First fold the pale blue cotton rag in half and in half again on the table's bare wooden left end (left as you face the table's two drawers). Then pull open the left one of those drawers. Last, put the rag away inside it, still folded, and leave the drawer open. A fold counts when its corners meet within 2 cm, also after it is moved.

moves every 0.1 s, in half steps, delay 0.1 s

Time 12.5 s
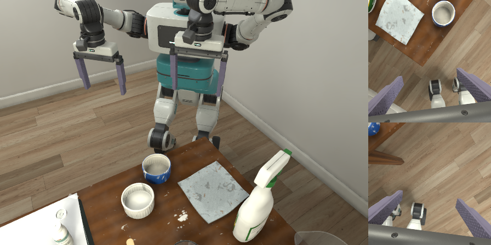C541 R433627434500600500402500522128e392572496 L513611413500600499402500522128e573558457

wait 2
L494502502502498504500
L489502507505494508500
L481504510507490511500
L473504514509488517500
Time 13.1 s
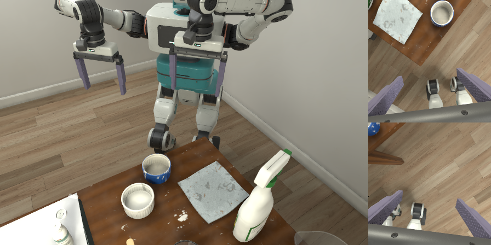C541 R433627434500600500402500522128e392572496 L511611414496600502402496519128e574559456

L465504519512484521500e516506499
L458500522516478527500e516506499
L450492524521474530500e520510496
L444486527527470534500e524516494
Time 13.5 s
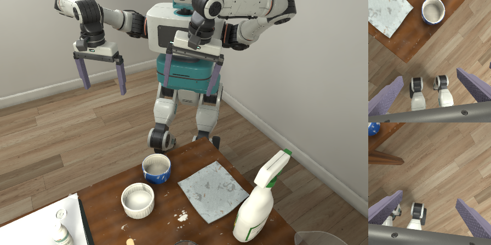C541 R433627434500600500402500522128e392572496 L503612419478597510403478503128e578561455

L440478529533466535500e528518494
L438466529539460537500e530520494
L438450525545456540500e534522495
L439436519554454542500e536526497
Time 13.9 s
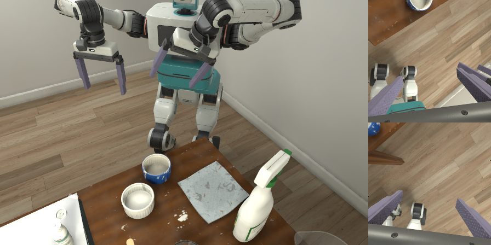C541 R433627434500600500402500522128e392572496 L491607424452585522413458473128e582563454

L445422511562452541500e538528497
L454408500570450542500e540528499
L467396485580450542500e542530501
L483388465590450541500e544536500
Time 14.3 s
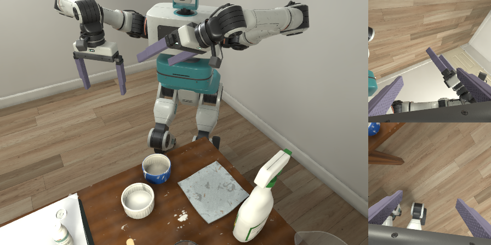C541 R433627434500600500402500522128e392572496 L478587426416546530452464420128e592570454

L500386448598452542500e546536504
L520388428606456544500e547536508
L541398408614460545500e545538508
L563414390620464546500e547540512
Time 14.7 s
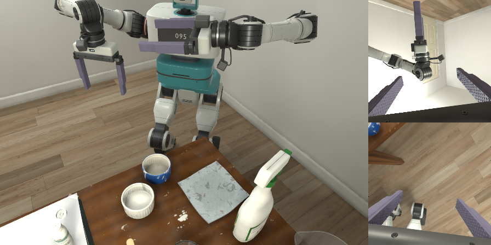C541 R433627434500600500402500522128e392572496 L478565416401504516485517403128e600576455

L582436377624470550500e545540514
L596464368629474554500
L597496364629476554500
L584524377618474547500
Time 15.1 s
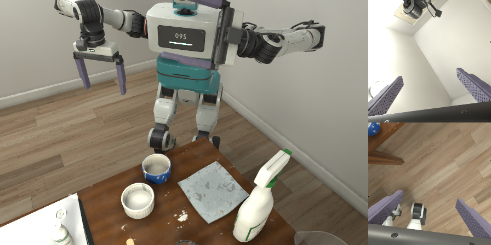C541 R433627434500600500402500522128e392572496 L498551385410468471479591464128e611586459

L554544401597474532500
L524554426576474518500
L506558445563474505500
L497564462552476496500
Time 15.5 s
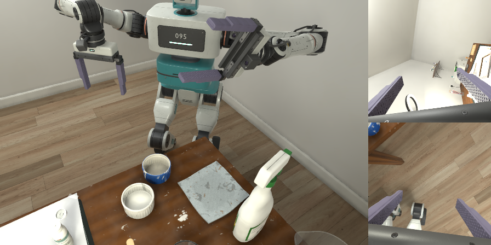C541 R433627434500600500402500522128e392572496 L508561365425483436460589523128e612588459

L492568473543476486500e476494482
L486578477538478475500e466490477
L481584486531480463500e458486473
L479588492522484452500e447484470
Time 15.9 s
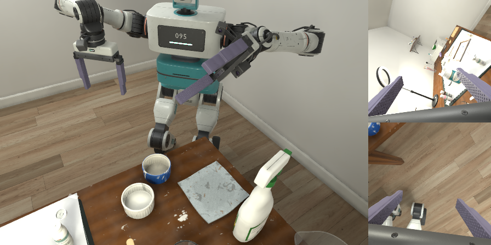C541 R433627434500600500402500522128e392572496 L506577359438515423465583545128e605586454

L478588498517490442500e439482469
L479584508515494437500e433482471
L483580517513498435500e432484473
L490572527513502435500e432482479
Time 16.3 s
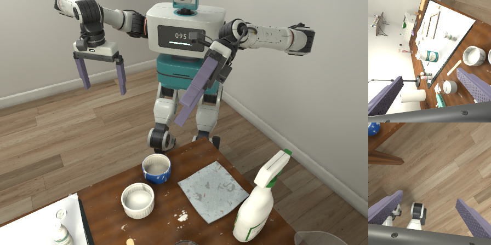C541 R433627434500600500402500522128e392572496 L501594360454545423494585553128e595583449

L499566532515506435500e432480483
L509556535512508431500e433476489
L521542532510512429500e435470495
L532524523508514431500e440466503
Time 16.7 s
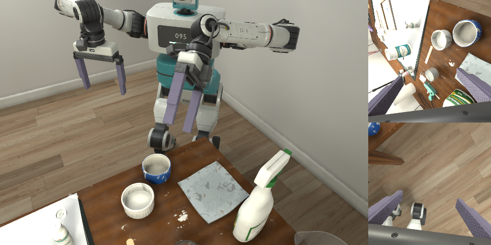C541 R433627434500600500402500522128e392572496 L501608366481569430538571560128e580579445

L540508517507512435500e449462510
L543496511505510441500e457464514
L543486507506510449500e463466515
L543480505504508455500e469470515
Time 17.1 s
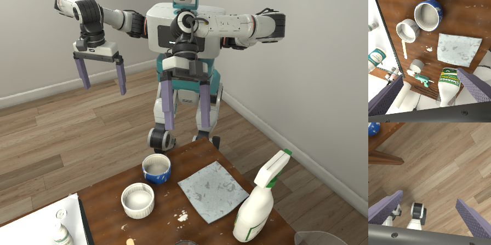C541 R433627434500600500402500522128e392572496 L509611370511574434572540557128e569571447

L539478505505506459500e473474514
L535478507505504465500e475478512
L529478506504502474500e481480512
L522480504502500478500e485484511
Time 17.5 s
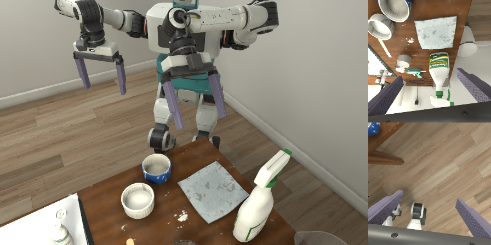C541 R433627434500600500402500522128e392572496 L518606372532570436583511554128e562564451

L518484505503500484500e487488509
L510492503503500490500
L506494502502500494500
hold
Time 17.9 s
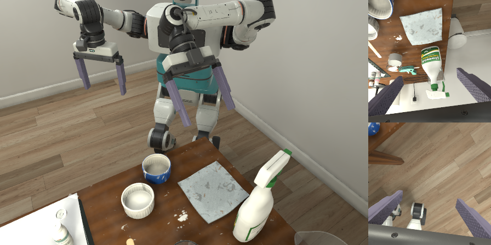C541 R433627434500600500402500522128e392572496 L521603372539568438584501554128e560563452

hold
hold
R500504500 L500504500
R500514500e500514500 L500514500e502512500
R500528500e500528500 L500528500e502528500
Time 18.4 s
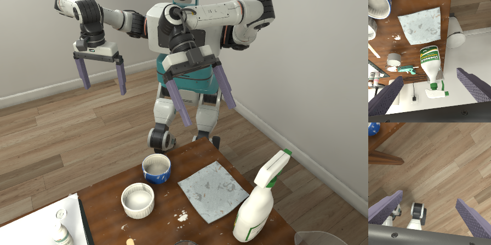C541 R433628434500600500402500522128e392573496 L522603373540567438584500554128e560563452

R500538500e500538500 L500540500e502538500
R500546500e498542500 L500548500e502542498
R500548500e498542500 L500546500e502542498
R500542500e500540500 L500542500e500540500
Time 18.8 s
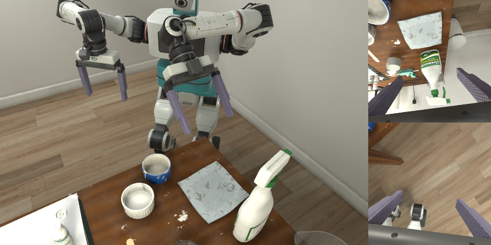C541 R433637434500600500402500522128e392582496 L522613373540567438584500554128e560572452

R500538500e500540500 L500538500e500540502
R500538500e500540500 L500538500e500540502
R500542500e500542500 L500542500e500540500
R500542500e500542500 L500542500e500540500
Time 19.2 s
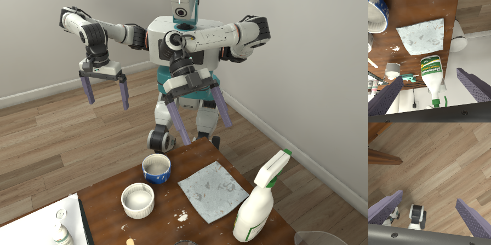C541 R433646434500600500402500522128e392591496 L522622373540567438584500554128e560581452

R500540500e500540500 L500540500e500540500
R500536500e500538500 L500536500e500540500
R498536500e500538500 L500536500e500538500
R500538500e500538500 L500540500e500538500
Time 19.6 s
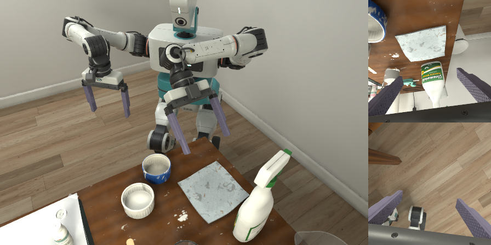C541 R433654434500600500402500522128e392598496 L522629373540567438584500554128e560588452

R500538500e500538500 L500538500e500538500
R500534500e502536500 L500532500e500536502
R500522500e504530502 L500522500e498532504
R500510500 L500510500
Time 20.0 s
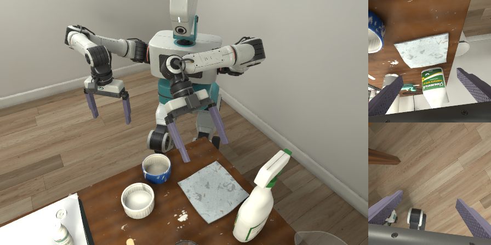C541 R433662434500600500402500522128e392606496 L522637373540567438584500554128e560596452

hold
hold
hold
hold
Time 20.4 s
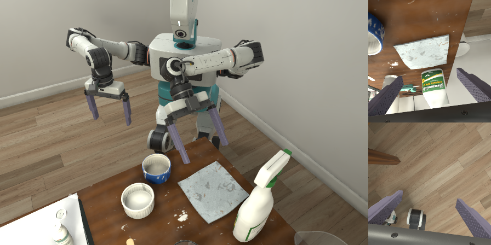C541 R433663434500600500402500522128e392608496 L522638373540567438584500554128e560598452

L505506492500500500492
L512514479500498500472
L521526464500496500500
L526534452500494500460
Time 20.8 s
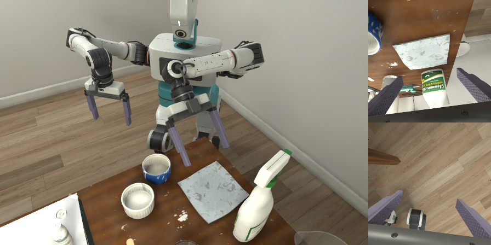C541 R433663434500600500402500522128e392608496 L523640370541567438584500555128e560600451

L529538441500494500471
L529538441500494500475
L528538446498494500500
L524538454498496500497
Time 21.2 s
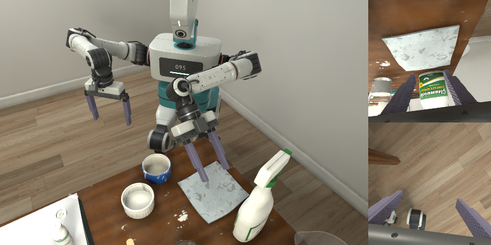C541 R433663434500600500402500522128e392608496 L529648359543567440581500559063e558607447

L519538466
L512534479498498498500
L507524489
R500500500 L503514494500500500500
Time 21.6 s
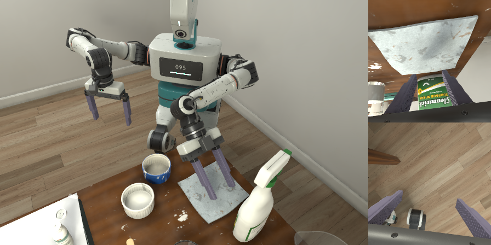C541 R433663434500600500402500522128e392608496 L534657351546567441579500561060e556614444

L502506498
hold
hold
hold
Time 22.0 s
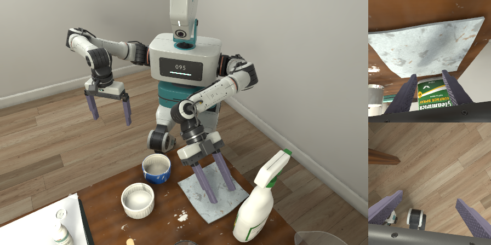C541 R433663434500600500402500522128e392608496 L534658350545567441579500561060e556614444

hold
L500504500
L500510500
L502512500
L502512500
L500512500e500498502
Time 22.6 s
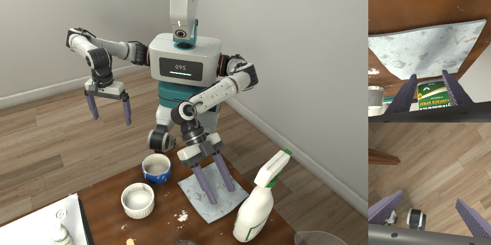C541 R433663434500600500402500522128e392608496 L534660350545567441579500561060e557615443

L498512500
L498510500
L498514500
L500500500
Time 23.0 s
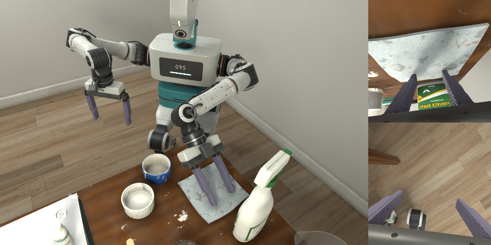C541 R433663434500600500402500522128e392608496 L534661350546566441579500561060e556615443

hold
hold
hold
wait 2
L500504502498500500500
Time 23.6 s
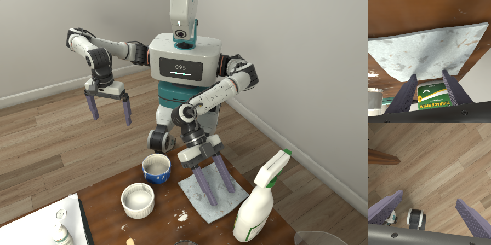C541 R433663434500600500402500522128e392608496 L534661350545567441579500561060e556615443

L501504508496502498500
L506504520491502493500
L509504531487500489500
L501504542485500487500
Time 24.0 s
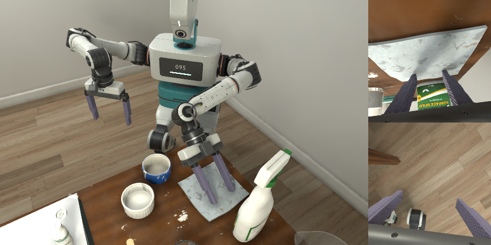C541 R433663434500600500402500522128e392608496 L534661352546563438580500560060e559613444

L492504547485500487500
L482504550485500489500
L474504550487500489500
L470504551489500491500e473486508
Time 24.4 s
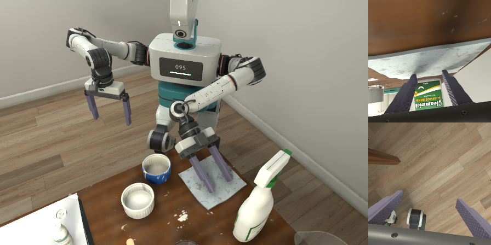C541 R433663434500600500402500522128e392608496 L533661361551550430580501559060e562610445

L470504551489500491500
L472504550489500491500
L470504551489500491500
L470504549489500491500
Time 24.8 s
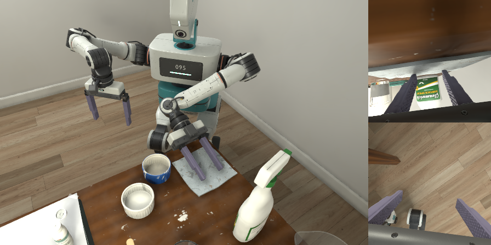C541 R433663434500600500402500522128e392608496 L526661374555537425581500559060e554607447

L472504546489498491500
L479504538485498489500
L484504527481500486500
L489504517479500484500
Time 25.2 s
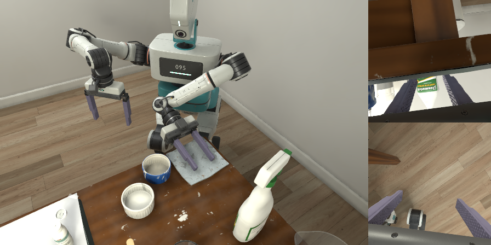C541 R433663434500600500402500522128e392608496 L521661382557526422581500559060e548608448

L493504509479500484500
L496504504483500487500
L496504502489500491490
L498504500496500496490
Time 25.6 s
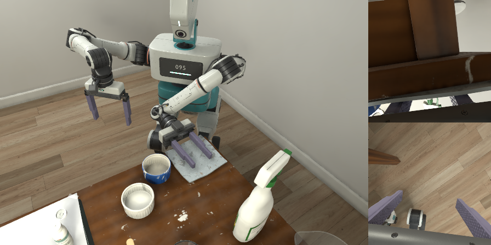C541 R433663434500600500402500522128e392608496 L520660384559505419581500559060e539612448

L500504500500500500490
L500504498
L500504496502500500490
L502506496
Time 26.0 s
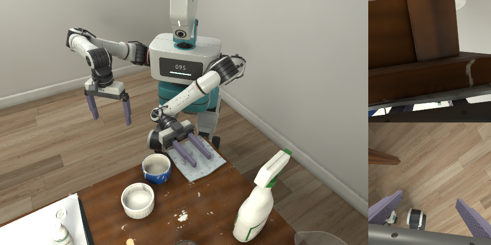C541 R433663434500600500402500522128e392608496 L520660384559503420580500559050e539612448

L502506496500500500490
L502504496
L502504496
L502506496502500500490
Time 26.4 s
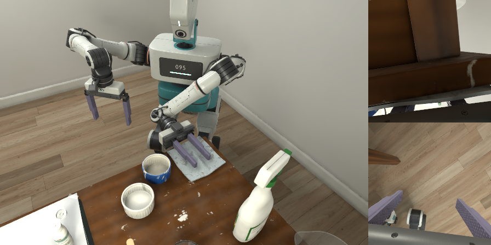C541 R433663434500600500402500522128e392608496 L520660383559503420580500559040e539613448

L503506494500500500490
L504506496500500502490
L504506496502500502490
L502506496502500500490
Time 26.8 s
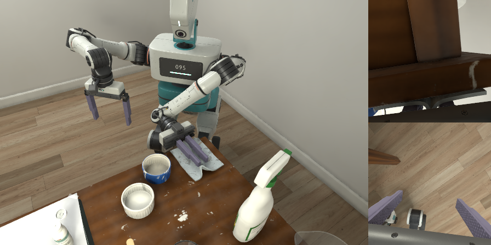C541 R433663434500600500402500522128e392608496 L521660383559503420580501559020e539612448

L502506496500500500490
L502506496500500500494
L504506496502500500494
L504506496
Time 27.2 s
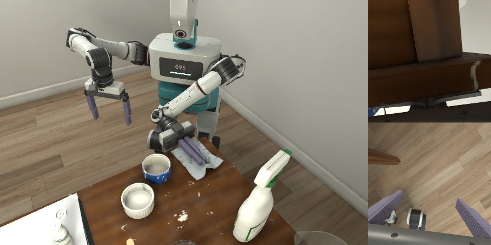C541 R433663434500600500402500522128e392608496 L521660382559503420580500559006e539613448

L504506496
L504506496
L504506496500500500490
hold
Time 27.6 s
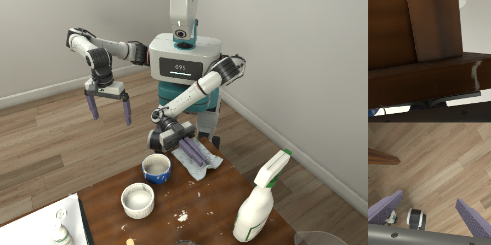C541 R433663434500600500402500522128e392608496 L521660382559503420580500559006e540613448

hold
hold
L502500496502502500500
L502490496502504500500
L500476498500508500500
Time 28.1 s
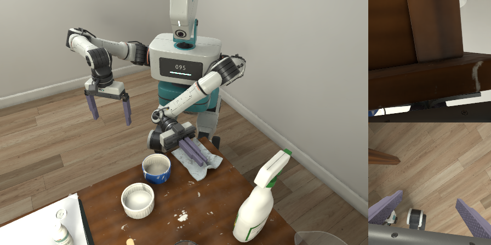C541 R433663434500600500402500522128e392608496 L521660381559504419581500559005e541612448

L500462500500510500500e519462512
L506454503500508500500e523456516
L513450507500504500500
L519452512
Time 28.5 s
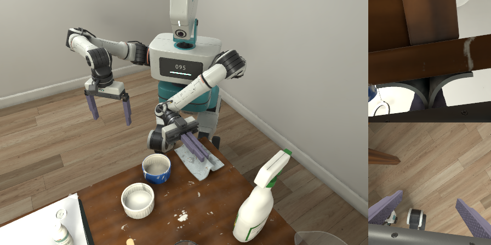C541 R433663434500600500402500522128e392608496 L522653382554503416584500554005e544605450

L530456518
L542472527
L555488536
L566498543
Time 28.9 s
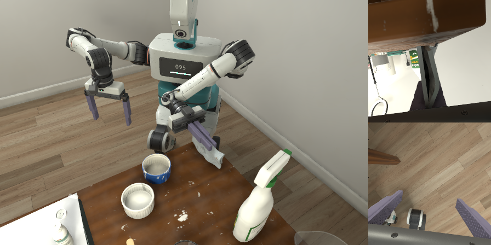C541 R433663434500600500402500522128e392608496 L529644386554504416584500554005e553598453

L570506544500500500500
L568516543
L561524539e527486514
L551532532503498494500e501482516
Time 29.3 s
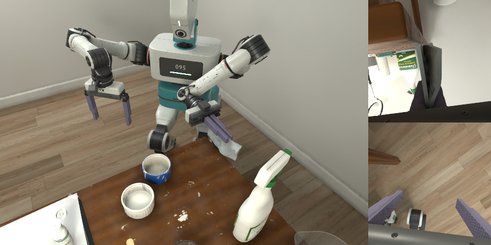C541 R433663434500600500402500522128e392608496 L543645395553504415585500553005e565594455

L536536523509498485500e490496503
L513538507516500475500e479508492
L492534495523500466500e465510491
L470522482527500462500
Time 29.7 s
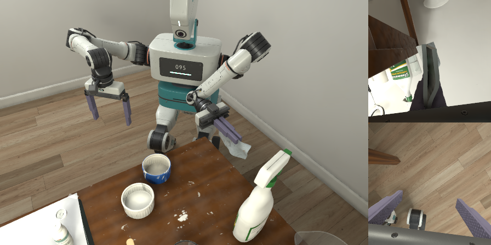C541 R433663434500600500402500522128e392608496 L551654400554503416583483553005e561594456

L458512473527500462500
L449506468525500462500
L445504466525502460500
L445504464527502462500
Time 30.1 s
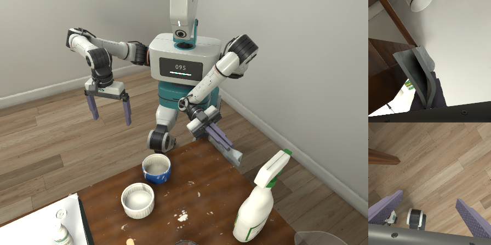C541 R433663434500600500402500522128e392608496 L541656394556503417573450547005e549596455

L445502464525502464500e460516497
L445502466521502466500e461522495
L447502466519502468500
L447504466520502470500
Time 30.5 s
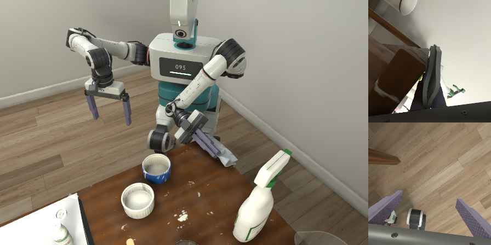C541 R433663434500600500402500522128e392608496 L531657387556503417558428538005e542599455

L449504468518502472500
L456506474514502477500e473526494
L464504479511502483500e489530487
L477504484507502489500e499524486
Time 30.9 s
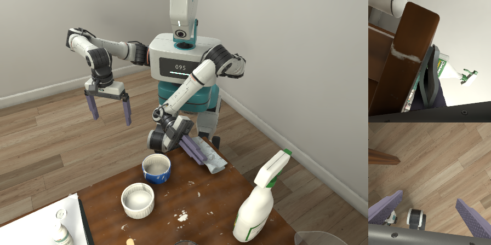C541 R433663434500600500402500522128e392608496 L519658380557502418541413526005e533607453

L487504489505502494500e501516490
Le502506496
L498500500502500498500
hold
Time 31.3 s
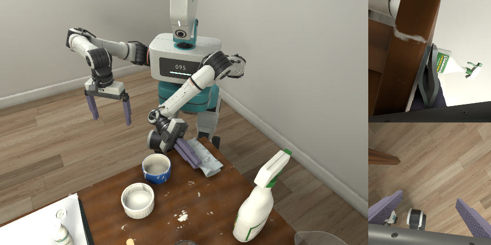C541 R433663434500600500402500522128e392608496 L516658378556502417538410523005e533609452

L500500500500500498500
L500500500
hold
hold
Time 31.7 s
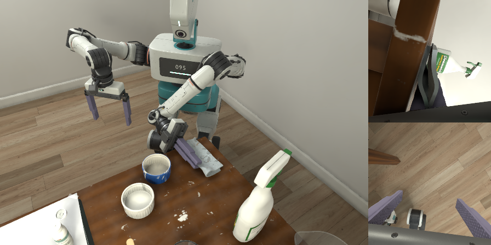C541 R433663434500600500402500522128e392608496 L516658378556502417537410524005e533609452

L500498500500500500509
L502496500498500502511
L504492502498500504500
L504490504497500506523
L506490503497500506500
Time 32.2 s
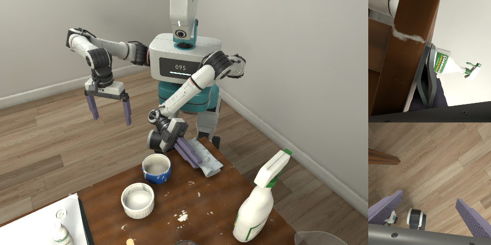C541 R433663434500600500402500522128e392608496 L517656378556501417539412525025e534608452

L506496502497500506511
L506492503491500511500
L502498502488500519504
L500498500481500532500
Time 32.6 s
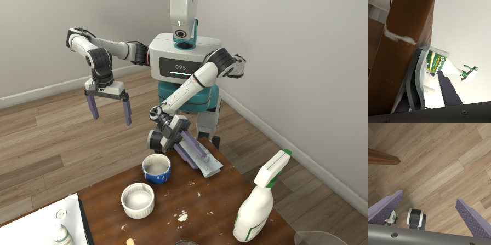C541 R433663434500600500402500522128e392608496 L518655379556502417546416529042e536606452

L498504496475498540500
L494504495473498542500
L487502493473500538500
L483498491478500530500
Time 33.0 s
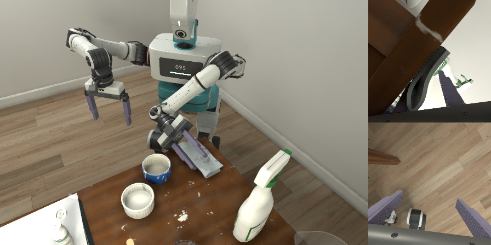C541 R433663434500600500402500522128e392608496 L517655378556504417566437541043e538608450

L479492492486500523503
L480478500488500523500
L483466509486500527500
L486468523483498536500
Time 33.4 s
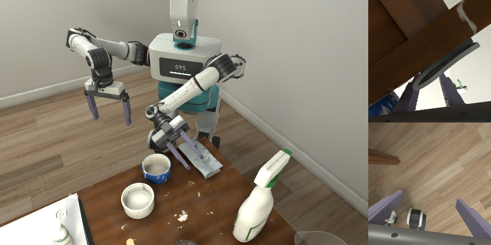C541 R433663434500600500402500522128e392608496 L512652377555504417578461549043e537609450

L489478535482496546500
L487488541482494554500e509476511
L486494545483492560500e498460524
L484498547483492562500e494456531
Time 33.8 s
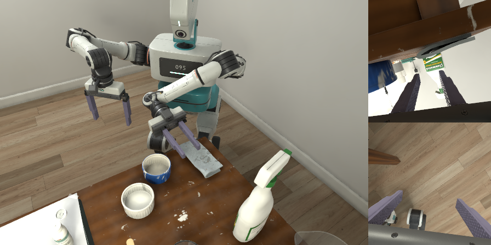C541 R433663434500600500402500522128e392608496 L510648384554512417584492554046e539606451

L488502547485490561500e500458530
L490506547485486559500e500462530
L492508545485482559503e504472522
L494510545487480559500e506472522
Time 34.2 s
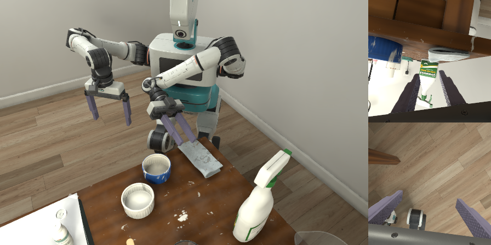C541 R433663434500600500402500522128e392608496 L507648395551527418573537558046e539597458

L495512543487480559506e513476515
L495514541485478559500e513478515
L497518536483476558513e509480517
L498522530480474554500e505490510
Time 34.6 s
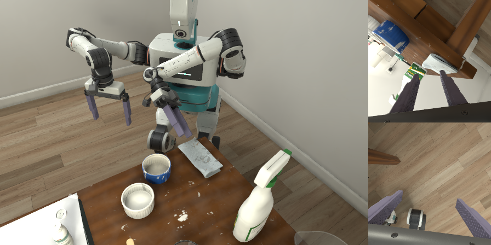C541 R433663434500600500402500522128e392608496 L506651404548541422539570560052e541591462

L502528524478472552508
L503532518476470548500
L503532514475470542503
L503526510483478532500
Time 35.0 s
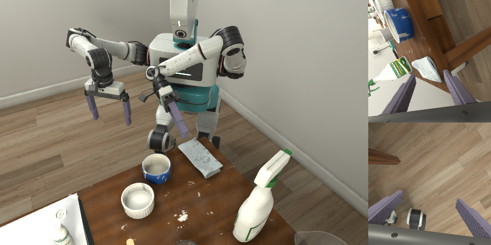C541 R433663434500600500402500522128e392608496 L506657410546546424496586550067e542591462

L502514506490486521500
L500506502495492510500
hold
hold
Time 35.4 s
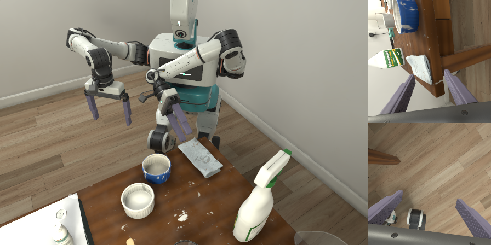C541 R433663434500600500402500522128e392608496 L506661411547547426474588540070e540593461

hold
L504492496506500503494
L505480490513500509477
L509464481521500516500
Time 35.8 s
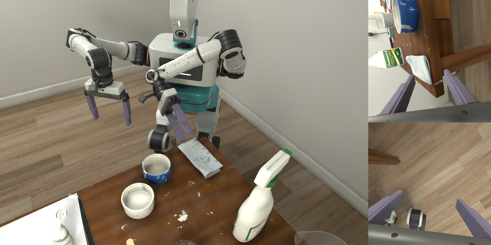C541 R433663434500600500402500522128e392608496 L507660411547549427474587541070e542592461

L512454473530502522465
L515456465534502525500
L517468457534504529476e577506488
L520486448531506534500
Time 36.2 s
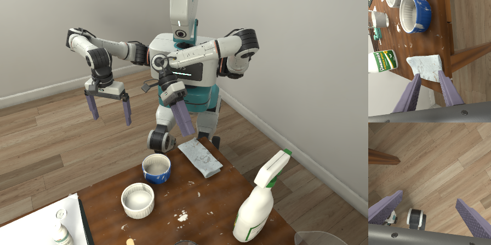C541 R433663434500600500402500522128e392608496 L509651405537570439462572559034e557591458

L522498444527506538495
L521506442527508540500
L521504442527508540496
L521502442525508538500
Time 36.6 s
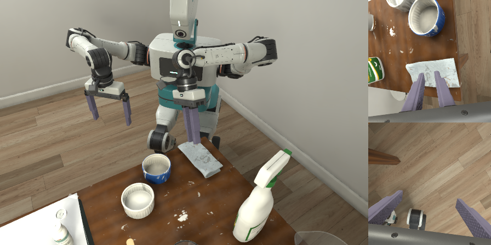C541 R433663434500600500402500522128e392608496 L514650392508591459448539576020e576600452

L521502442525508538496
L520504446525506534500
L518508450520504528500
L513516461515504515500
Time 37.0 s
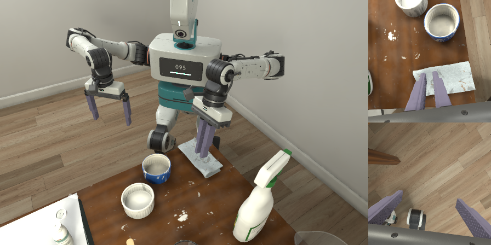C541 R433663434500600500402500522128e392608496 L519650379480596478445508583016e579610447

L508526471510502503500
L502528480506500498500
L499524486502500496500
L495520490
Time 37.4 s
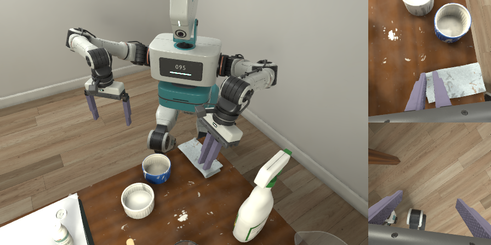C541 R433663434500600500402500522128e392608496 L520656373477596486447499585016e572614444

L491516493500498498500
L489514493
L487514493
L489512493e488500499
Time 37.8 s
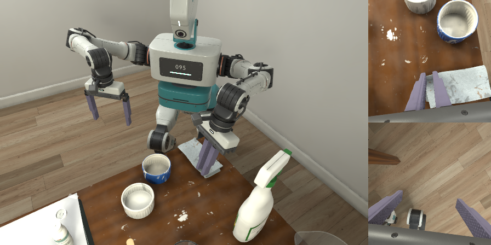C541 R433663434500600500402500522128e392608496 L518659372478597486446500584016e569616443

L489512493
L492510495500500500497
L496510496500500500509
L498506498
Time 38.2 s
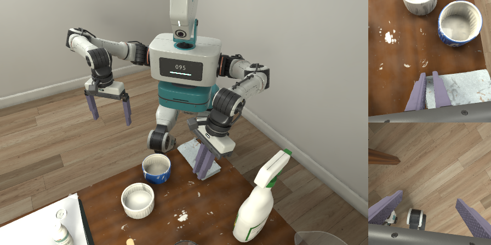C541 R433663434500600500402500522128e392608496 L516662371478597486446500584016e567616443

hold
hold
L500504500
hold
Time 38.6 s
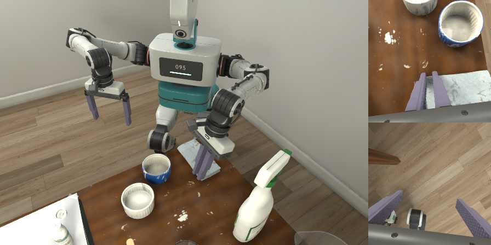C541 R433663434500600500402500522128e392608496 L516662370478597486446500584015e567616443

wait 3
L500506500
L500508500
L500502500
L500496500
L500484502
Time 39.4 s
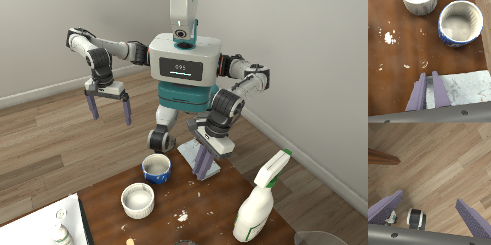C541 R433663434500600500402500522128e392608496 L516662371478597486446500584015e568616443

L502474504500500500509
L503472510502500498500
L501478518503500494527
L500490528505500490500
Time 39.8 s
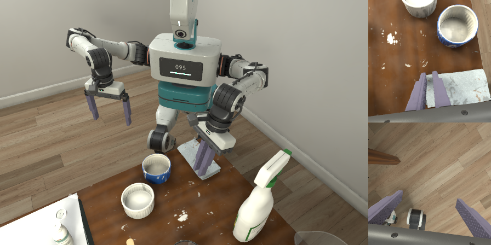C541 R433663434500600500402500522128e392608496 L516657372479597487446500584015e565614444

L501498536509500487540
L501502542511500485527
L501504542509500485526
L501504542509500485500e495486506
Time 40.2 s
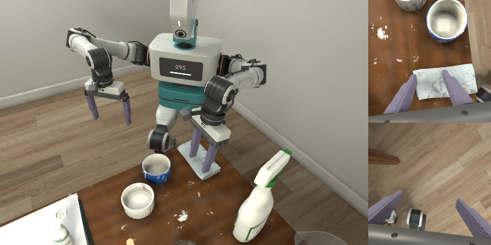C541 R433663434500600500402500522128e392608496 L517656380489599493446500584071e564612444

L501504540511500485509
L499508534509502489500
L502516524505500492500
L503520514504500496500
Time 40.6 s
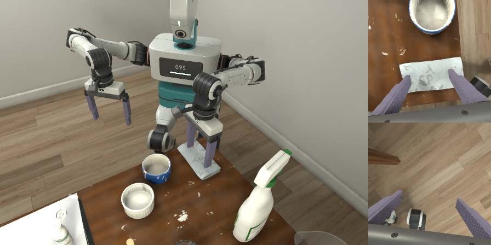C541 R433663434500600500402500522128e392608496 L517658388498600499446500584089e564610445

L498522506
L498522500
L500516500
L500510500
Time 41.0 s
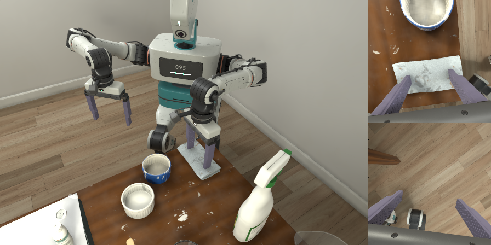C541 R433663434500600500402500522128e392608496 L517662389500600500446500584089e565612445

L500510500
hold
hold
L500508500500492500500
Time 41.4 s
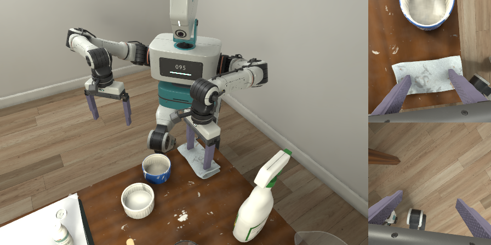C541 R433663434500600500402500522128e392608496 L517663389500600500446500584089e565612444

L500508500500480500500
L500508498502464500500
L500508498502450500500e496496502
L502508500502436500500e498492502
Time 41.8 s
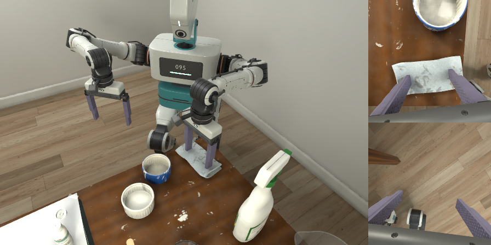C541 R433663434500600500402500522128e392608496 L517663389500600500427500569089e565611445

L502508500502426500500e500494502
L500508500502424500500
L500508500500424498500
L500508500500422500500
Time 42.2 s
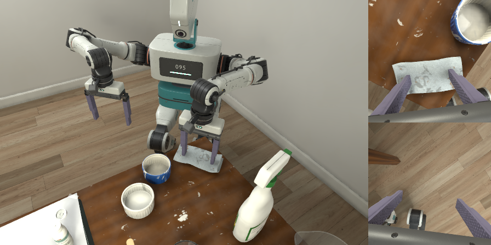C541 R433663434500600500402500522128e392608496 L517663389500600500404500527089e565610445

L500508500502422500500
L500508498502422500500e496494504
L500508498500424500500e496490504
L500508500500424500500e500492504
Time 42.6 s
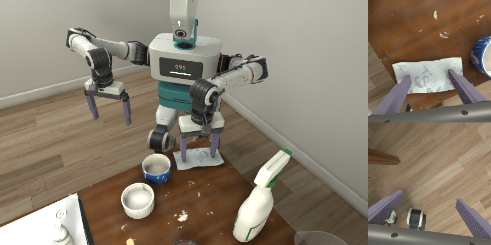C541 R433663434500600500402500522128e392608496 L517662389500600500405500470089e565609446

L500508500502422500500
L500508500502422500500
L500508500502422500500
L500508500500422500500
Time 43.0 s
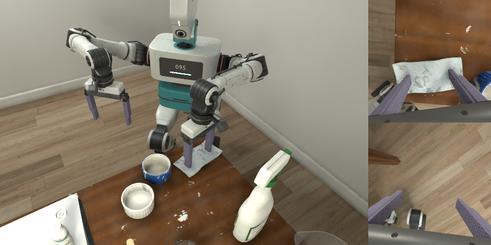C541 R433663434500600500402500522128e392608496 L517663389500600500436500423089e564607446

L502508498500424500500e498490504
L502508498502424500500
L500508500502422498500
L500508500500422498500
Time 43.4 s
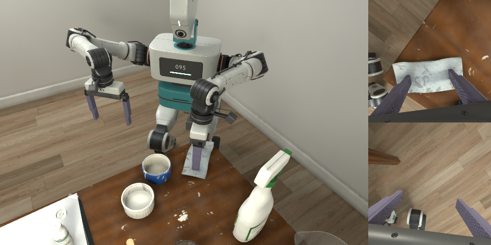C541 R433663434500600500402500522128e392608496 L517663389500600500496500400089e563606447

L500508500500424500500
L502508498502432500500e495492506
L502508498502442500500
L500508500500456500500
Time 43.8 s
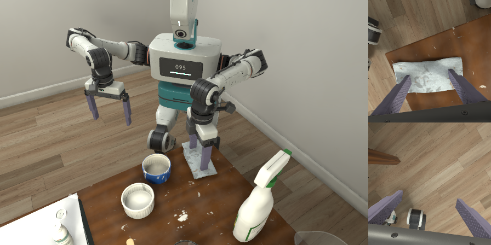C541 R433663434500600500402500522128e392608496 L517663389500600500544500410089e562604448

L502508500500472500500
L502508500502486500500
hold
L500508500
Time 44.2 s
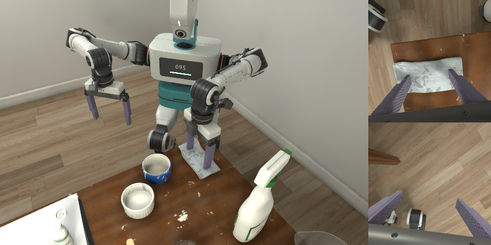C541 R433663434500600500402500522128e392608496 L517663389499600500555500417089e563603449

hold
L500506500
L500502500
L500494500
L500484500500502498500
L500474502500510498500
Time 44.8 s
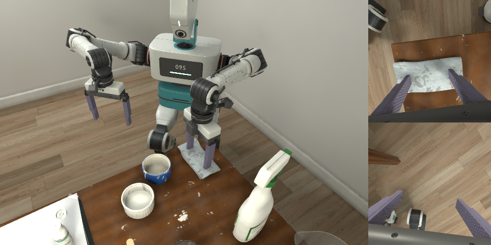C541 R433663434500600500402500522128e392608496 L517661389500600500555500417089e562604449

L498470504498530494500
L497472506495550490500
L495478510495568486500
L495482510493578485500e497480514
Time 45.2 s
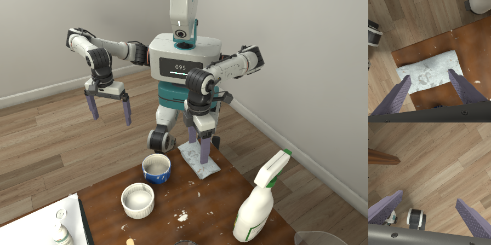C541 R433663434500600500402500522128e392608496 L516655391506600496522495403089e559601450

L493482511493584485500e503476516
L493482511493584483500e509480513
L493484511495582482500e509482511
L493486511496582480497e507484511
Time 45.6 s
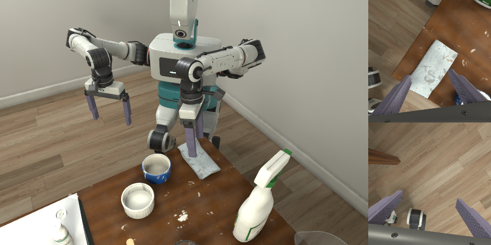C541 R433663434500600500402500522128e392608496 L515652393513598485466490406089e560597453

L491490515498580474497
L489494517499578466500
L487496517501578462497
L487498517501576460500e485486511
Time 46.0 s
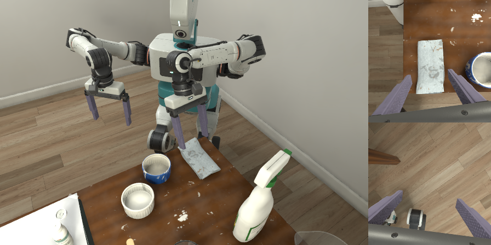C541 R433663434500600500402500522128e392608496 L512649397523593472414507450086e560594455

L487498515499576460500e487482515
L485498515501574460500e491484515
L485504517502572456500
L485508517502570452500
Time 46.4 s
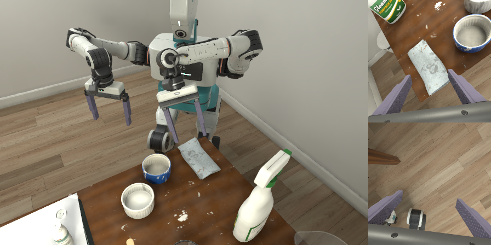C541 R433663434500600500402500522128e392608496 L510649400531585458405533497086e558591458

L485516517504564448500
L487522517505560441497e461496511
L485526517503556442500
L487526515502550446500
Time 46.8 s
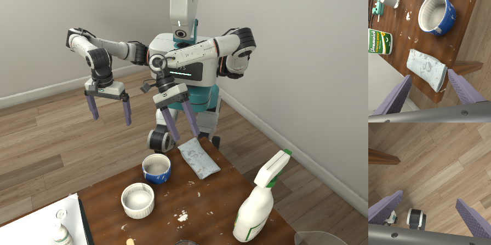C541 R433663434500600500402500522128e392608496 L506653403540571442437567539086e552590460

L493534509499534458500
L494538504494520470500
L498532500493510485500
L500522498494504495500
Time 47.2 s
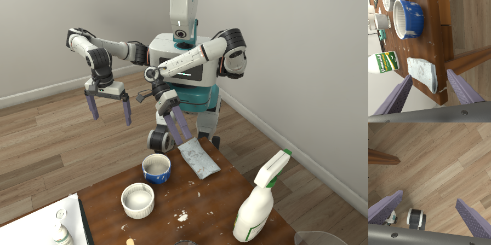C541 R433663434500600500402500522128e392608496 L505660405544557431469582548083e544592461

L502512500496500498500
L500504500
hold
hold
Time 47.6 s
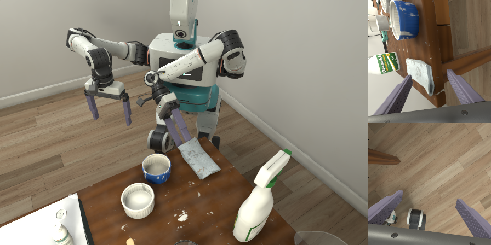C541 R433663434500600500402500522128e392608496 L505662405545554429471584546083e542593460

L502508498502500502500
L504516496
L504526496502500502500e496506494
L502532496e494508495
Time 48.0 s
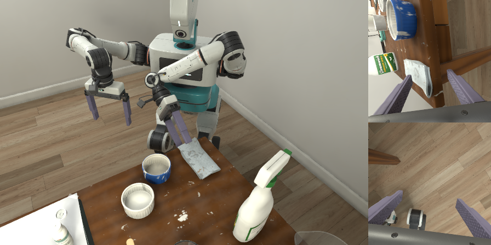C541 R433663434500600500402500522128e392608496 L505665404544555430470583547083e542594459

L502532498502500500500
L502526500500500500490
L498514502494500497500
L496504504487500493474
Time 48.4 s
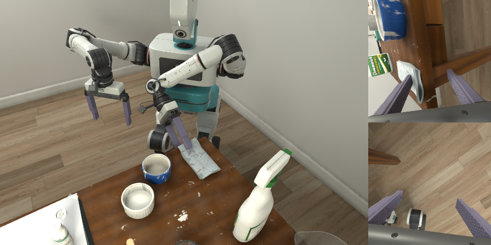C541 R433663434500600500402500522128e392608496 L505671404545554429471584546084e540596458

L497496506481500488500
L495498510481500486477
L493500511483500487500
L493502511489500491489
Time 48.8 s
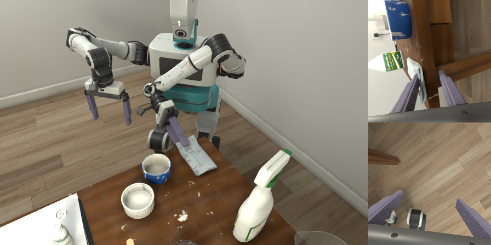C541 R433663434500600500402500522128e392608496 L505668405549539422479592532046e533597461

L495496508
L495500506502500500489
L497494506
L497496506504502502491
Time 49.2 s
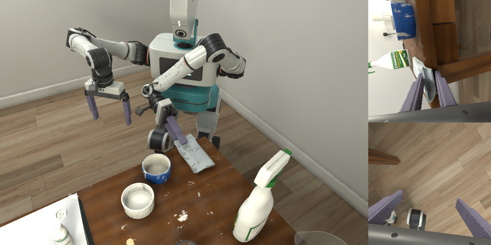C541 R433663434500600500402500522128e392608496 L504666406551533420482594527026e529597463

L498494504
L498496504504500502495
L498494502
L498496500502500500493
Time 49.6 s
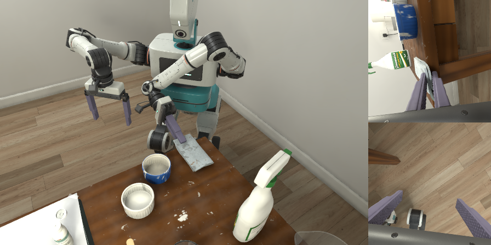C541 R433663434500600500402500522128e392608496 L503664407550534421481594529013e530596463

L500496500500500500493
L498502502
hold
L500502502
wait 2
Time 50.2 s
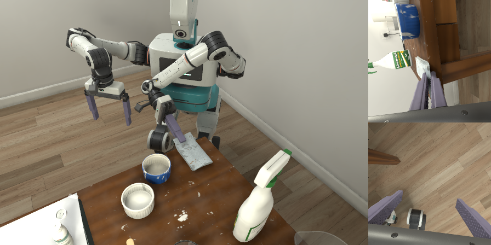C541 R433663434500600500402500522128e392608496 L503663407550534420482594528006e530596463

L500496498508500503500
L502488496515500507500
L503476494521500514500e550474498
L505468492528502520500
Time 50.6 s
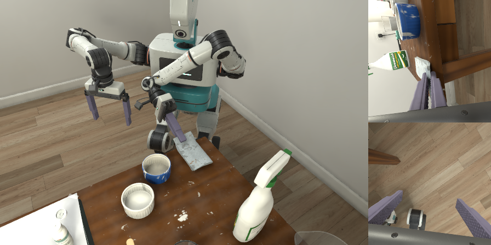C541 R433663434500600500402500522128e392608496 L504660406548544424477590537006e536593463

L507466487536502523500
L507468483540504525500
L508472479540504525500
L510478477540504525500
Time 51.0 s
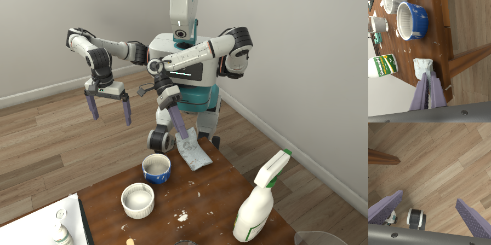C541 R433663434500600500402500522128e392608496 L505653403536572440463570561006e553590459

L512488475538506523500
L514496471534508519500
L514504469529506516500
L516510469525504514500
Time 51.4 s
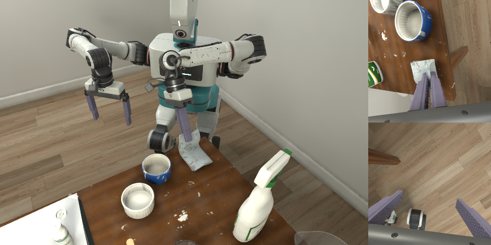C541 R433663434500600500402500522128e392608496 L508652397521590461457544579006e563596454

L516514471521504510500
L516518475515502509500
L514520479510500505500e505514492
L511520483508500503500
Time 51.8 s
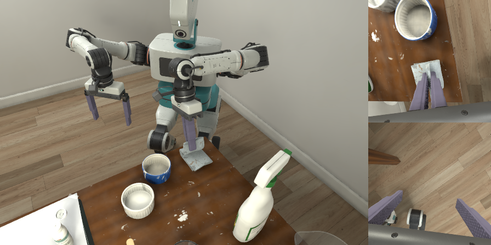C541 R433663434500600500402500522128e392608496 L512656391514595473456531585006e565601450

L505516488504500504500
L503512494502500502500
L502506498502500500500
hold
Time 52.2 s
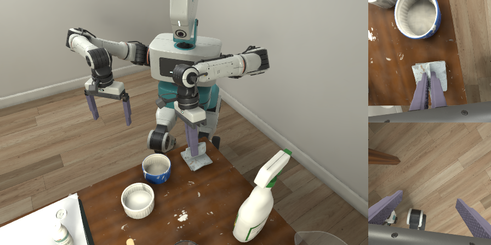C541 R433663434500600500402500522128e392608496 L513658389513596476456528585006e565603449

hold
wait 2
L502500498500500500505
L504498496
L503498494500500502515
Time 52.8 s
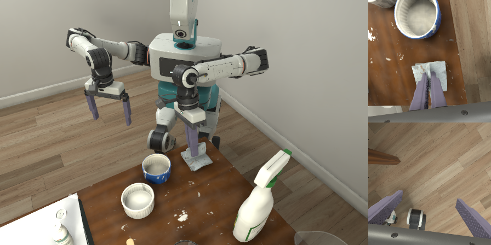C541 R433663434500600500402500522128e392608496 L513658389513596476456528585006e565603449

L503498492
L503496492500500500509
L503496494
L503496494500500500509
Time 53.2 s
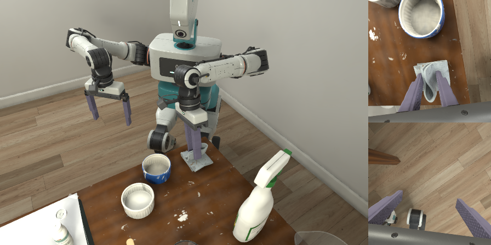C541 R433663434500600500402500522128e392608496 L514657387512596476456527585030e564603449

L503496492
L503494492498500498503
L503488494
L504482496496500498500
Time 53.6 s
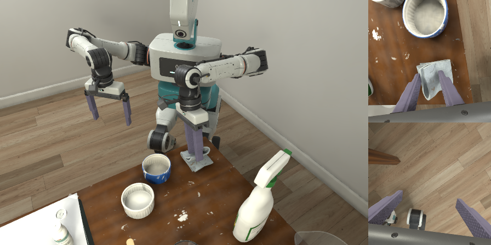C541 R433663434500600500402500522128e392608496 L514656386513596475456528585042e564603449

L502476498492500497500
L500472500490500495500
L496466504485500491500
L495460506481500490500
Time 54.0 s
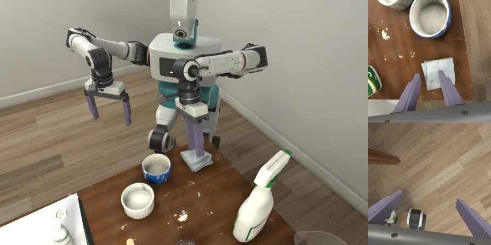C541 R433663434500600500402500522128e392608496 L514649386517593467457537582042e563600451

L493456511481500490500e492466525
L493456513481500491500
L493466511485500493500
L497480506492500495500
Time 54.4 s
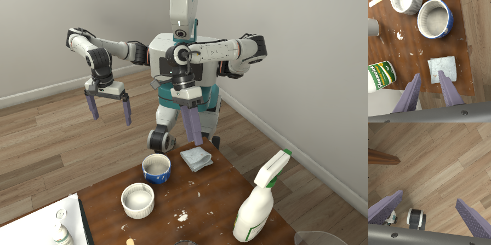C541 R433663434500600500402500522128e392608496 L513640388523586455460551576042e562593456

L498492504496500496500
hold
L500500500
hold
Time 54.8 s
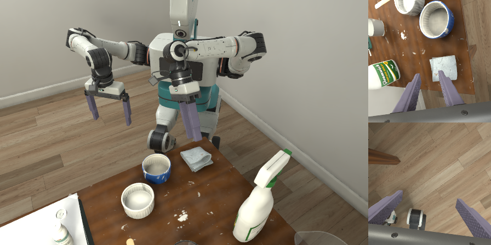C541 R433663434500600500402500522128e392608496 L513639389524585453461553575042e561593457

L500502500502500500495
L496506502506500503500
L490514505511498507484
L487526509521498512500
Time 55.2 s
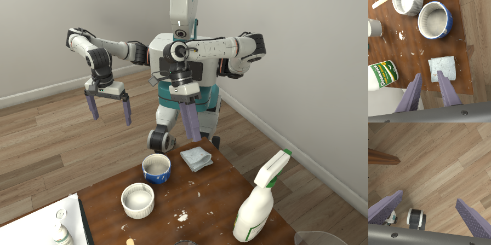C541 R433663434500600500402500522128e392608496 L512640389523587456460550577028e561593456

L479536516529498516487
L477540516534496517500
L475540516534496519496
L481538514532498517500
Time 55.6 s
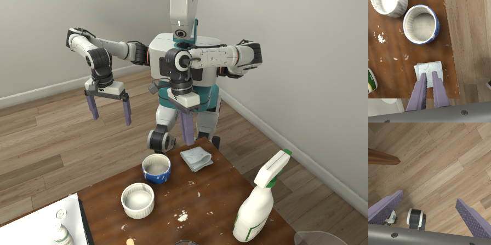C541 R433663434500600500402500522128e392608496 L507649392511597480452523585009e558601450

L489536511529500516500
L492532505523500512500
L498528500517500509500
L500520500508500505500
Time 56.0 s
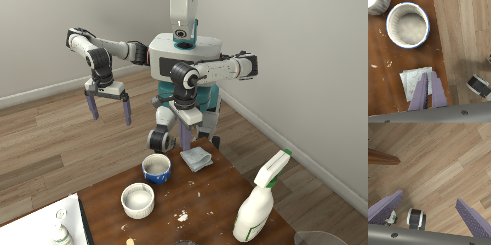C541 R433663434500600500402500522128e392608496 L505656394502600497451504587009e556607447

L504514498504498504500
L503510494
L503508492500500500500
L503504494
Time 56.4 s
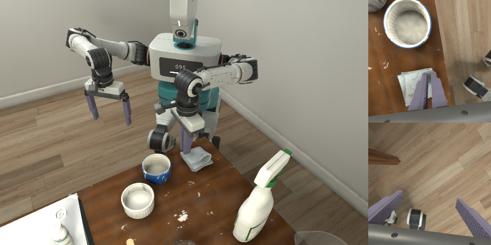C541 R433663434500600500402500522128e392608496 L506659393500600500451499587008e556610445

L505502492
L505502492
L505502494
L504502496
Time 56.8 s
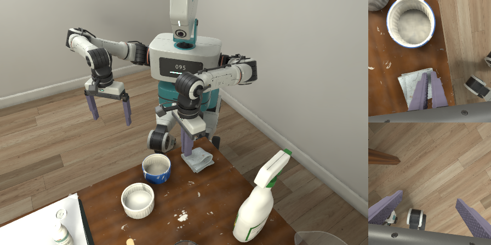C541 R433663434500600500402500522128e392608496 L507659391500600500451500587008e556610445

L504502496
hold
hold
hold
L500496500
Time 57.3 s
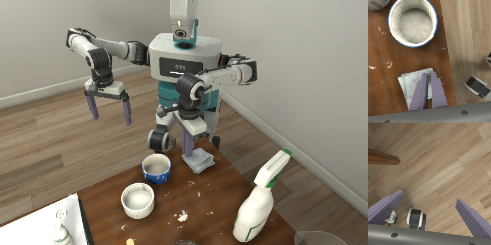C541 R433663434500600500402500522128e392608496 L507659391500600500451500587008e556611445

L500490498500500500509e493490507
L500484498e489490507
L502482496498498498534
L503486490498496498500
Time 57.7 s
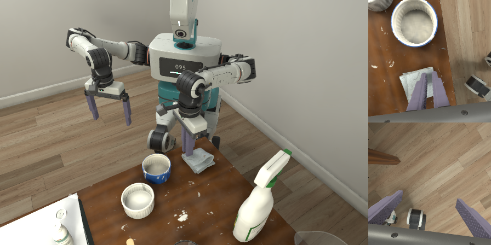C541 R433663434500600500402500522128e392608496 L507657390500600500450500587034e554609446

L507490485496494498537
L509494485496494498500
L509494483496494496521
L507500485496496496500
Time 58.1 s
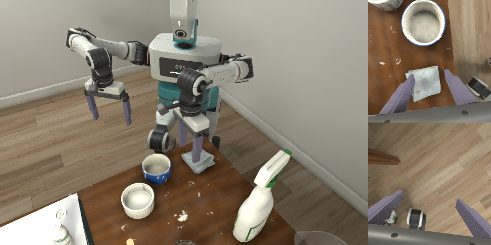C541 R433663434500600500402500522128e392608496 L509655387502600497446504584085e551609447

L505506490498496498500
L503510494
L502514496
L502516496498500500500
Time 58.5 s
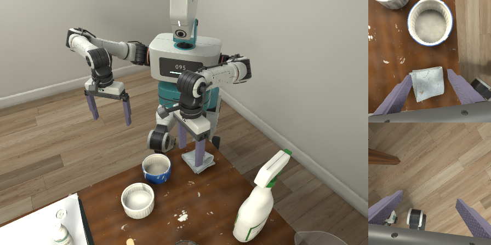C541 R433663434500600500402500522128e392608496 L510656385503600496445505583085e551610446

L502516498
L500516500
L500516500500500498500
L500516500
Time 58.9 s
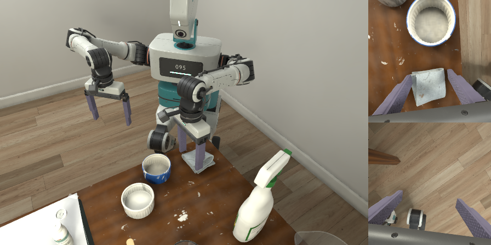C541 R433663434500600500402500522128e392608496 L510660385503600495445506583085e553611445

L500516500
L500512500
L500508500
hold
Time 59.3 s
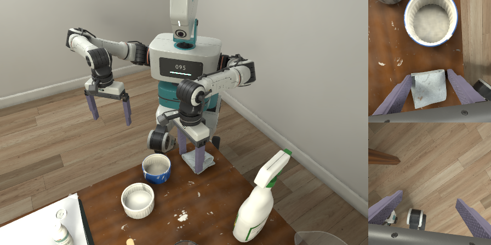C541 R433663434500600500402500522128e392608496 L510663385504600495445506583085e555612445

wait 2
L502502498500500500496
L502502496500500500493
L504502496
L502502498502500502496
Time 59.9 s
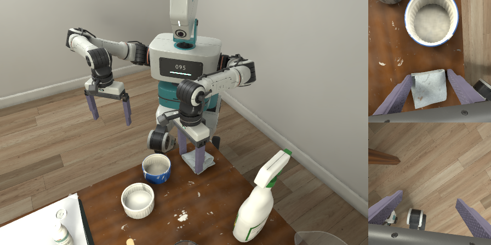C541 R433663434500600500402500522128e392608496 L510663384504600494445507583078e554612445

L502500496504500504500
L502498496508500505496
L502498496508500505500
L502500498508500505500
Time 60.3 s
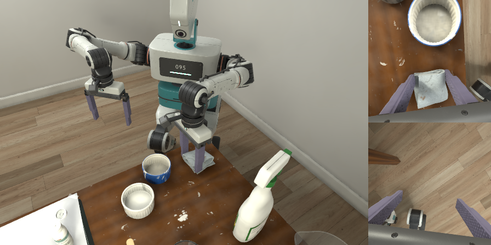C541 R433663434500600500402500522128e392608496 L511662383501600499445502583070e551614444

L502500500506500505500
hold
hold
L500502498
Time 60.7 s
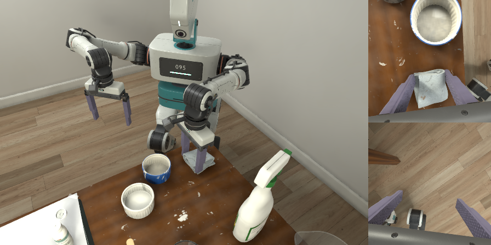C541 R433663434500600500402500522128e392608496 L511662383498600502445497583070e550615444

hold
hold
L498502502498500498505
L498504502494500495510
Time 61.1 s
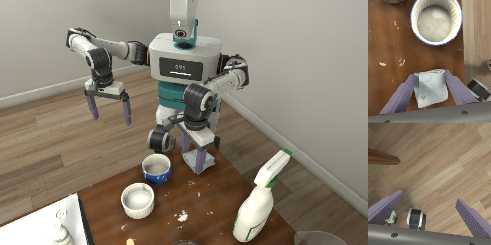C541 R433663434500600500402500522128e392608496 L511662383498600502445497583069e549615444

L498504504494500495500
L497504506494500497512
L498498502
L498492502498500498504
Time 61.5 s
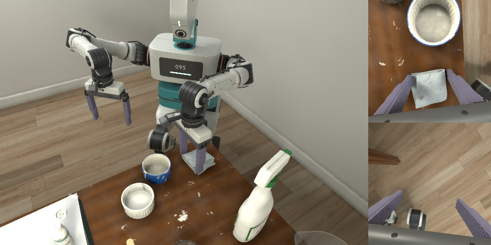C541 R433663434500600500402500522128e392608496 L511662384502600496445504583082e554612445

L498484504498502498500
L499476508496500498514e501478510
L497474516492500495500
L494476525489500493517
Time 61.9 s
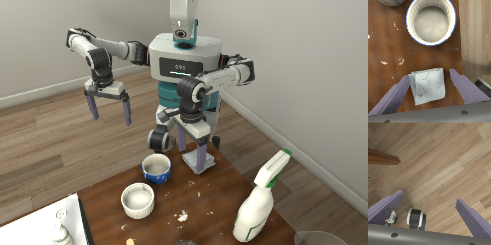C541 R433663434500600500402500522128e392608496 L510658386504600493445508583100e555608447

L497480532485500489500
L499488536481500488507
L501498534475502484500
L504508528472502482503
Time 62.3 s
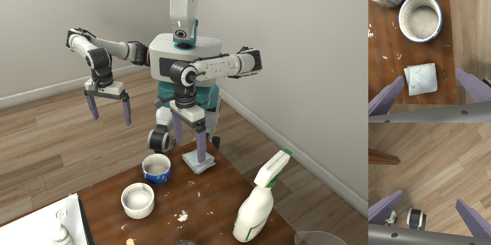C541 R433663434500600500402500522128e392608496 L509655392511598482446521582124e560603449

L506512526470502480500
L508514521472502482500
L505512516479502486500
L503508510487500491500
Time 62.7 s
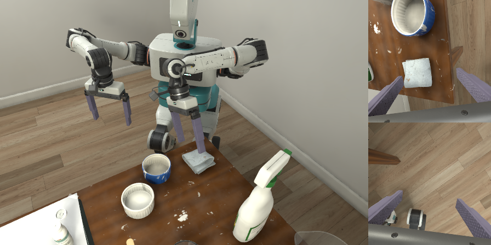C541 R433663434500600500402500522128e392608496 L511657397524589461452546575127e564597454

Le493490507
L500500500500500498500
hold
hold
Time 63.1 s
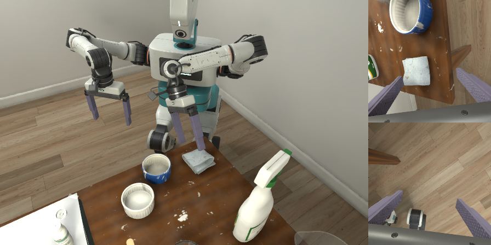C541 R433663434500600500402500522128e392608496 L511658398528585455454553571127e562594455

L498510500498500498500
L496520500496500496500
L494532500494500497500
L494538498492500497500
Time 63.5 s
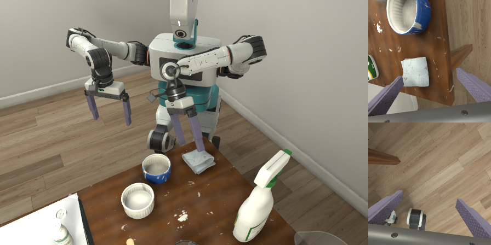C541 R433663434500600500402500522128e392608496 L511660398530584454455555571127e561595455

L496538498494500497500
L498534500498500498497
L498526502498500498500
L498516502494500497500
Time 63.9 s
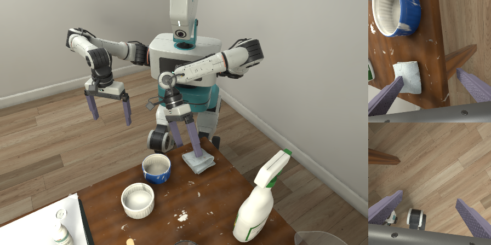C541 R433663434500600500402500522128e392608496 L510668398532581450456559568127e559597453

L495510508485500491500
L493504513479500486464
L491500515475500484500e447486518
L489498517474500482466
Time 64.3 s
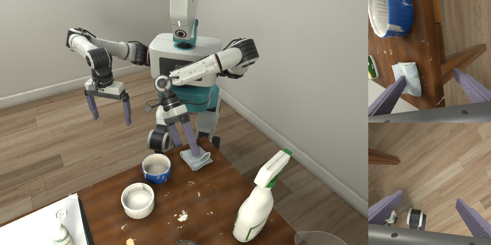C541 R433663434500600500402500522128e392608496 L509670400538570440462571559093e550596455

L488500521474500482500
L486502523477500484483
L488496519481500486500
L490500519487500489488
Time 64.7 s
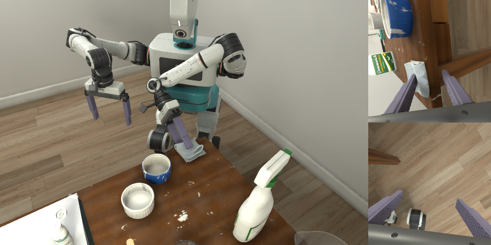C541 R433663434500600500402500522128e392608496 L507667403546551427471586543055e540595459

L493494513494500495500
L493496511502502500488
L495492506
L495494506504500502489
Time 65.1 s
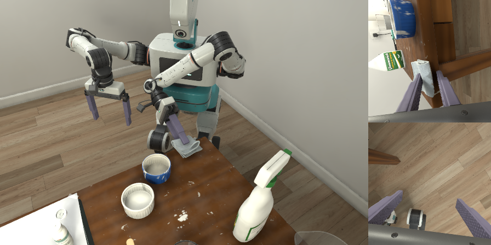C541 R433663434500600500402500522128e392608496 L505665406548543423477590536033e535594461

L496492504
L497494506502500500495
L498494504
L498496504502500502490
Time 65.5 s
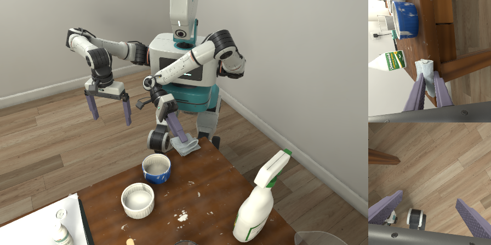C541 R433663434500600500402500522128e392608496 L504663407548543424477590536019e535594462

L500496502502500502491
L500500502502500500494
L500498500502500500494
L500498500502498500494
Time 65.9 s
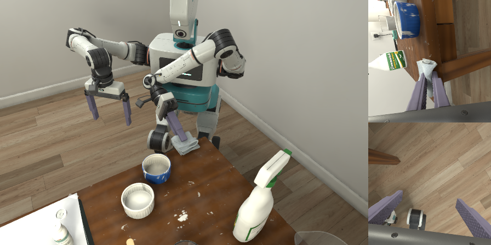C541 R433663434500600500402500522128e392608496 L504662407548543424477590536013e536593462

hold
L500502500500500500494
L500502500500500500494
L500502500500500500495
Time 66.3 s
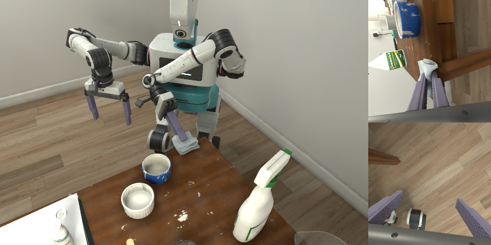C541 R433663434500600500402500522128e392608496 L504661407548544424476590537011e536593462

hold
hold
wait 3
L502494498504500502500
L503486494506500503500
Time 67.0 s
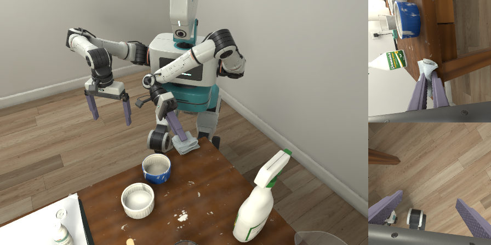C541 R433663434500600500402500522128e392608496 L504661407548544424477590537011e536593462

L507478489508500505500
L511470483511500507500e536482503
L516470475513500509500
L519474466513500509500
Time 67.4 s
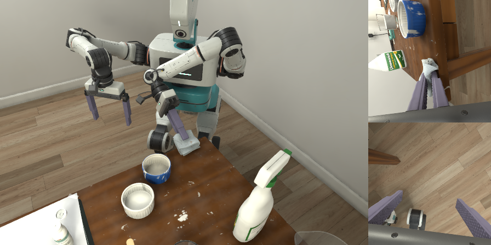C541 R433663434500600500402500522128e392608496 L506657405547550427473587542011e542591462

L525482462515500509500
L527486458515500511500
L529488458515500511500
L527492460515502509500
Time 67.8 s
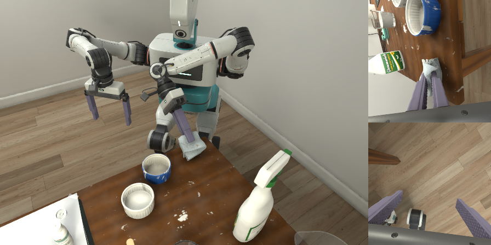C541 R433663434500600500402500522128e392608496 L512652395542563434466578553011e555591459

L523498462515502509500
L519502466515500511500
L514508475513500509500
L511514485511500507500
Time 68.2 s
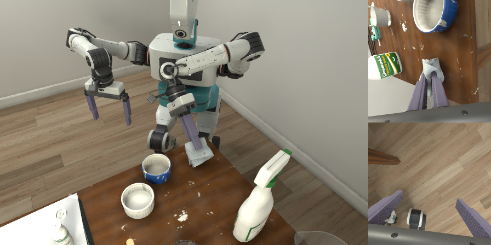C541 R433663434500600500402500522128e392608496 L516652388537572441462570561011e560593456

L502518498509500507500
L495520508509500507500
L489520517510500505500e498502498
L486518521513500507500
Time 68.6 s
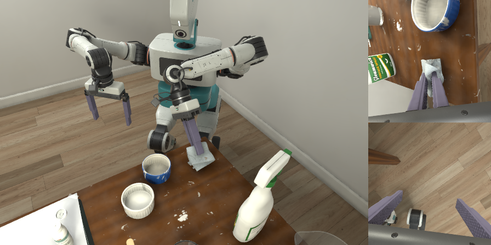C541 R433663434500600500402500522128e392608496 L517655387533578446458563565011e563595454

L486516523513500507500
L488516521513500507500
L489512517508500505500
L493508511506500503500
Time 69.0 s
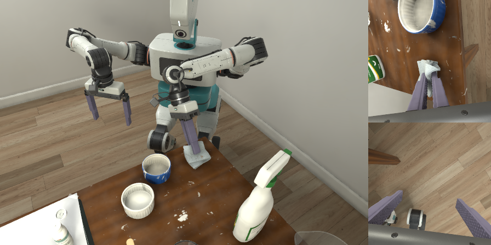C541 R433663434500600500402500522128e392608496 L514659392529584454455555571011e563596454

L497506506
hold
L498504502
hold
hold
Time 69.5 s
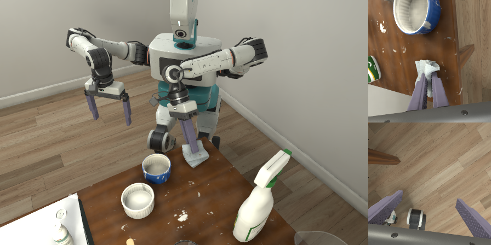C541 R433663434500600500402500522128e392608496 L513659393529584455455553571011e562596454

L498502502500500500500
L496498504494500497500
L495492508487500491500
L493488513483500487500
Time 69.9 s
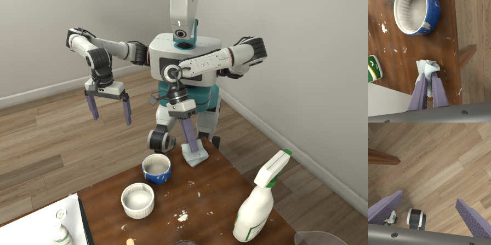C541 R433663434500600500402500522128e392608496 L512659394531581451456559568011e561595455

L491482513479500486500
L491480515475500484500
L491480515473500484500
L491480513475500484500e460480525
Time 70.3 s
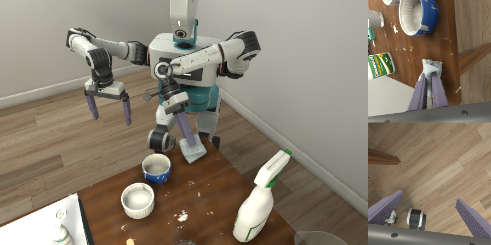C541 R433663434500600500402500522128e392608496 L510655398540567437464574556011e554591458

L493476511474500482500
L495474508474500482500
L500474502475500484500
L502474498477500484500
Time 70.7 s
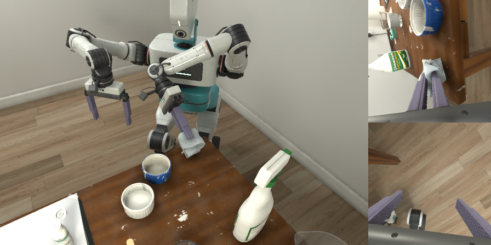C541 R433663434500600500402500522128e392608496 L509650399546551427473586543011e547589463

L502478498483500487500
L500486500487500493500
L500494500494500497500
hold
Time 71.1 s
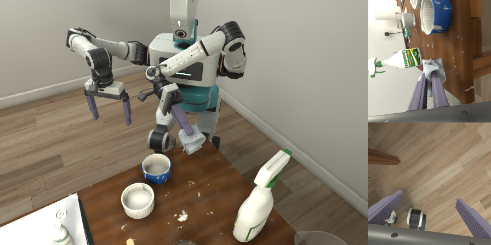C541 R433663434500600500402500522128e392608496 L509646399549538422479593532010e543588465

hold
hold
L505500492496500496500
L512500481492500495500
L519500468487500491500
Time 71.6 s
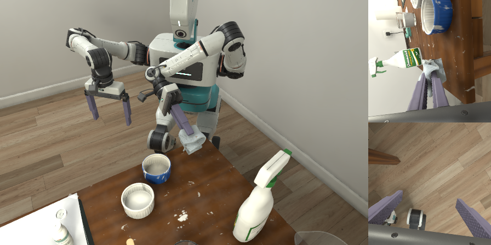C541 R433663434500600500402500522128e392608496 L510646398550536422480593531010e542588465

L527500458483500489500
L528502456481502490500
L527506458483502489500e491512493
L525508460485500491500e489514491
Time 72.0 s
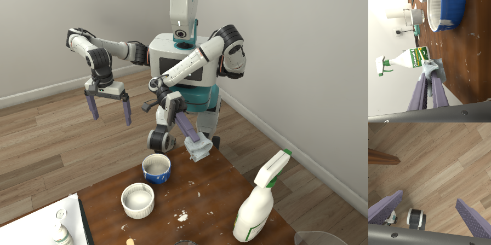C541 R433663434500600500402500522128e392608496 L516646389552522417488598518010e541591463

L521510466489500493500
L516516475492500495500
L509518485494500497500e500522480
L502522496e504522480
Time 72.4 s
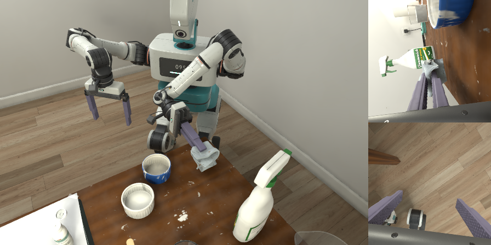C541 R433663434500600500402500522128e392608496 L520649382553514416492599511010e539594460

L498520504e503518484
L493518513500500498500
L491518517
L489516517502500500500
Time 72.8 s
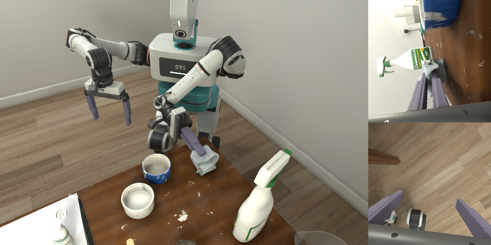C541 R433663434500600500402500522128e392608496 L519653383553512416493599510010e540598457

L488514519504500502500
L488512519504500504500
L487510517504500504500
L491508513
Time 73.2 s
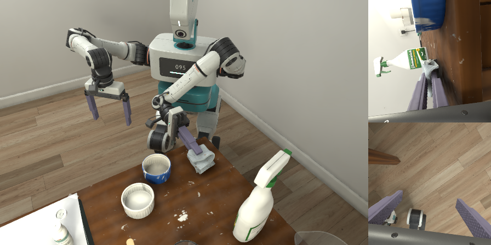C541 R433663434500600500402500522128e392608496 L517656387553515416492599513010e538599457

L495504508502500500500
L498502504
L500500502
hold
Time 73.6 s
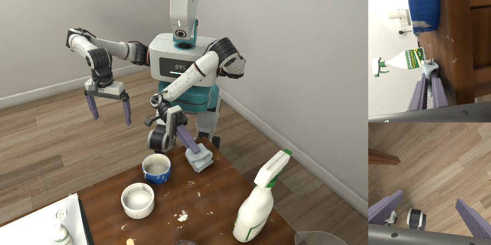C541 R433663434500600500402500522128e392608496 L516658389553517417491599515010e537599457

L500500500
L500500500500500502500
L498500500504500504500
L498502502510500505500
L498504504517500511500
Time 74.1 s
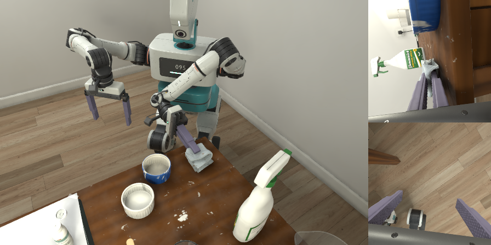C541 R433663434500600500402500522128e392608496 L515658389552520417489598517010e539598457

L497504506523500516500
L497504506530500518500
L495504506532500517500
L495506506530500520500
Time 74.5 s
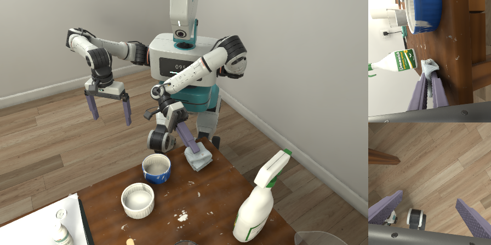C541 R433663434500600500402500522128e392608496 L515659391549541423478591535010e548596456

L495504508530500520500
L497504506530500520500e538496497
L497504506532500519500
L497504508532500519500
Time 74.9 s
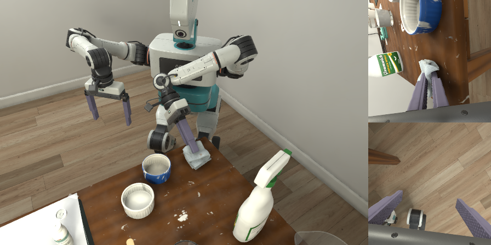C541 R433663434500600500402500522128e392608496 L514659392542561433467579551011e554595455

L495506508530500520500
L495506506530500520500
L495506506528500518500
L497506506521500512500
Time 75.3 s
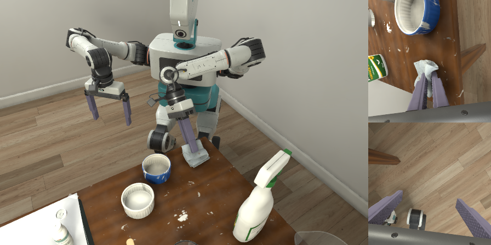C541 R433663434500600500402500522128e392608496 L513660394531581451456558568011e562598453

L498506504515500509500
hold
L500506502504500502500
hold
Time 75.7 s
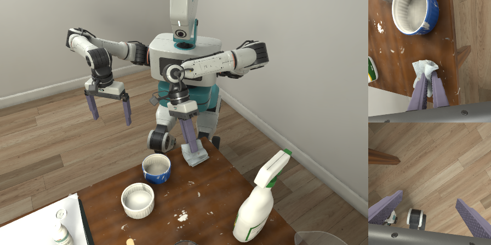C541 R433663434500600500402500522128e392608496 L512660394527586457453550573011e564599452

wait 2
L500504500504500500510
L502504498504500502500
L504504496506500502512
L505500494506500502500
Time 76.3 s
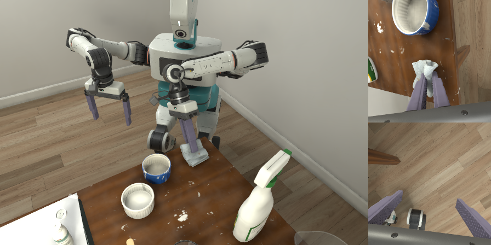C541 R433663434500600500402500522128e392608496 L512660394526587458453549573021e564599452

L504496496504500504510
L504496496
L503496494504500502507
L500498500506500503500
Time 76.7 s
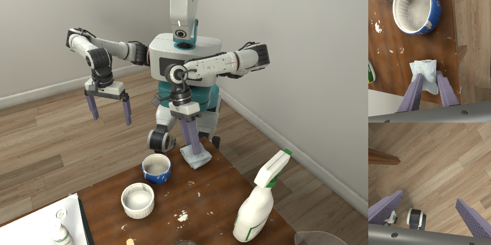C541 R433663434500600500402500522128e392608496 L513659393524589461452546575040e565600451

L495500508506500505500
L489500517508500505500
L486500523513500507504
L482496528513500507500
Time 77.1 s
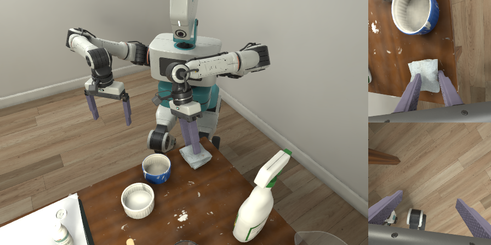C541 R433663434500600500402500522128e392608496 L512659395521592467451539578044e565601451

L484488525511500507500
L488474519e493486509
L493462513502500502500e491482513
L495466508e491486509
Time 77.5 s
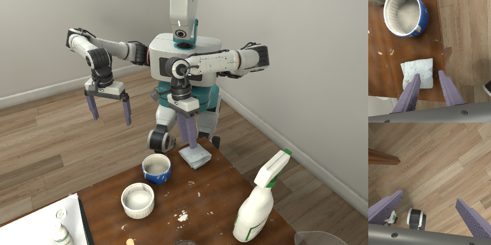C541 R433663434500600500402500522128e392608496 L509655400517595473449532580044e564598452

L498476504e492492505
L498488502e496496502
L500496500e498498502
hold
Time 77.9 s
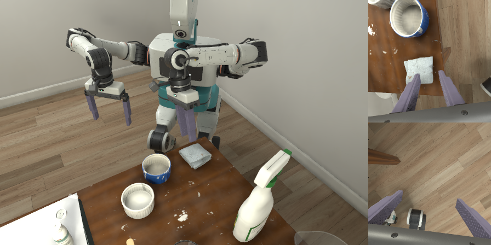C541 R433663434500600500402500522128e392608496 L508650401517595473449531580044e563597453

hold
L500502494504500502508
L501502484508500505531
L502506472513500507500
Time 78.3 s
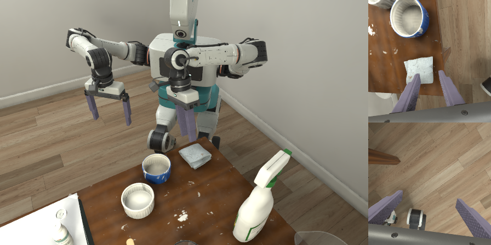C541 R433663434500600500402500522128e392608496 L508650400516596475449529581044e563599452

L501506464515500511540
L501508460517500511533
L501510462517500511518
L497518468515500511500
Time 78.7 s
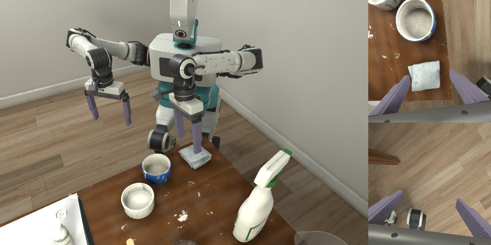C541 R433663434500600500402500522128e392608496 L509652393509599486447517583096e559603449

L498522476513500511500
L499526486511500507500
L499526492508500505500
L498526494506500503500
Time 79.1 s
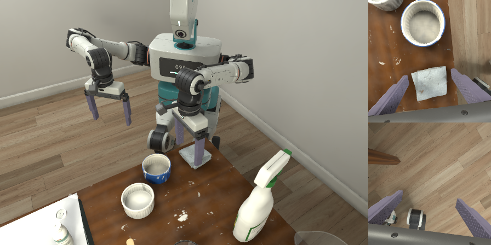C541 R433663434500600500402500522128e392608496 L508657388501600498447502585102e552611445

L498524496
L500522500
L502518500
L500514500
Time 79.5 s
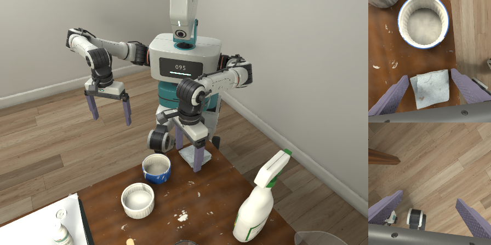C541 R433663434500600500402500522128e392608496 L508662387500600500447500585102e553613444

L500508500500500500496
L502504498
L502502498500500500492
L500500498
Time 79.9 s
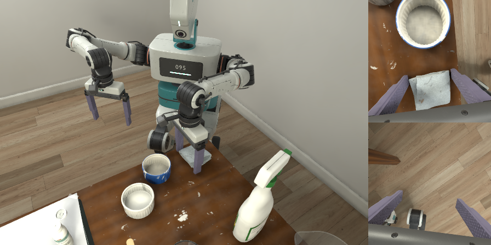C541 R433663434500600500402500522128e392608496 L508664387500600500447500585094e554614444

L502500498500500500496
L502500496
L502500496500500500497
L502500498
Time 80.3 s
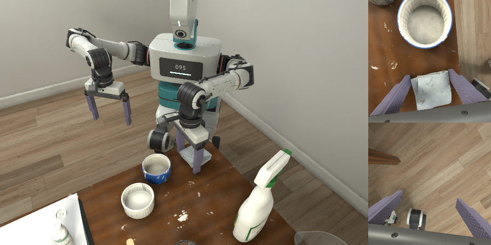C541 R433663434500600500402500522128e392608496 L508664386500600500447500585090e553614444

hold
L502500498
hold
hold
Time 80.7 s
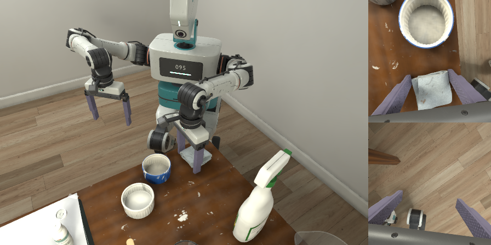C541 R433663434500600500402500522128e392608496 L509664386500600500447500585087e553614444

hold
L500500500500500500517
hold
hold
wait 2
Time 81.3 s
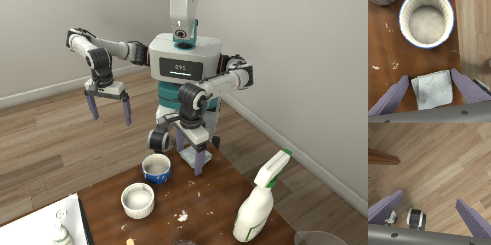C541 R433663434500600500402500522128e392608496 L509664386500600500447500585104e553614444

hold
hold
hold
L500500500500500500475
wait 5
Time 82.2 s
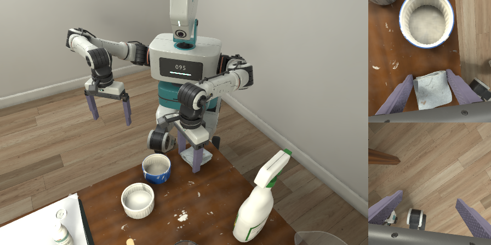C541 R433663434500600500402500522128e392608496 L509664386500600500447500585079e553614444

hold
hold
L500500500500500500525
hold
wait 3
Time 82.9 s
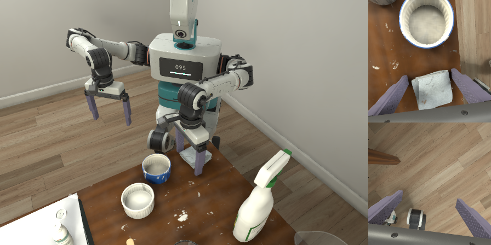C541 R433663434500600500402500522128e392608496 L509664386500600500447500585104e553614444

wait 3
R499504490496504496496 L500492500
R498508476491508491487 L500480500
R497512458485516485500 L498466500
R495516442476522480476 L500454500
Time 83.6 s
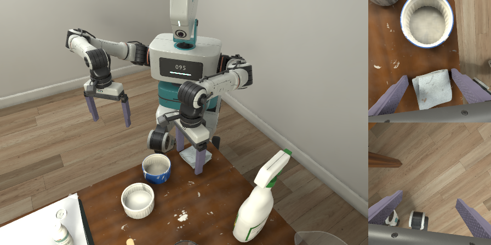C541 R433664432503600497403504524128e391610496 L509662386500600500447500585104e552614444

R495520434474524476500 L506448505498500500500
R492518432472524474489 L513450513496500498500e509466513
R495516436474522476500 L526460522494500495500
R493514444476520480500e479522516 L535468533489500493500
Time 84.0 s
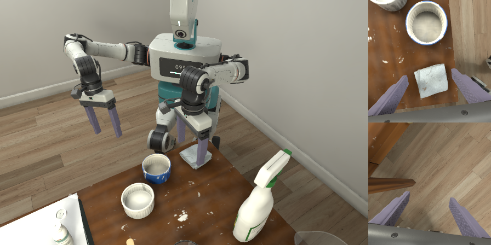C541 R432668418518596477411526538093e385616499 L510651387500600499447501585104e549609447

R495512444478520480489e481520516 L546470542487500493500
R493514436474524476500 L557468554485500491500
R490516431472526474489 L565468563483500487500
R490514431472526474500 L570470567483500487500
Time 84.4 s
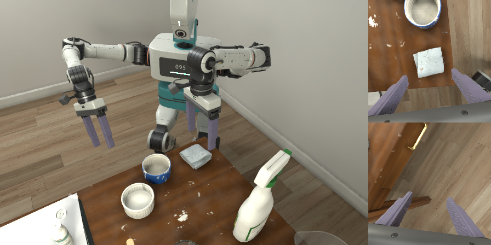C541 R430671405528586457425548546082e381622502 L520644396507599488447514584104e570600452

R488514431472526474489 L568472569483500487500
R488516429472526474500 L568478571483500487500e576480550
R486514429470526474490 L566480573485500489500e569476559
R484512429470528474500 L566480573485500489500e565484557
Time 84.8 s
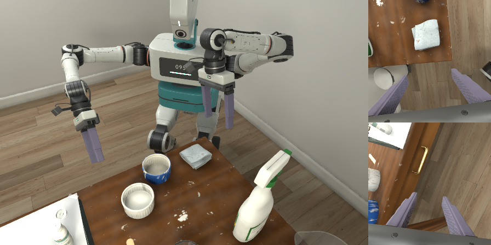C541 R428675389532568434446570546060e378630503 L535638411516595473449531580104e589594462

R484512431472526474490 L564480571487500487500e560494551
R489512435474524476500 L564482567487498489500e552500546
R489512445476522480496 L555484560489498491500e545504540
R493506460483516485500 L540488545491500493500e531504530
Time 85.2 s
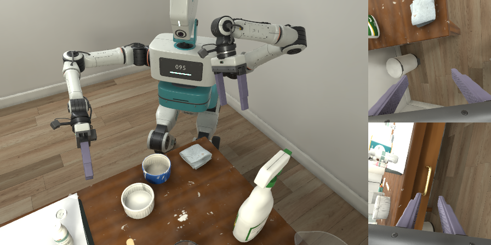C541 R425678374529547416469587538040e379636500 L549634427523589462452545575104e604592474

R494504474489510489500 L524492528496500494500
R495502488
L504500502
hold
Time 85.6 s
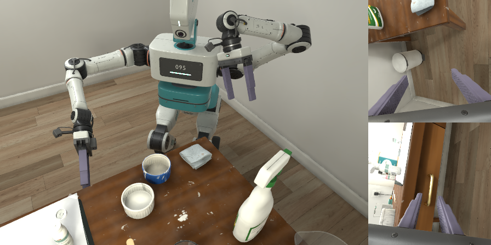C541 R424679368525536410480593532036e380643498 L555632433526587457453550573104e609593479

L500500500
R500502496
R503504490
R508510477
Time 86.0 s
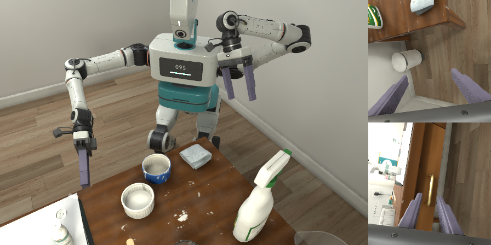C541 R424679368525536410480593532036e380643498 L556632433526587458453550573104e609593478

R511518463
R514522453
R514524449
R514520453
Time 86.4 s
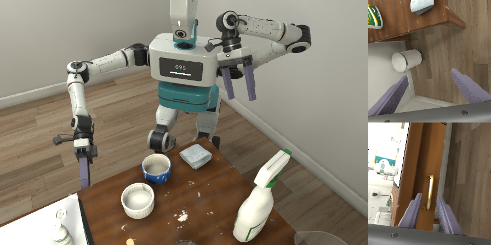C541 R426682360525536410480593532036e385644491 L555632433526587458453550573104e608593478

R511516461e539488461 Le500500500
R507512467e540480469
R504508478e532478477
R501504486e521482484 Le502500500
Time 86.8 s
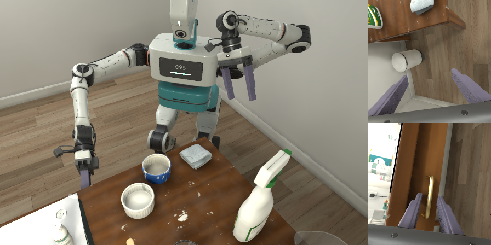C541 R429686351525536410480593532036e396640481 L555632433526587458453550573104e609593478

Re514490495
R498500498500500500500
R500500500
hold
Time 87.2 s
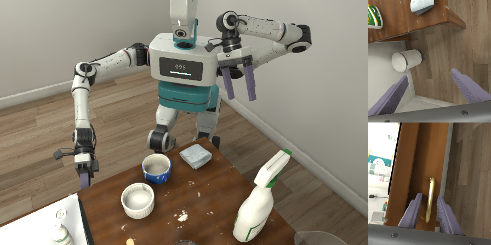C541 R429687350525536410480593532036e397638480 L556632433526587458453550573104e609593478

hold
R500498500500500500464
hold
R500500500
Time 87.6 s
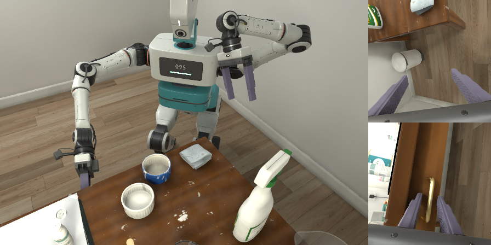C541 R429687350525536410480593532036e397638480 L555632433526587458453550573104e609593478

hold
hold
hold
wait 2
R498500504e487516507
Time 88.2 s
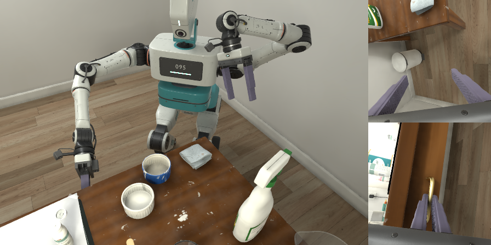C541 R429687350525536410480593532010e397638480 L555632433526587458453550573104e609593478

R493500513e477528518 Le498504502
R482500530e462524529
R470500549
R459500566
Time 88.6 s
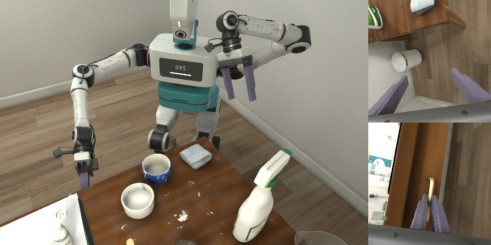C541 R427687353525536410479593531010e394642483 L555632433526587458453550573104e608593479

R452500576
R447500585
R445500587
R445500587
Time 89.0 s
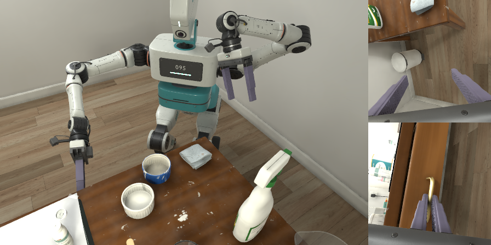C541 R416687370525536410480593531010e378646501 L556632433526587458453549573104e608593479

R445500587
R445500587
R445500585
R450500576e480460572
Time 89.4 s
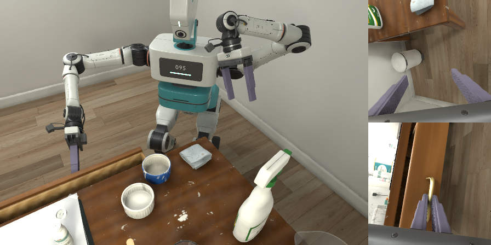C541 R405687387525536410480593531010e371643518 L556632433526587458453550573104e608593479

R455500568e489452557
R459500562e494450549
R463500557e496462545
R468500549
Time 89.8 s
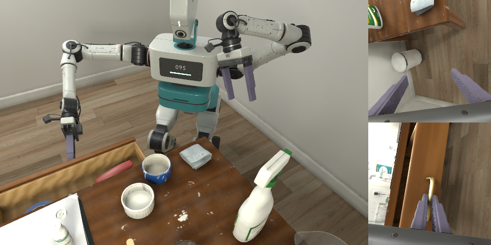C541 R399687397526536410480593531010e369634525 L555632433526587458453550573104e608593478

R477500534
R486500521
hold
hold
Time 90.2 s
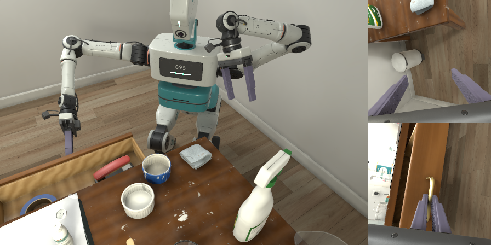C541 R396687402526536410480593531010e369630530 L555632433526587458453550573104e608593478

hold
R500498500500500500500
hold
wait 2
R500498500500500500526
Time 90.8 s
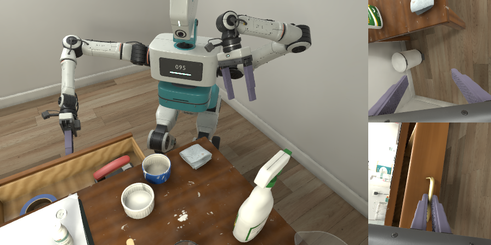C541 R396687402526536410479593531010e369630530 L555632433526587458453550573104e608593479

hold
hold
hold
hold
hold
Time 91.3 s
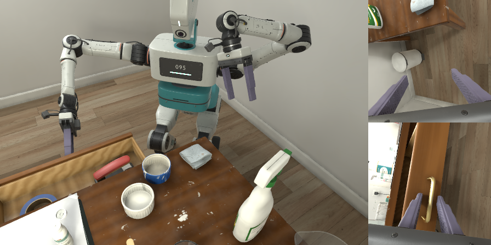C541 R395687402526536410480593531036e369630530 L555632433526587458453550573104e609593478

hold
hold
R503504510500506502500
R496500524502512504500
R487494533503514508500
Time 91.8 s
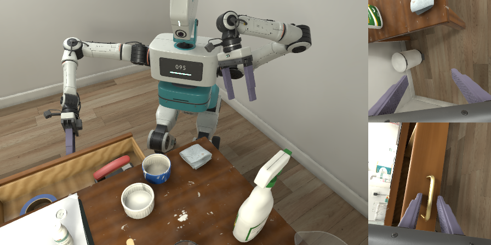C541 R395687405521537410480592533036e367638536 L555632433526587458453550573104e609593479

R490484529501516510500
R488482525501518510500
R496466522501516510500
R512444521503512510500
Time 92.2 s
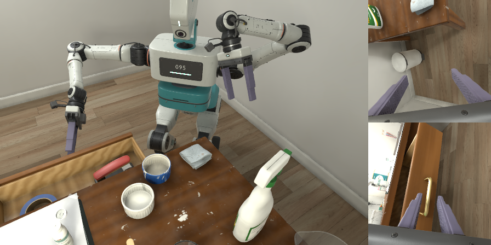C541 R393684410509539408477590536036e367643542 L555632433526587458453550573104e608593478

R525426516505508508500
R539416507506504505500
R558422499508498503507
R580438495508492501500
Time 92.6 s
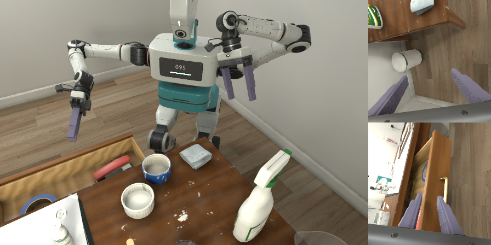C541 R402665413502544410474587542036e367639541 L555632433526587458453550573104e608593478

R598456490508490497515
R613470487508488495500
R621476486506486496520
R623478486506486496500
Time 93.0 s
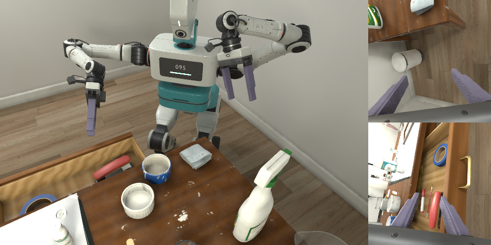C541 R423658411510548413472585544059e368634530 L555632433526587458453550573104e608593478

R623480486508488495508
R623480486507486493500e539462417
R619482486507486493509e544460424
R615488489508486495500e550466426
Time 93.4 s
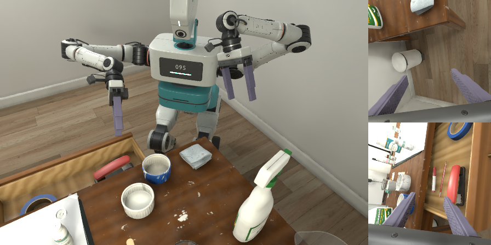C541 R450654408520553417471584546076e375626511 L555632433526587458453550573104e608593478

R616492493508486495509e552472430
R614498495507486493500e555478435
R612500495509486493509e559480439
R612500495510486495500
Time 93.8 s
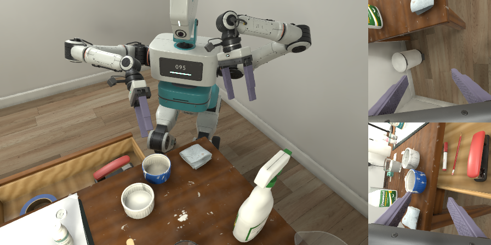C541 R478653406532558425469581550095e391618492 L555632433526587458453550573104e608593479

R610498497508486495508
R604500498508488495500
R586500497508490495503
R562500499506492496500
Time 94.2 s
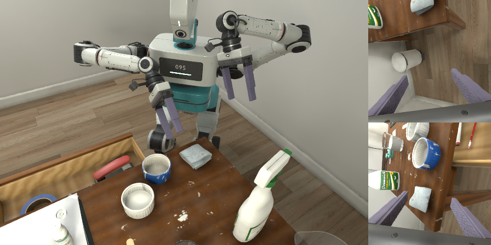C541 R501652405540562432467579552106e405616480 L556632433526587458453550573104e608593478

R534500499
hold
R502498498
hold
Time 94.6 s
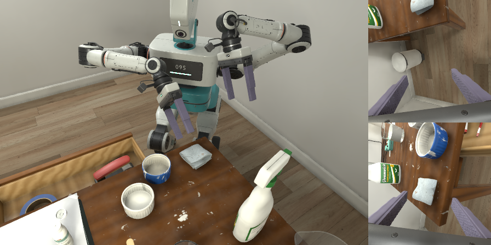C541 R505652405541562433467579552106e408616478 L556632433526587458453550573104e608593479

R500500500
R500506498502498502503
R502514496506498503500
R507528489511500507510
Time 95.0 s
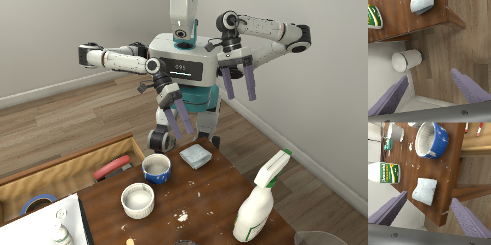C541 R506654404541564435466577554106e409616478 L555632433526587458453550573104e608593478

R510544481517500511500
R510552479519500510515
R509552481517500511500e539506481
R505546488511502507500
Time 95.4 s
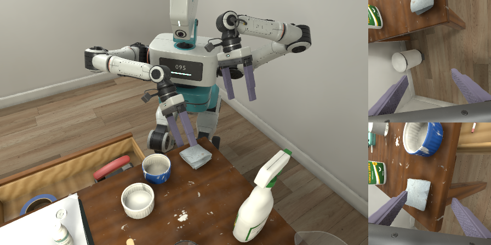C541 R508663401537574443461568562107e415618474 L555632433526587458453550573104e608593478

R503536494504502504500
R498526498498500500492
R498516502492500497500
R495510506485500491473
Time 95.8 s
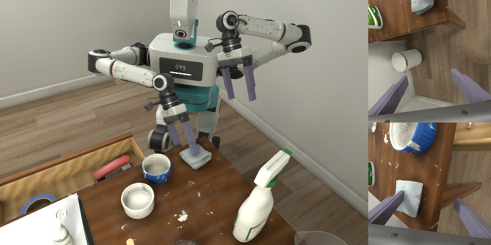C541 R508670400535574443460567563121e418620472 L556632433526587458453550573104e609593478

R491502511479500486500
R489496515474500482460
R490494519472500482469
R490496521475500484474
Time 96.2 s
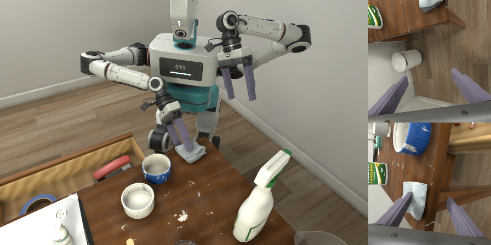C541 R506669403544557430470582548074e407625476 L556632433526587458453550573104e609593478

R490494519479500486500
R491498515487500491487
R493492509494500497500
R495494506500500500488
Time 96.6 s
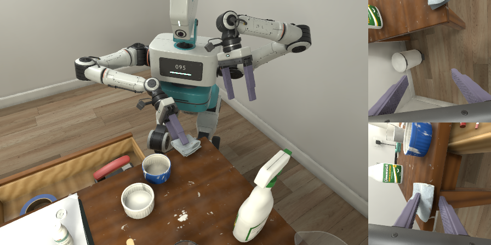C541 R505666406548544424476590537045e400632479 L555632433526587458453550573104e609593478

R494490504
R496492504502500500489
R496490504
R496494504502500502495
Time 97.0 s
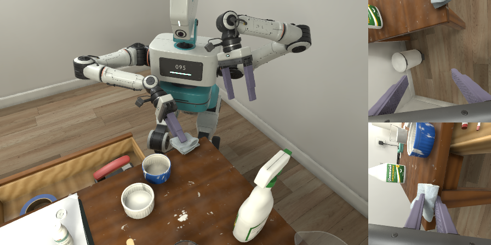C541 R504664407548543424477590536023e399631479 L555632433526587458453550573104e609593478

R498494502
R498496500502502502491
R500496500500500500491
R500498500500500500493
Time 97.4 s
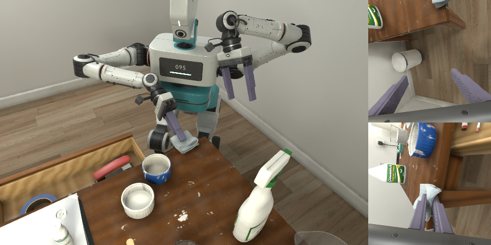C541 R503662407548544424477590537014e399629480 L556632433526587458453550573104e608593478

R500500500500500500493
R500500500500500500494
R500500500502500500494
R500502500502500500495
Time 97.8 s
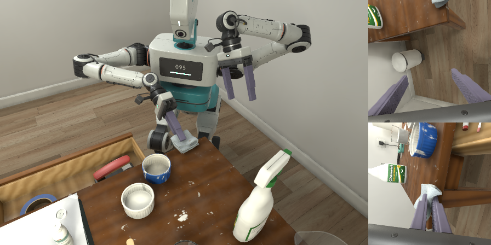C541 R503662407548544424477590537011e399629480 L555632433526587458453550573104e608593478

hold
hold
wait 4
R500494500e504486502
R498484502
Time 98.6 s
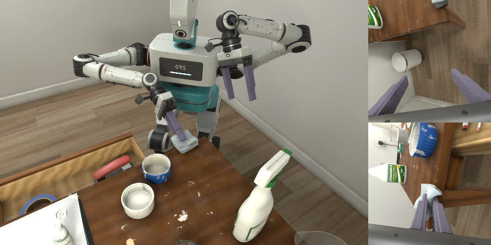C541 R503661407548544424477590537011e399628480 L555632433526587458453550573104e609593478

R498468504
R497454506
R490450505498500500500
R480454504498502500500
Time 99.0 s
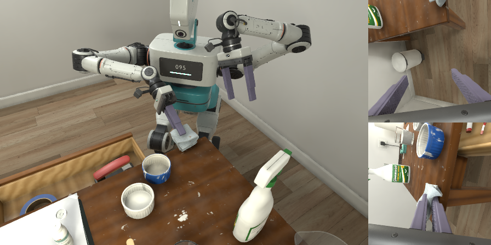C541 R503654408548544424476590538011e399623482 L556632433526587458453550573104e608593478

R456464500498504500500
R433476495500508500500
R417488489500510498500e456498546
R408494481500512500500
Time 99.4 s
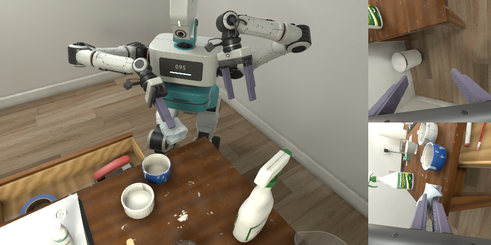C541 R489647407544544422478590538011e391620491 L556632433526587458453550573104e608593478

R399500472502514502500
R397506462504514502500
R394510454506514502500
R394512452506516502500
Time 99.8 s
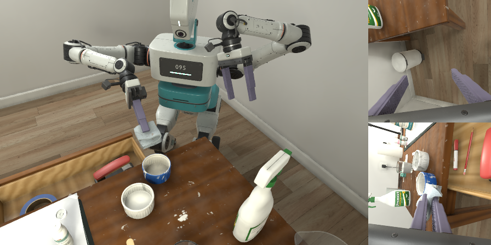C541 R466648400535547419481588543011e383623499 L555632433526587458453550573104e609593478

R394510454506516502500e484504523
R394510454504516502500
R398514454506516502500
R402520454508516503500
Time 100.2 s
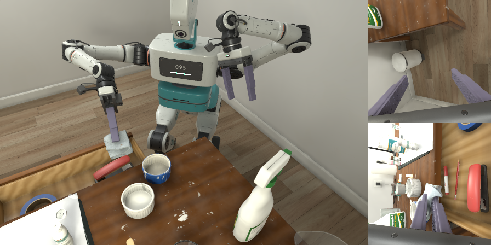C541 R446650391527550418485586548011e380624503 L555632433526587458453550573104e609593478

R408522453510514503500
R414526455510514503500
R420532454510514503500
R426536458510512501500
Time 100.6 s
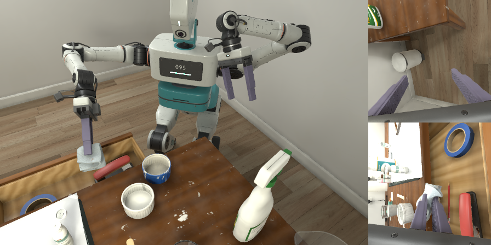C541 R426656381517557420488582556011e380626502 L555632433526587458453550573104e609593478

R441540463510510501500
R459546469510506501500e516506475
R474550476508504501500
R484548479506502502500
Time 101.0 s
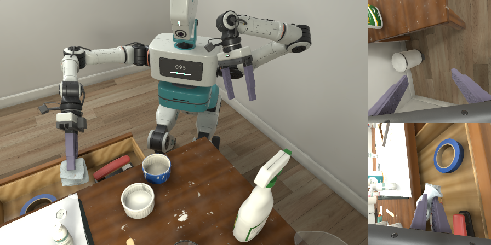C541 R414665373512563423491577563011e383628496 L555632433526587458453550573104e608593478

R491538485
R495524492
R498512496502500500500
hold
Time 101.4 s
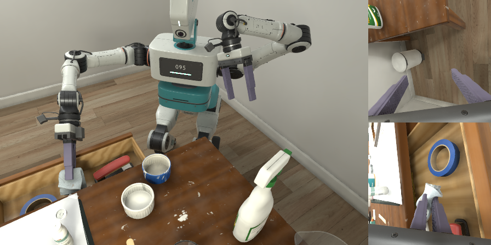C541 R412672370511565425490576564011e385631493 L555632433526587458453550573104e609593478

hold
hold
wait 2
R501502492
R503506482
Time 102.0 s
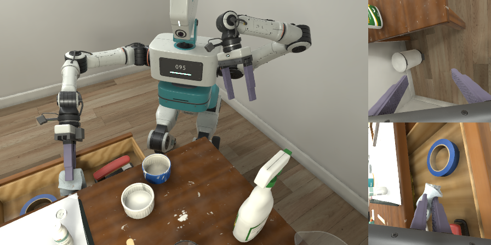C541 R412673370511565425490576565011e385631493 L556632433526587458453550573104e609593478

R505512467
R506516453498502500500
R508520445
R508518445496500500500
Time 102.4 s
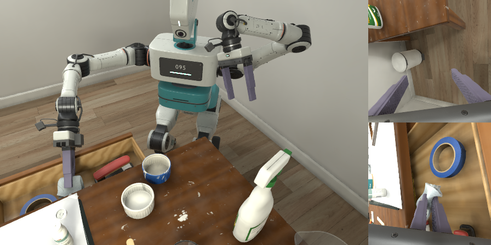C541 R413675363511565425490576564011e390633487 L555632433526587458453550573104e609593478

R506518449498500500500
R505518457
R502518480506502502500
R498520502512502501500
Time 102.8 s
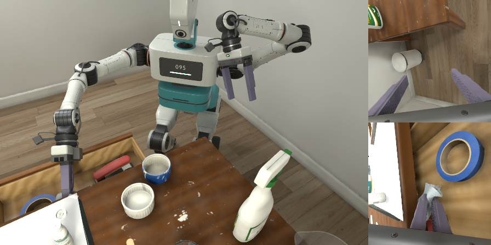C541 R415679352512564424490577564011e400638478 L555632433526587458453550573104e609593478

R496518520516500503500
R495518533518500503500
R495518535520500502500
R495520535524500504500
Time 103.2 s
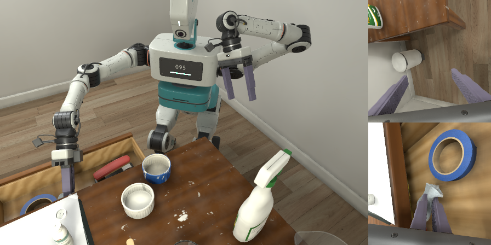C541 R414684356510573433489568573011e403637476 L556632433526587458453550573104e609593478

R496522530526500504500
R496520526526500504500
R495516518522500504500
R499510512516500503500
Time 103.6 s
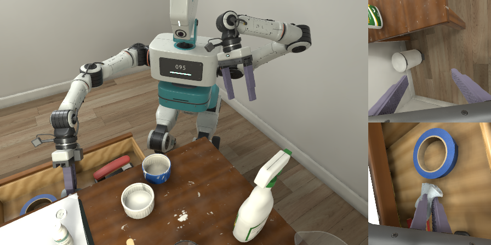C541 R413688362508584446487555583011e408636473 L555632433526587458453550573104e608593478

R501506508
R500502504
hold
hold
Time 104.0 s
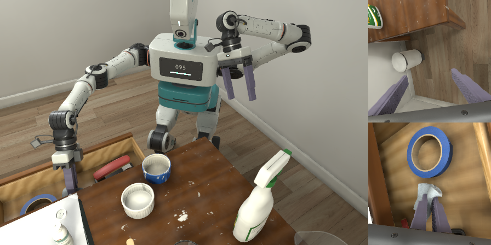C541 R413689363507587451487549586011e413636471 L555632433526587458453550573104e608593478

R500502502502500500504
R500500500
R500500500500500500510
R502498498500500500509
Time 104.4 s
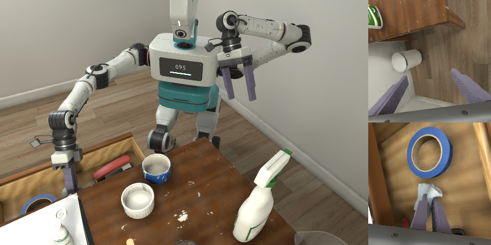C541 R413689363507587452487549586011e413636471 L556632433526587458453550573104e609593478

R500496498502500500523
R502496498
R502496500500500502520
R500496506502500502500
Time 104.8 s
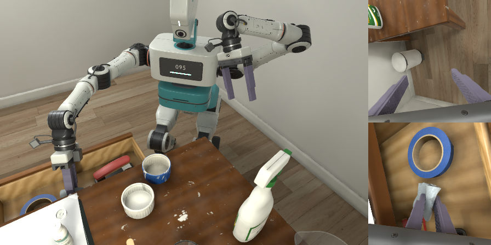C541 R413688363508588452487548587027e416636469 L555632433526587458453550573104e609593478

R497496512504502500505
R494500521506502500500
R494502527508500501500
R496498528508498501500
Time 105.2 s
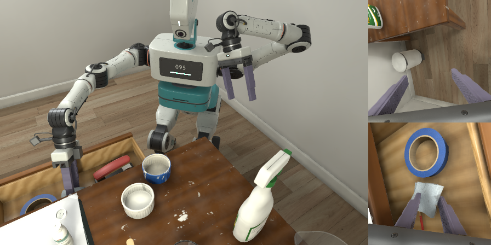C541 R413688366507589455487545588043e413634471 L555632433526587458453550573104e609593478

R496492526506500502500
R498480522
R499466516500500500500
R499456510496500498500
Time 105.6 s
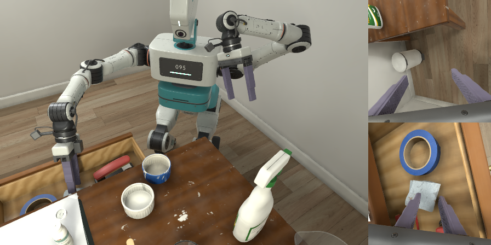C541 R412684372506591458487542590043e407631475 L555632433526587458453550573104e609593478

R500452504494500498500
R500462502
R500476502
R500490502
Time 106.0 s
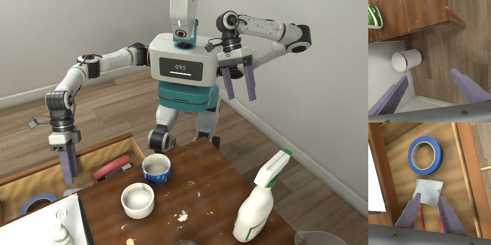C541 R412675373506589456487545588043e405627477 L556632433526587458453550573104e608593478

R500496500498500500500
hold
hold
R500488502498498498500
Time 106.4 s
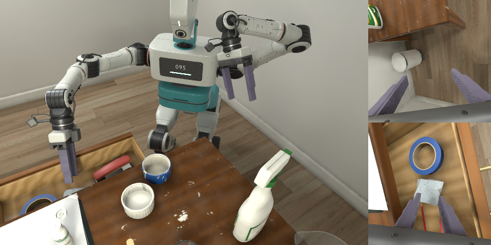C541 R412675373506589455487546588043e404627477 L555632433526587458453550573104e609593478

R498470506496498498500
R497444512490500499500
R497426518486500499500
R496416524486500497500e463464543
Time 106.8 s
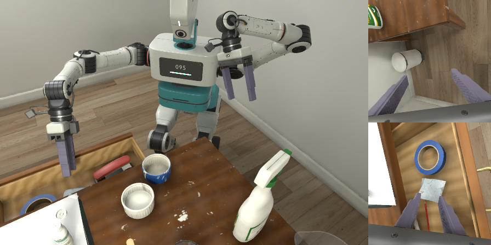C541 R411664375507585449487552584043e398623483 L555632433526587458453550573104e609593478

R496414528486500497500
R495416537486500497500
R494420545486500497500
R494424547488500497500
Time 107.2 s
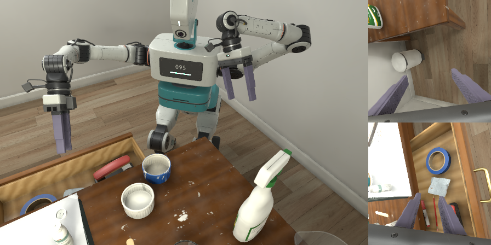C541 R410647382508580440488560579043e392618490 L555632433526587458453550573104e608593478

R493430543490500497500
R494448531492500499500
R498466520
R499484510498500500500
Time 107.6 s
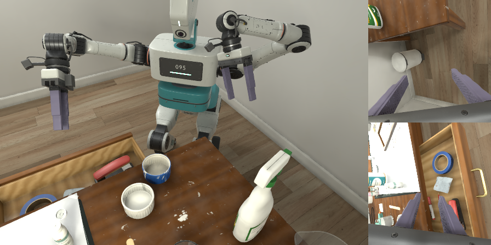C541 R409634390509575434489566574043e386614500 L555632433526587458453550573104e608593478

hold
hold
hold
hold
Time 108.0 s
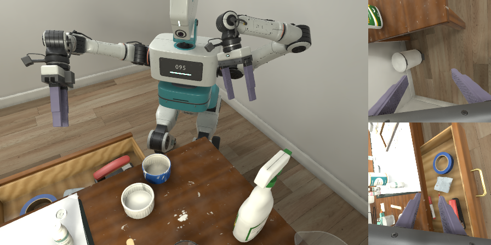C541 R409632391509574434489567573043e385614501 L555632433526587458453550573104e608593478

hold
hold
hold
hold
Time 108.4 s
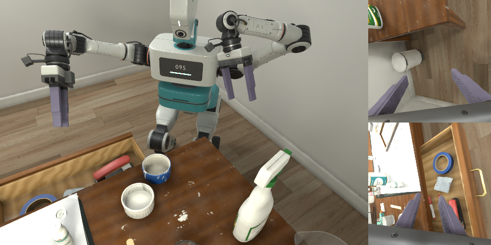C541 R409632391509574434489567574043e385614501 L555632433526587458453550573104e608593478

hold
hold
hold
hold
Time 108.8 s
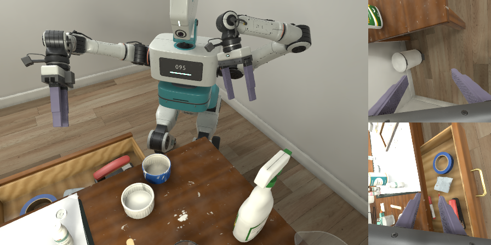C541 R409632391509574434489567574043e385614501 L555632433526587458453550573104e608593478

done
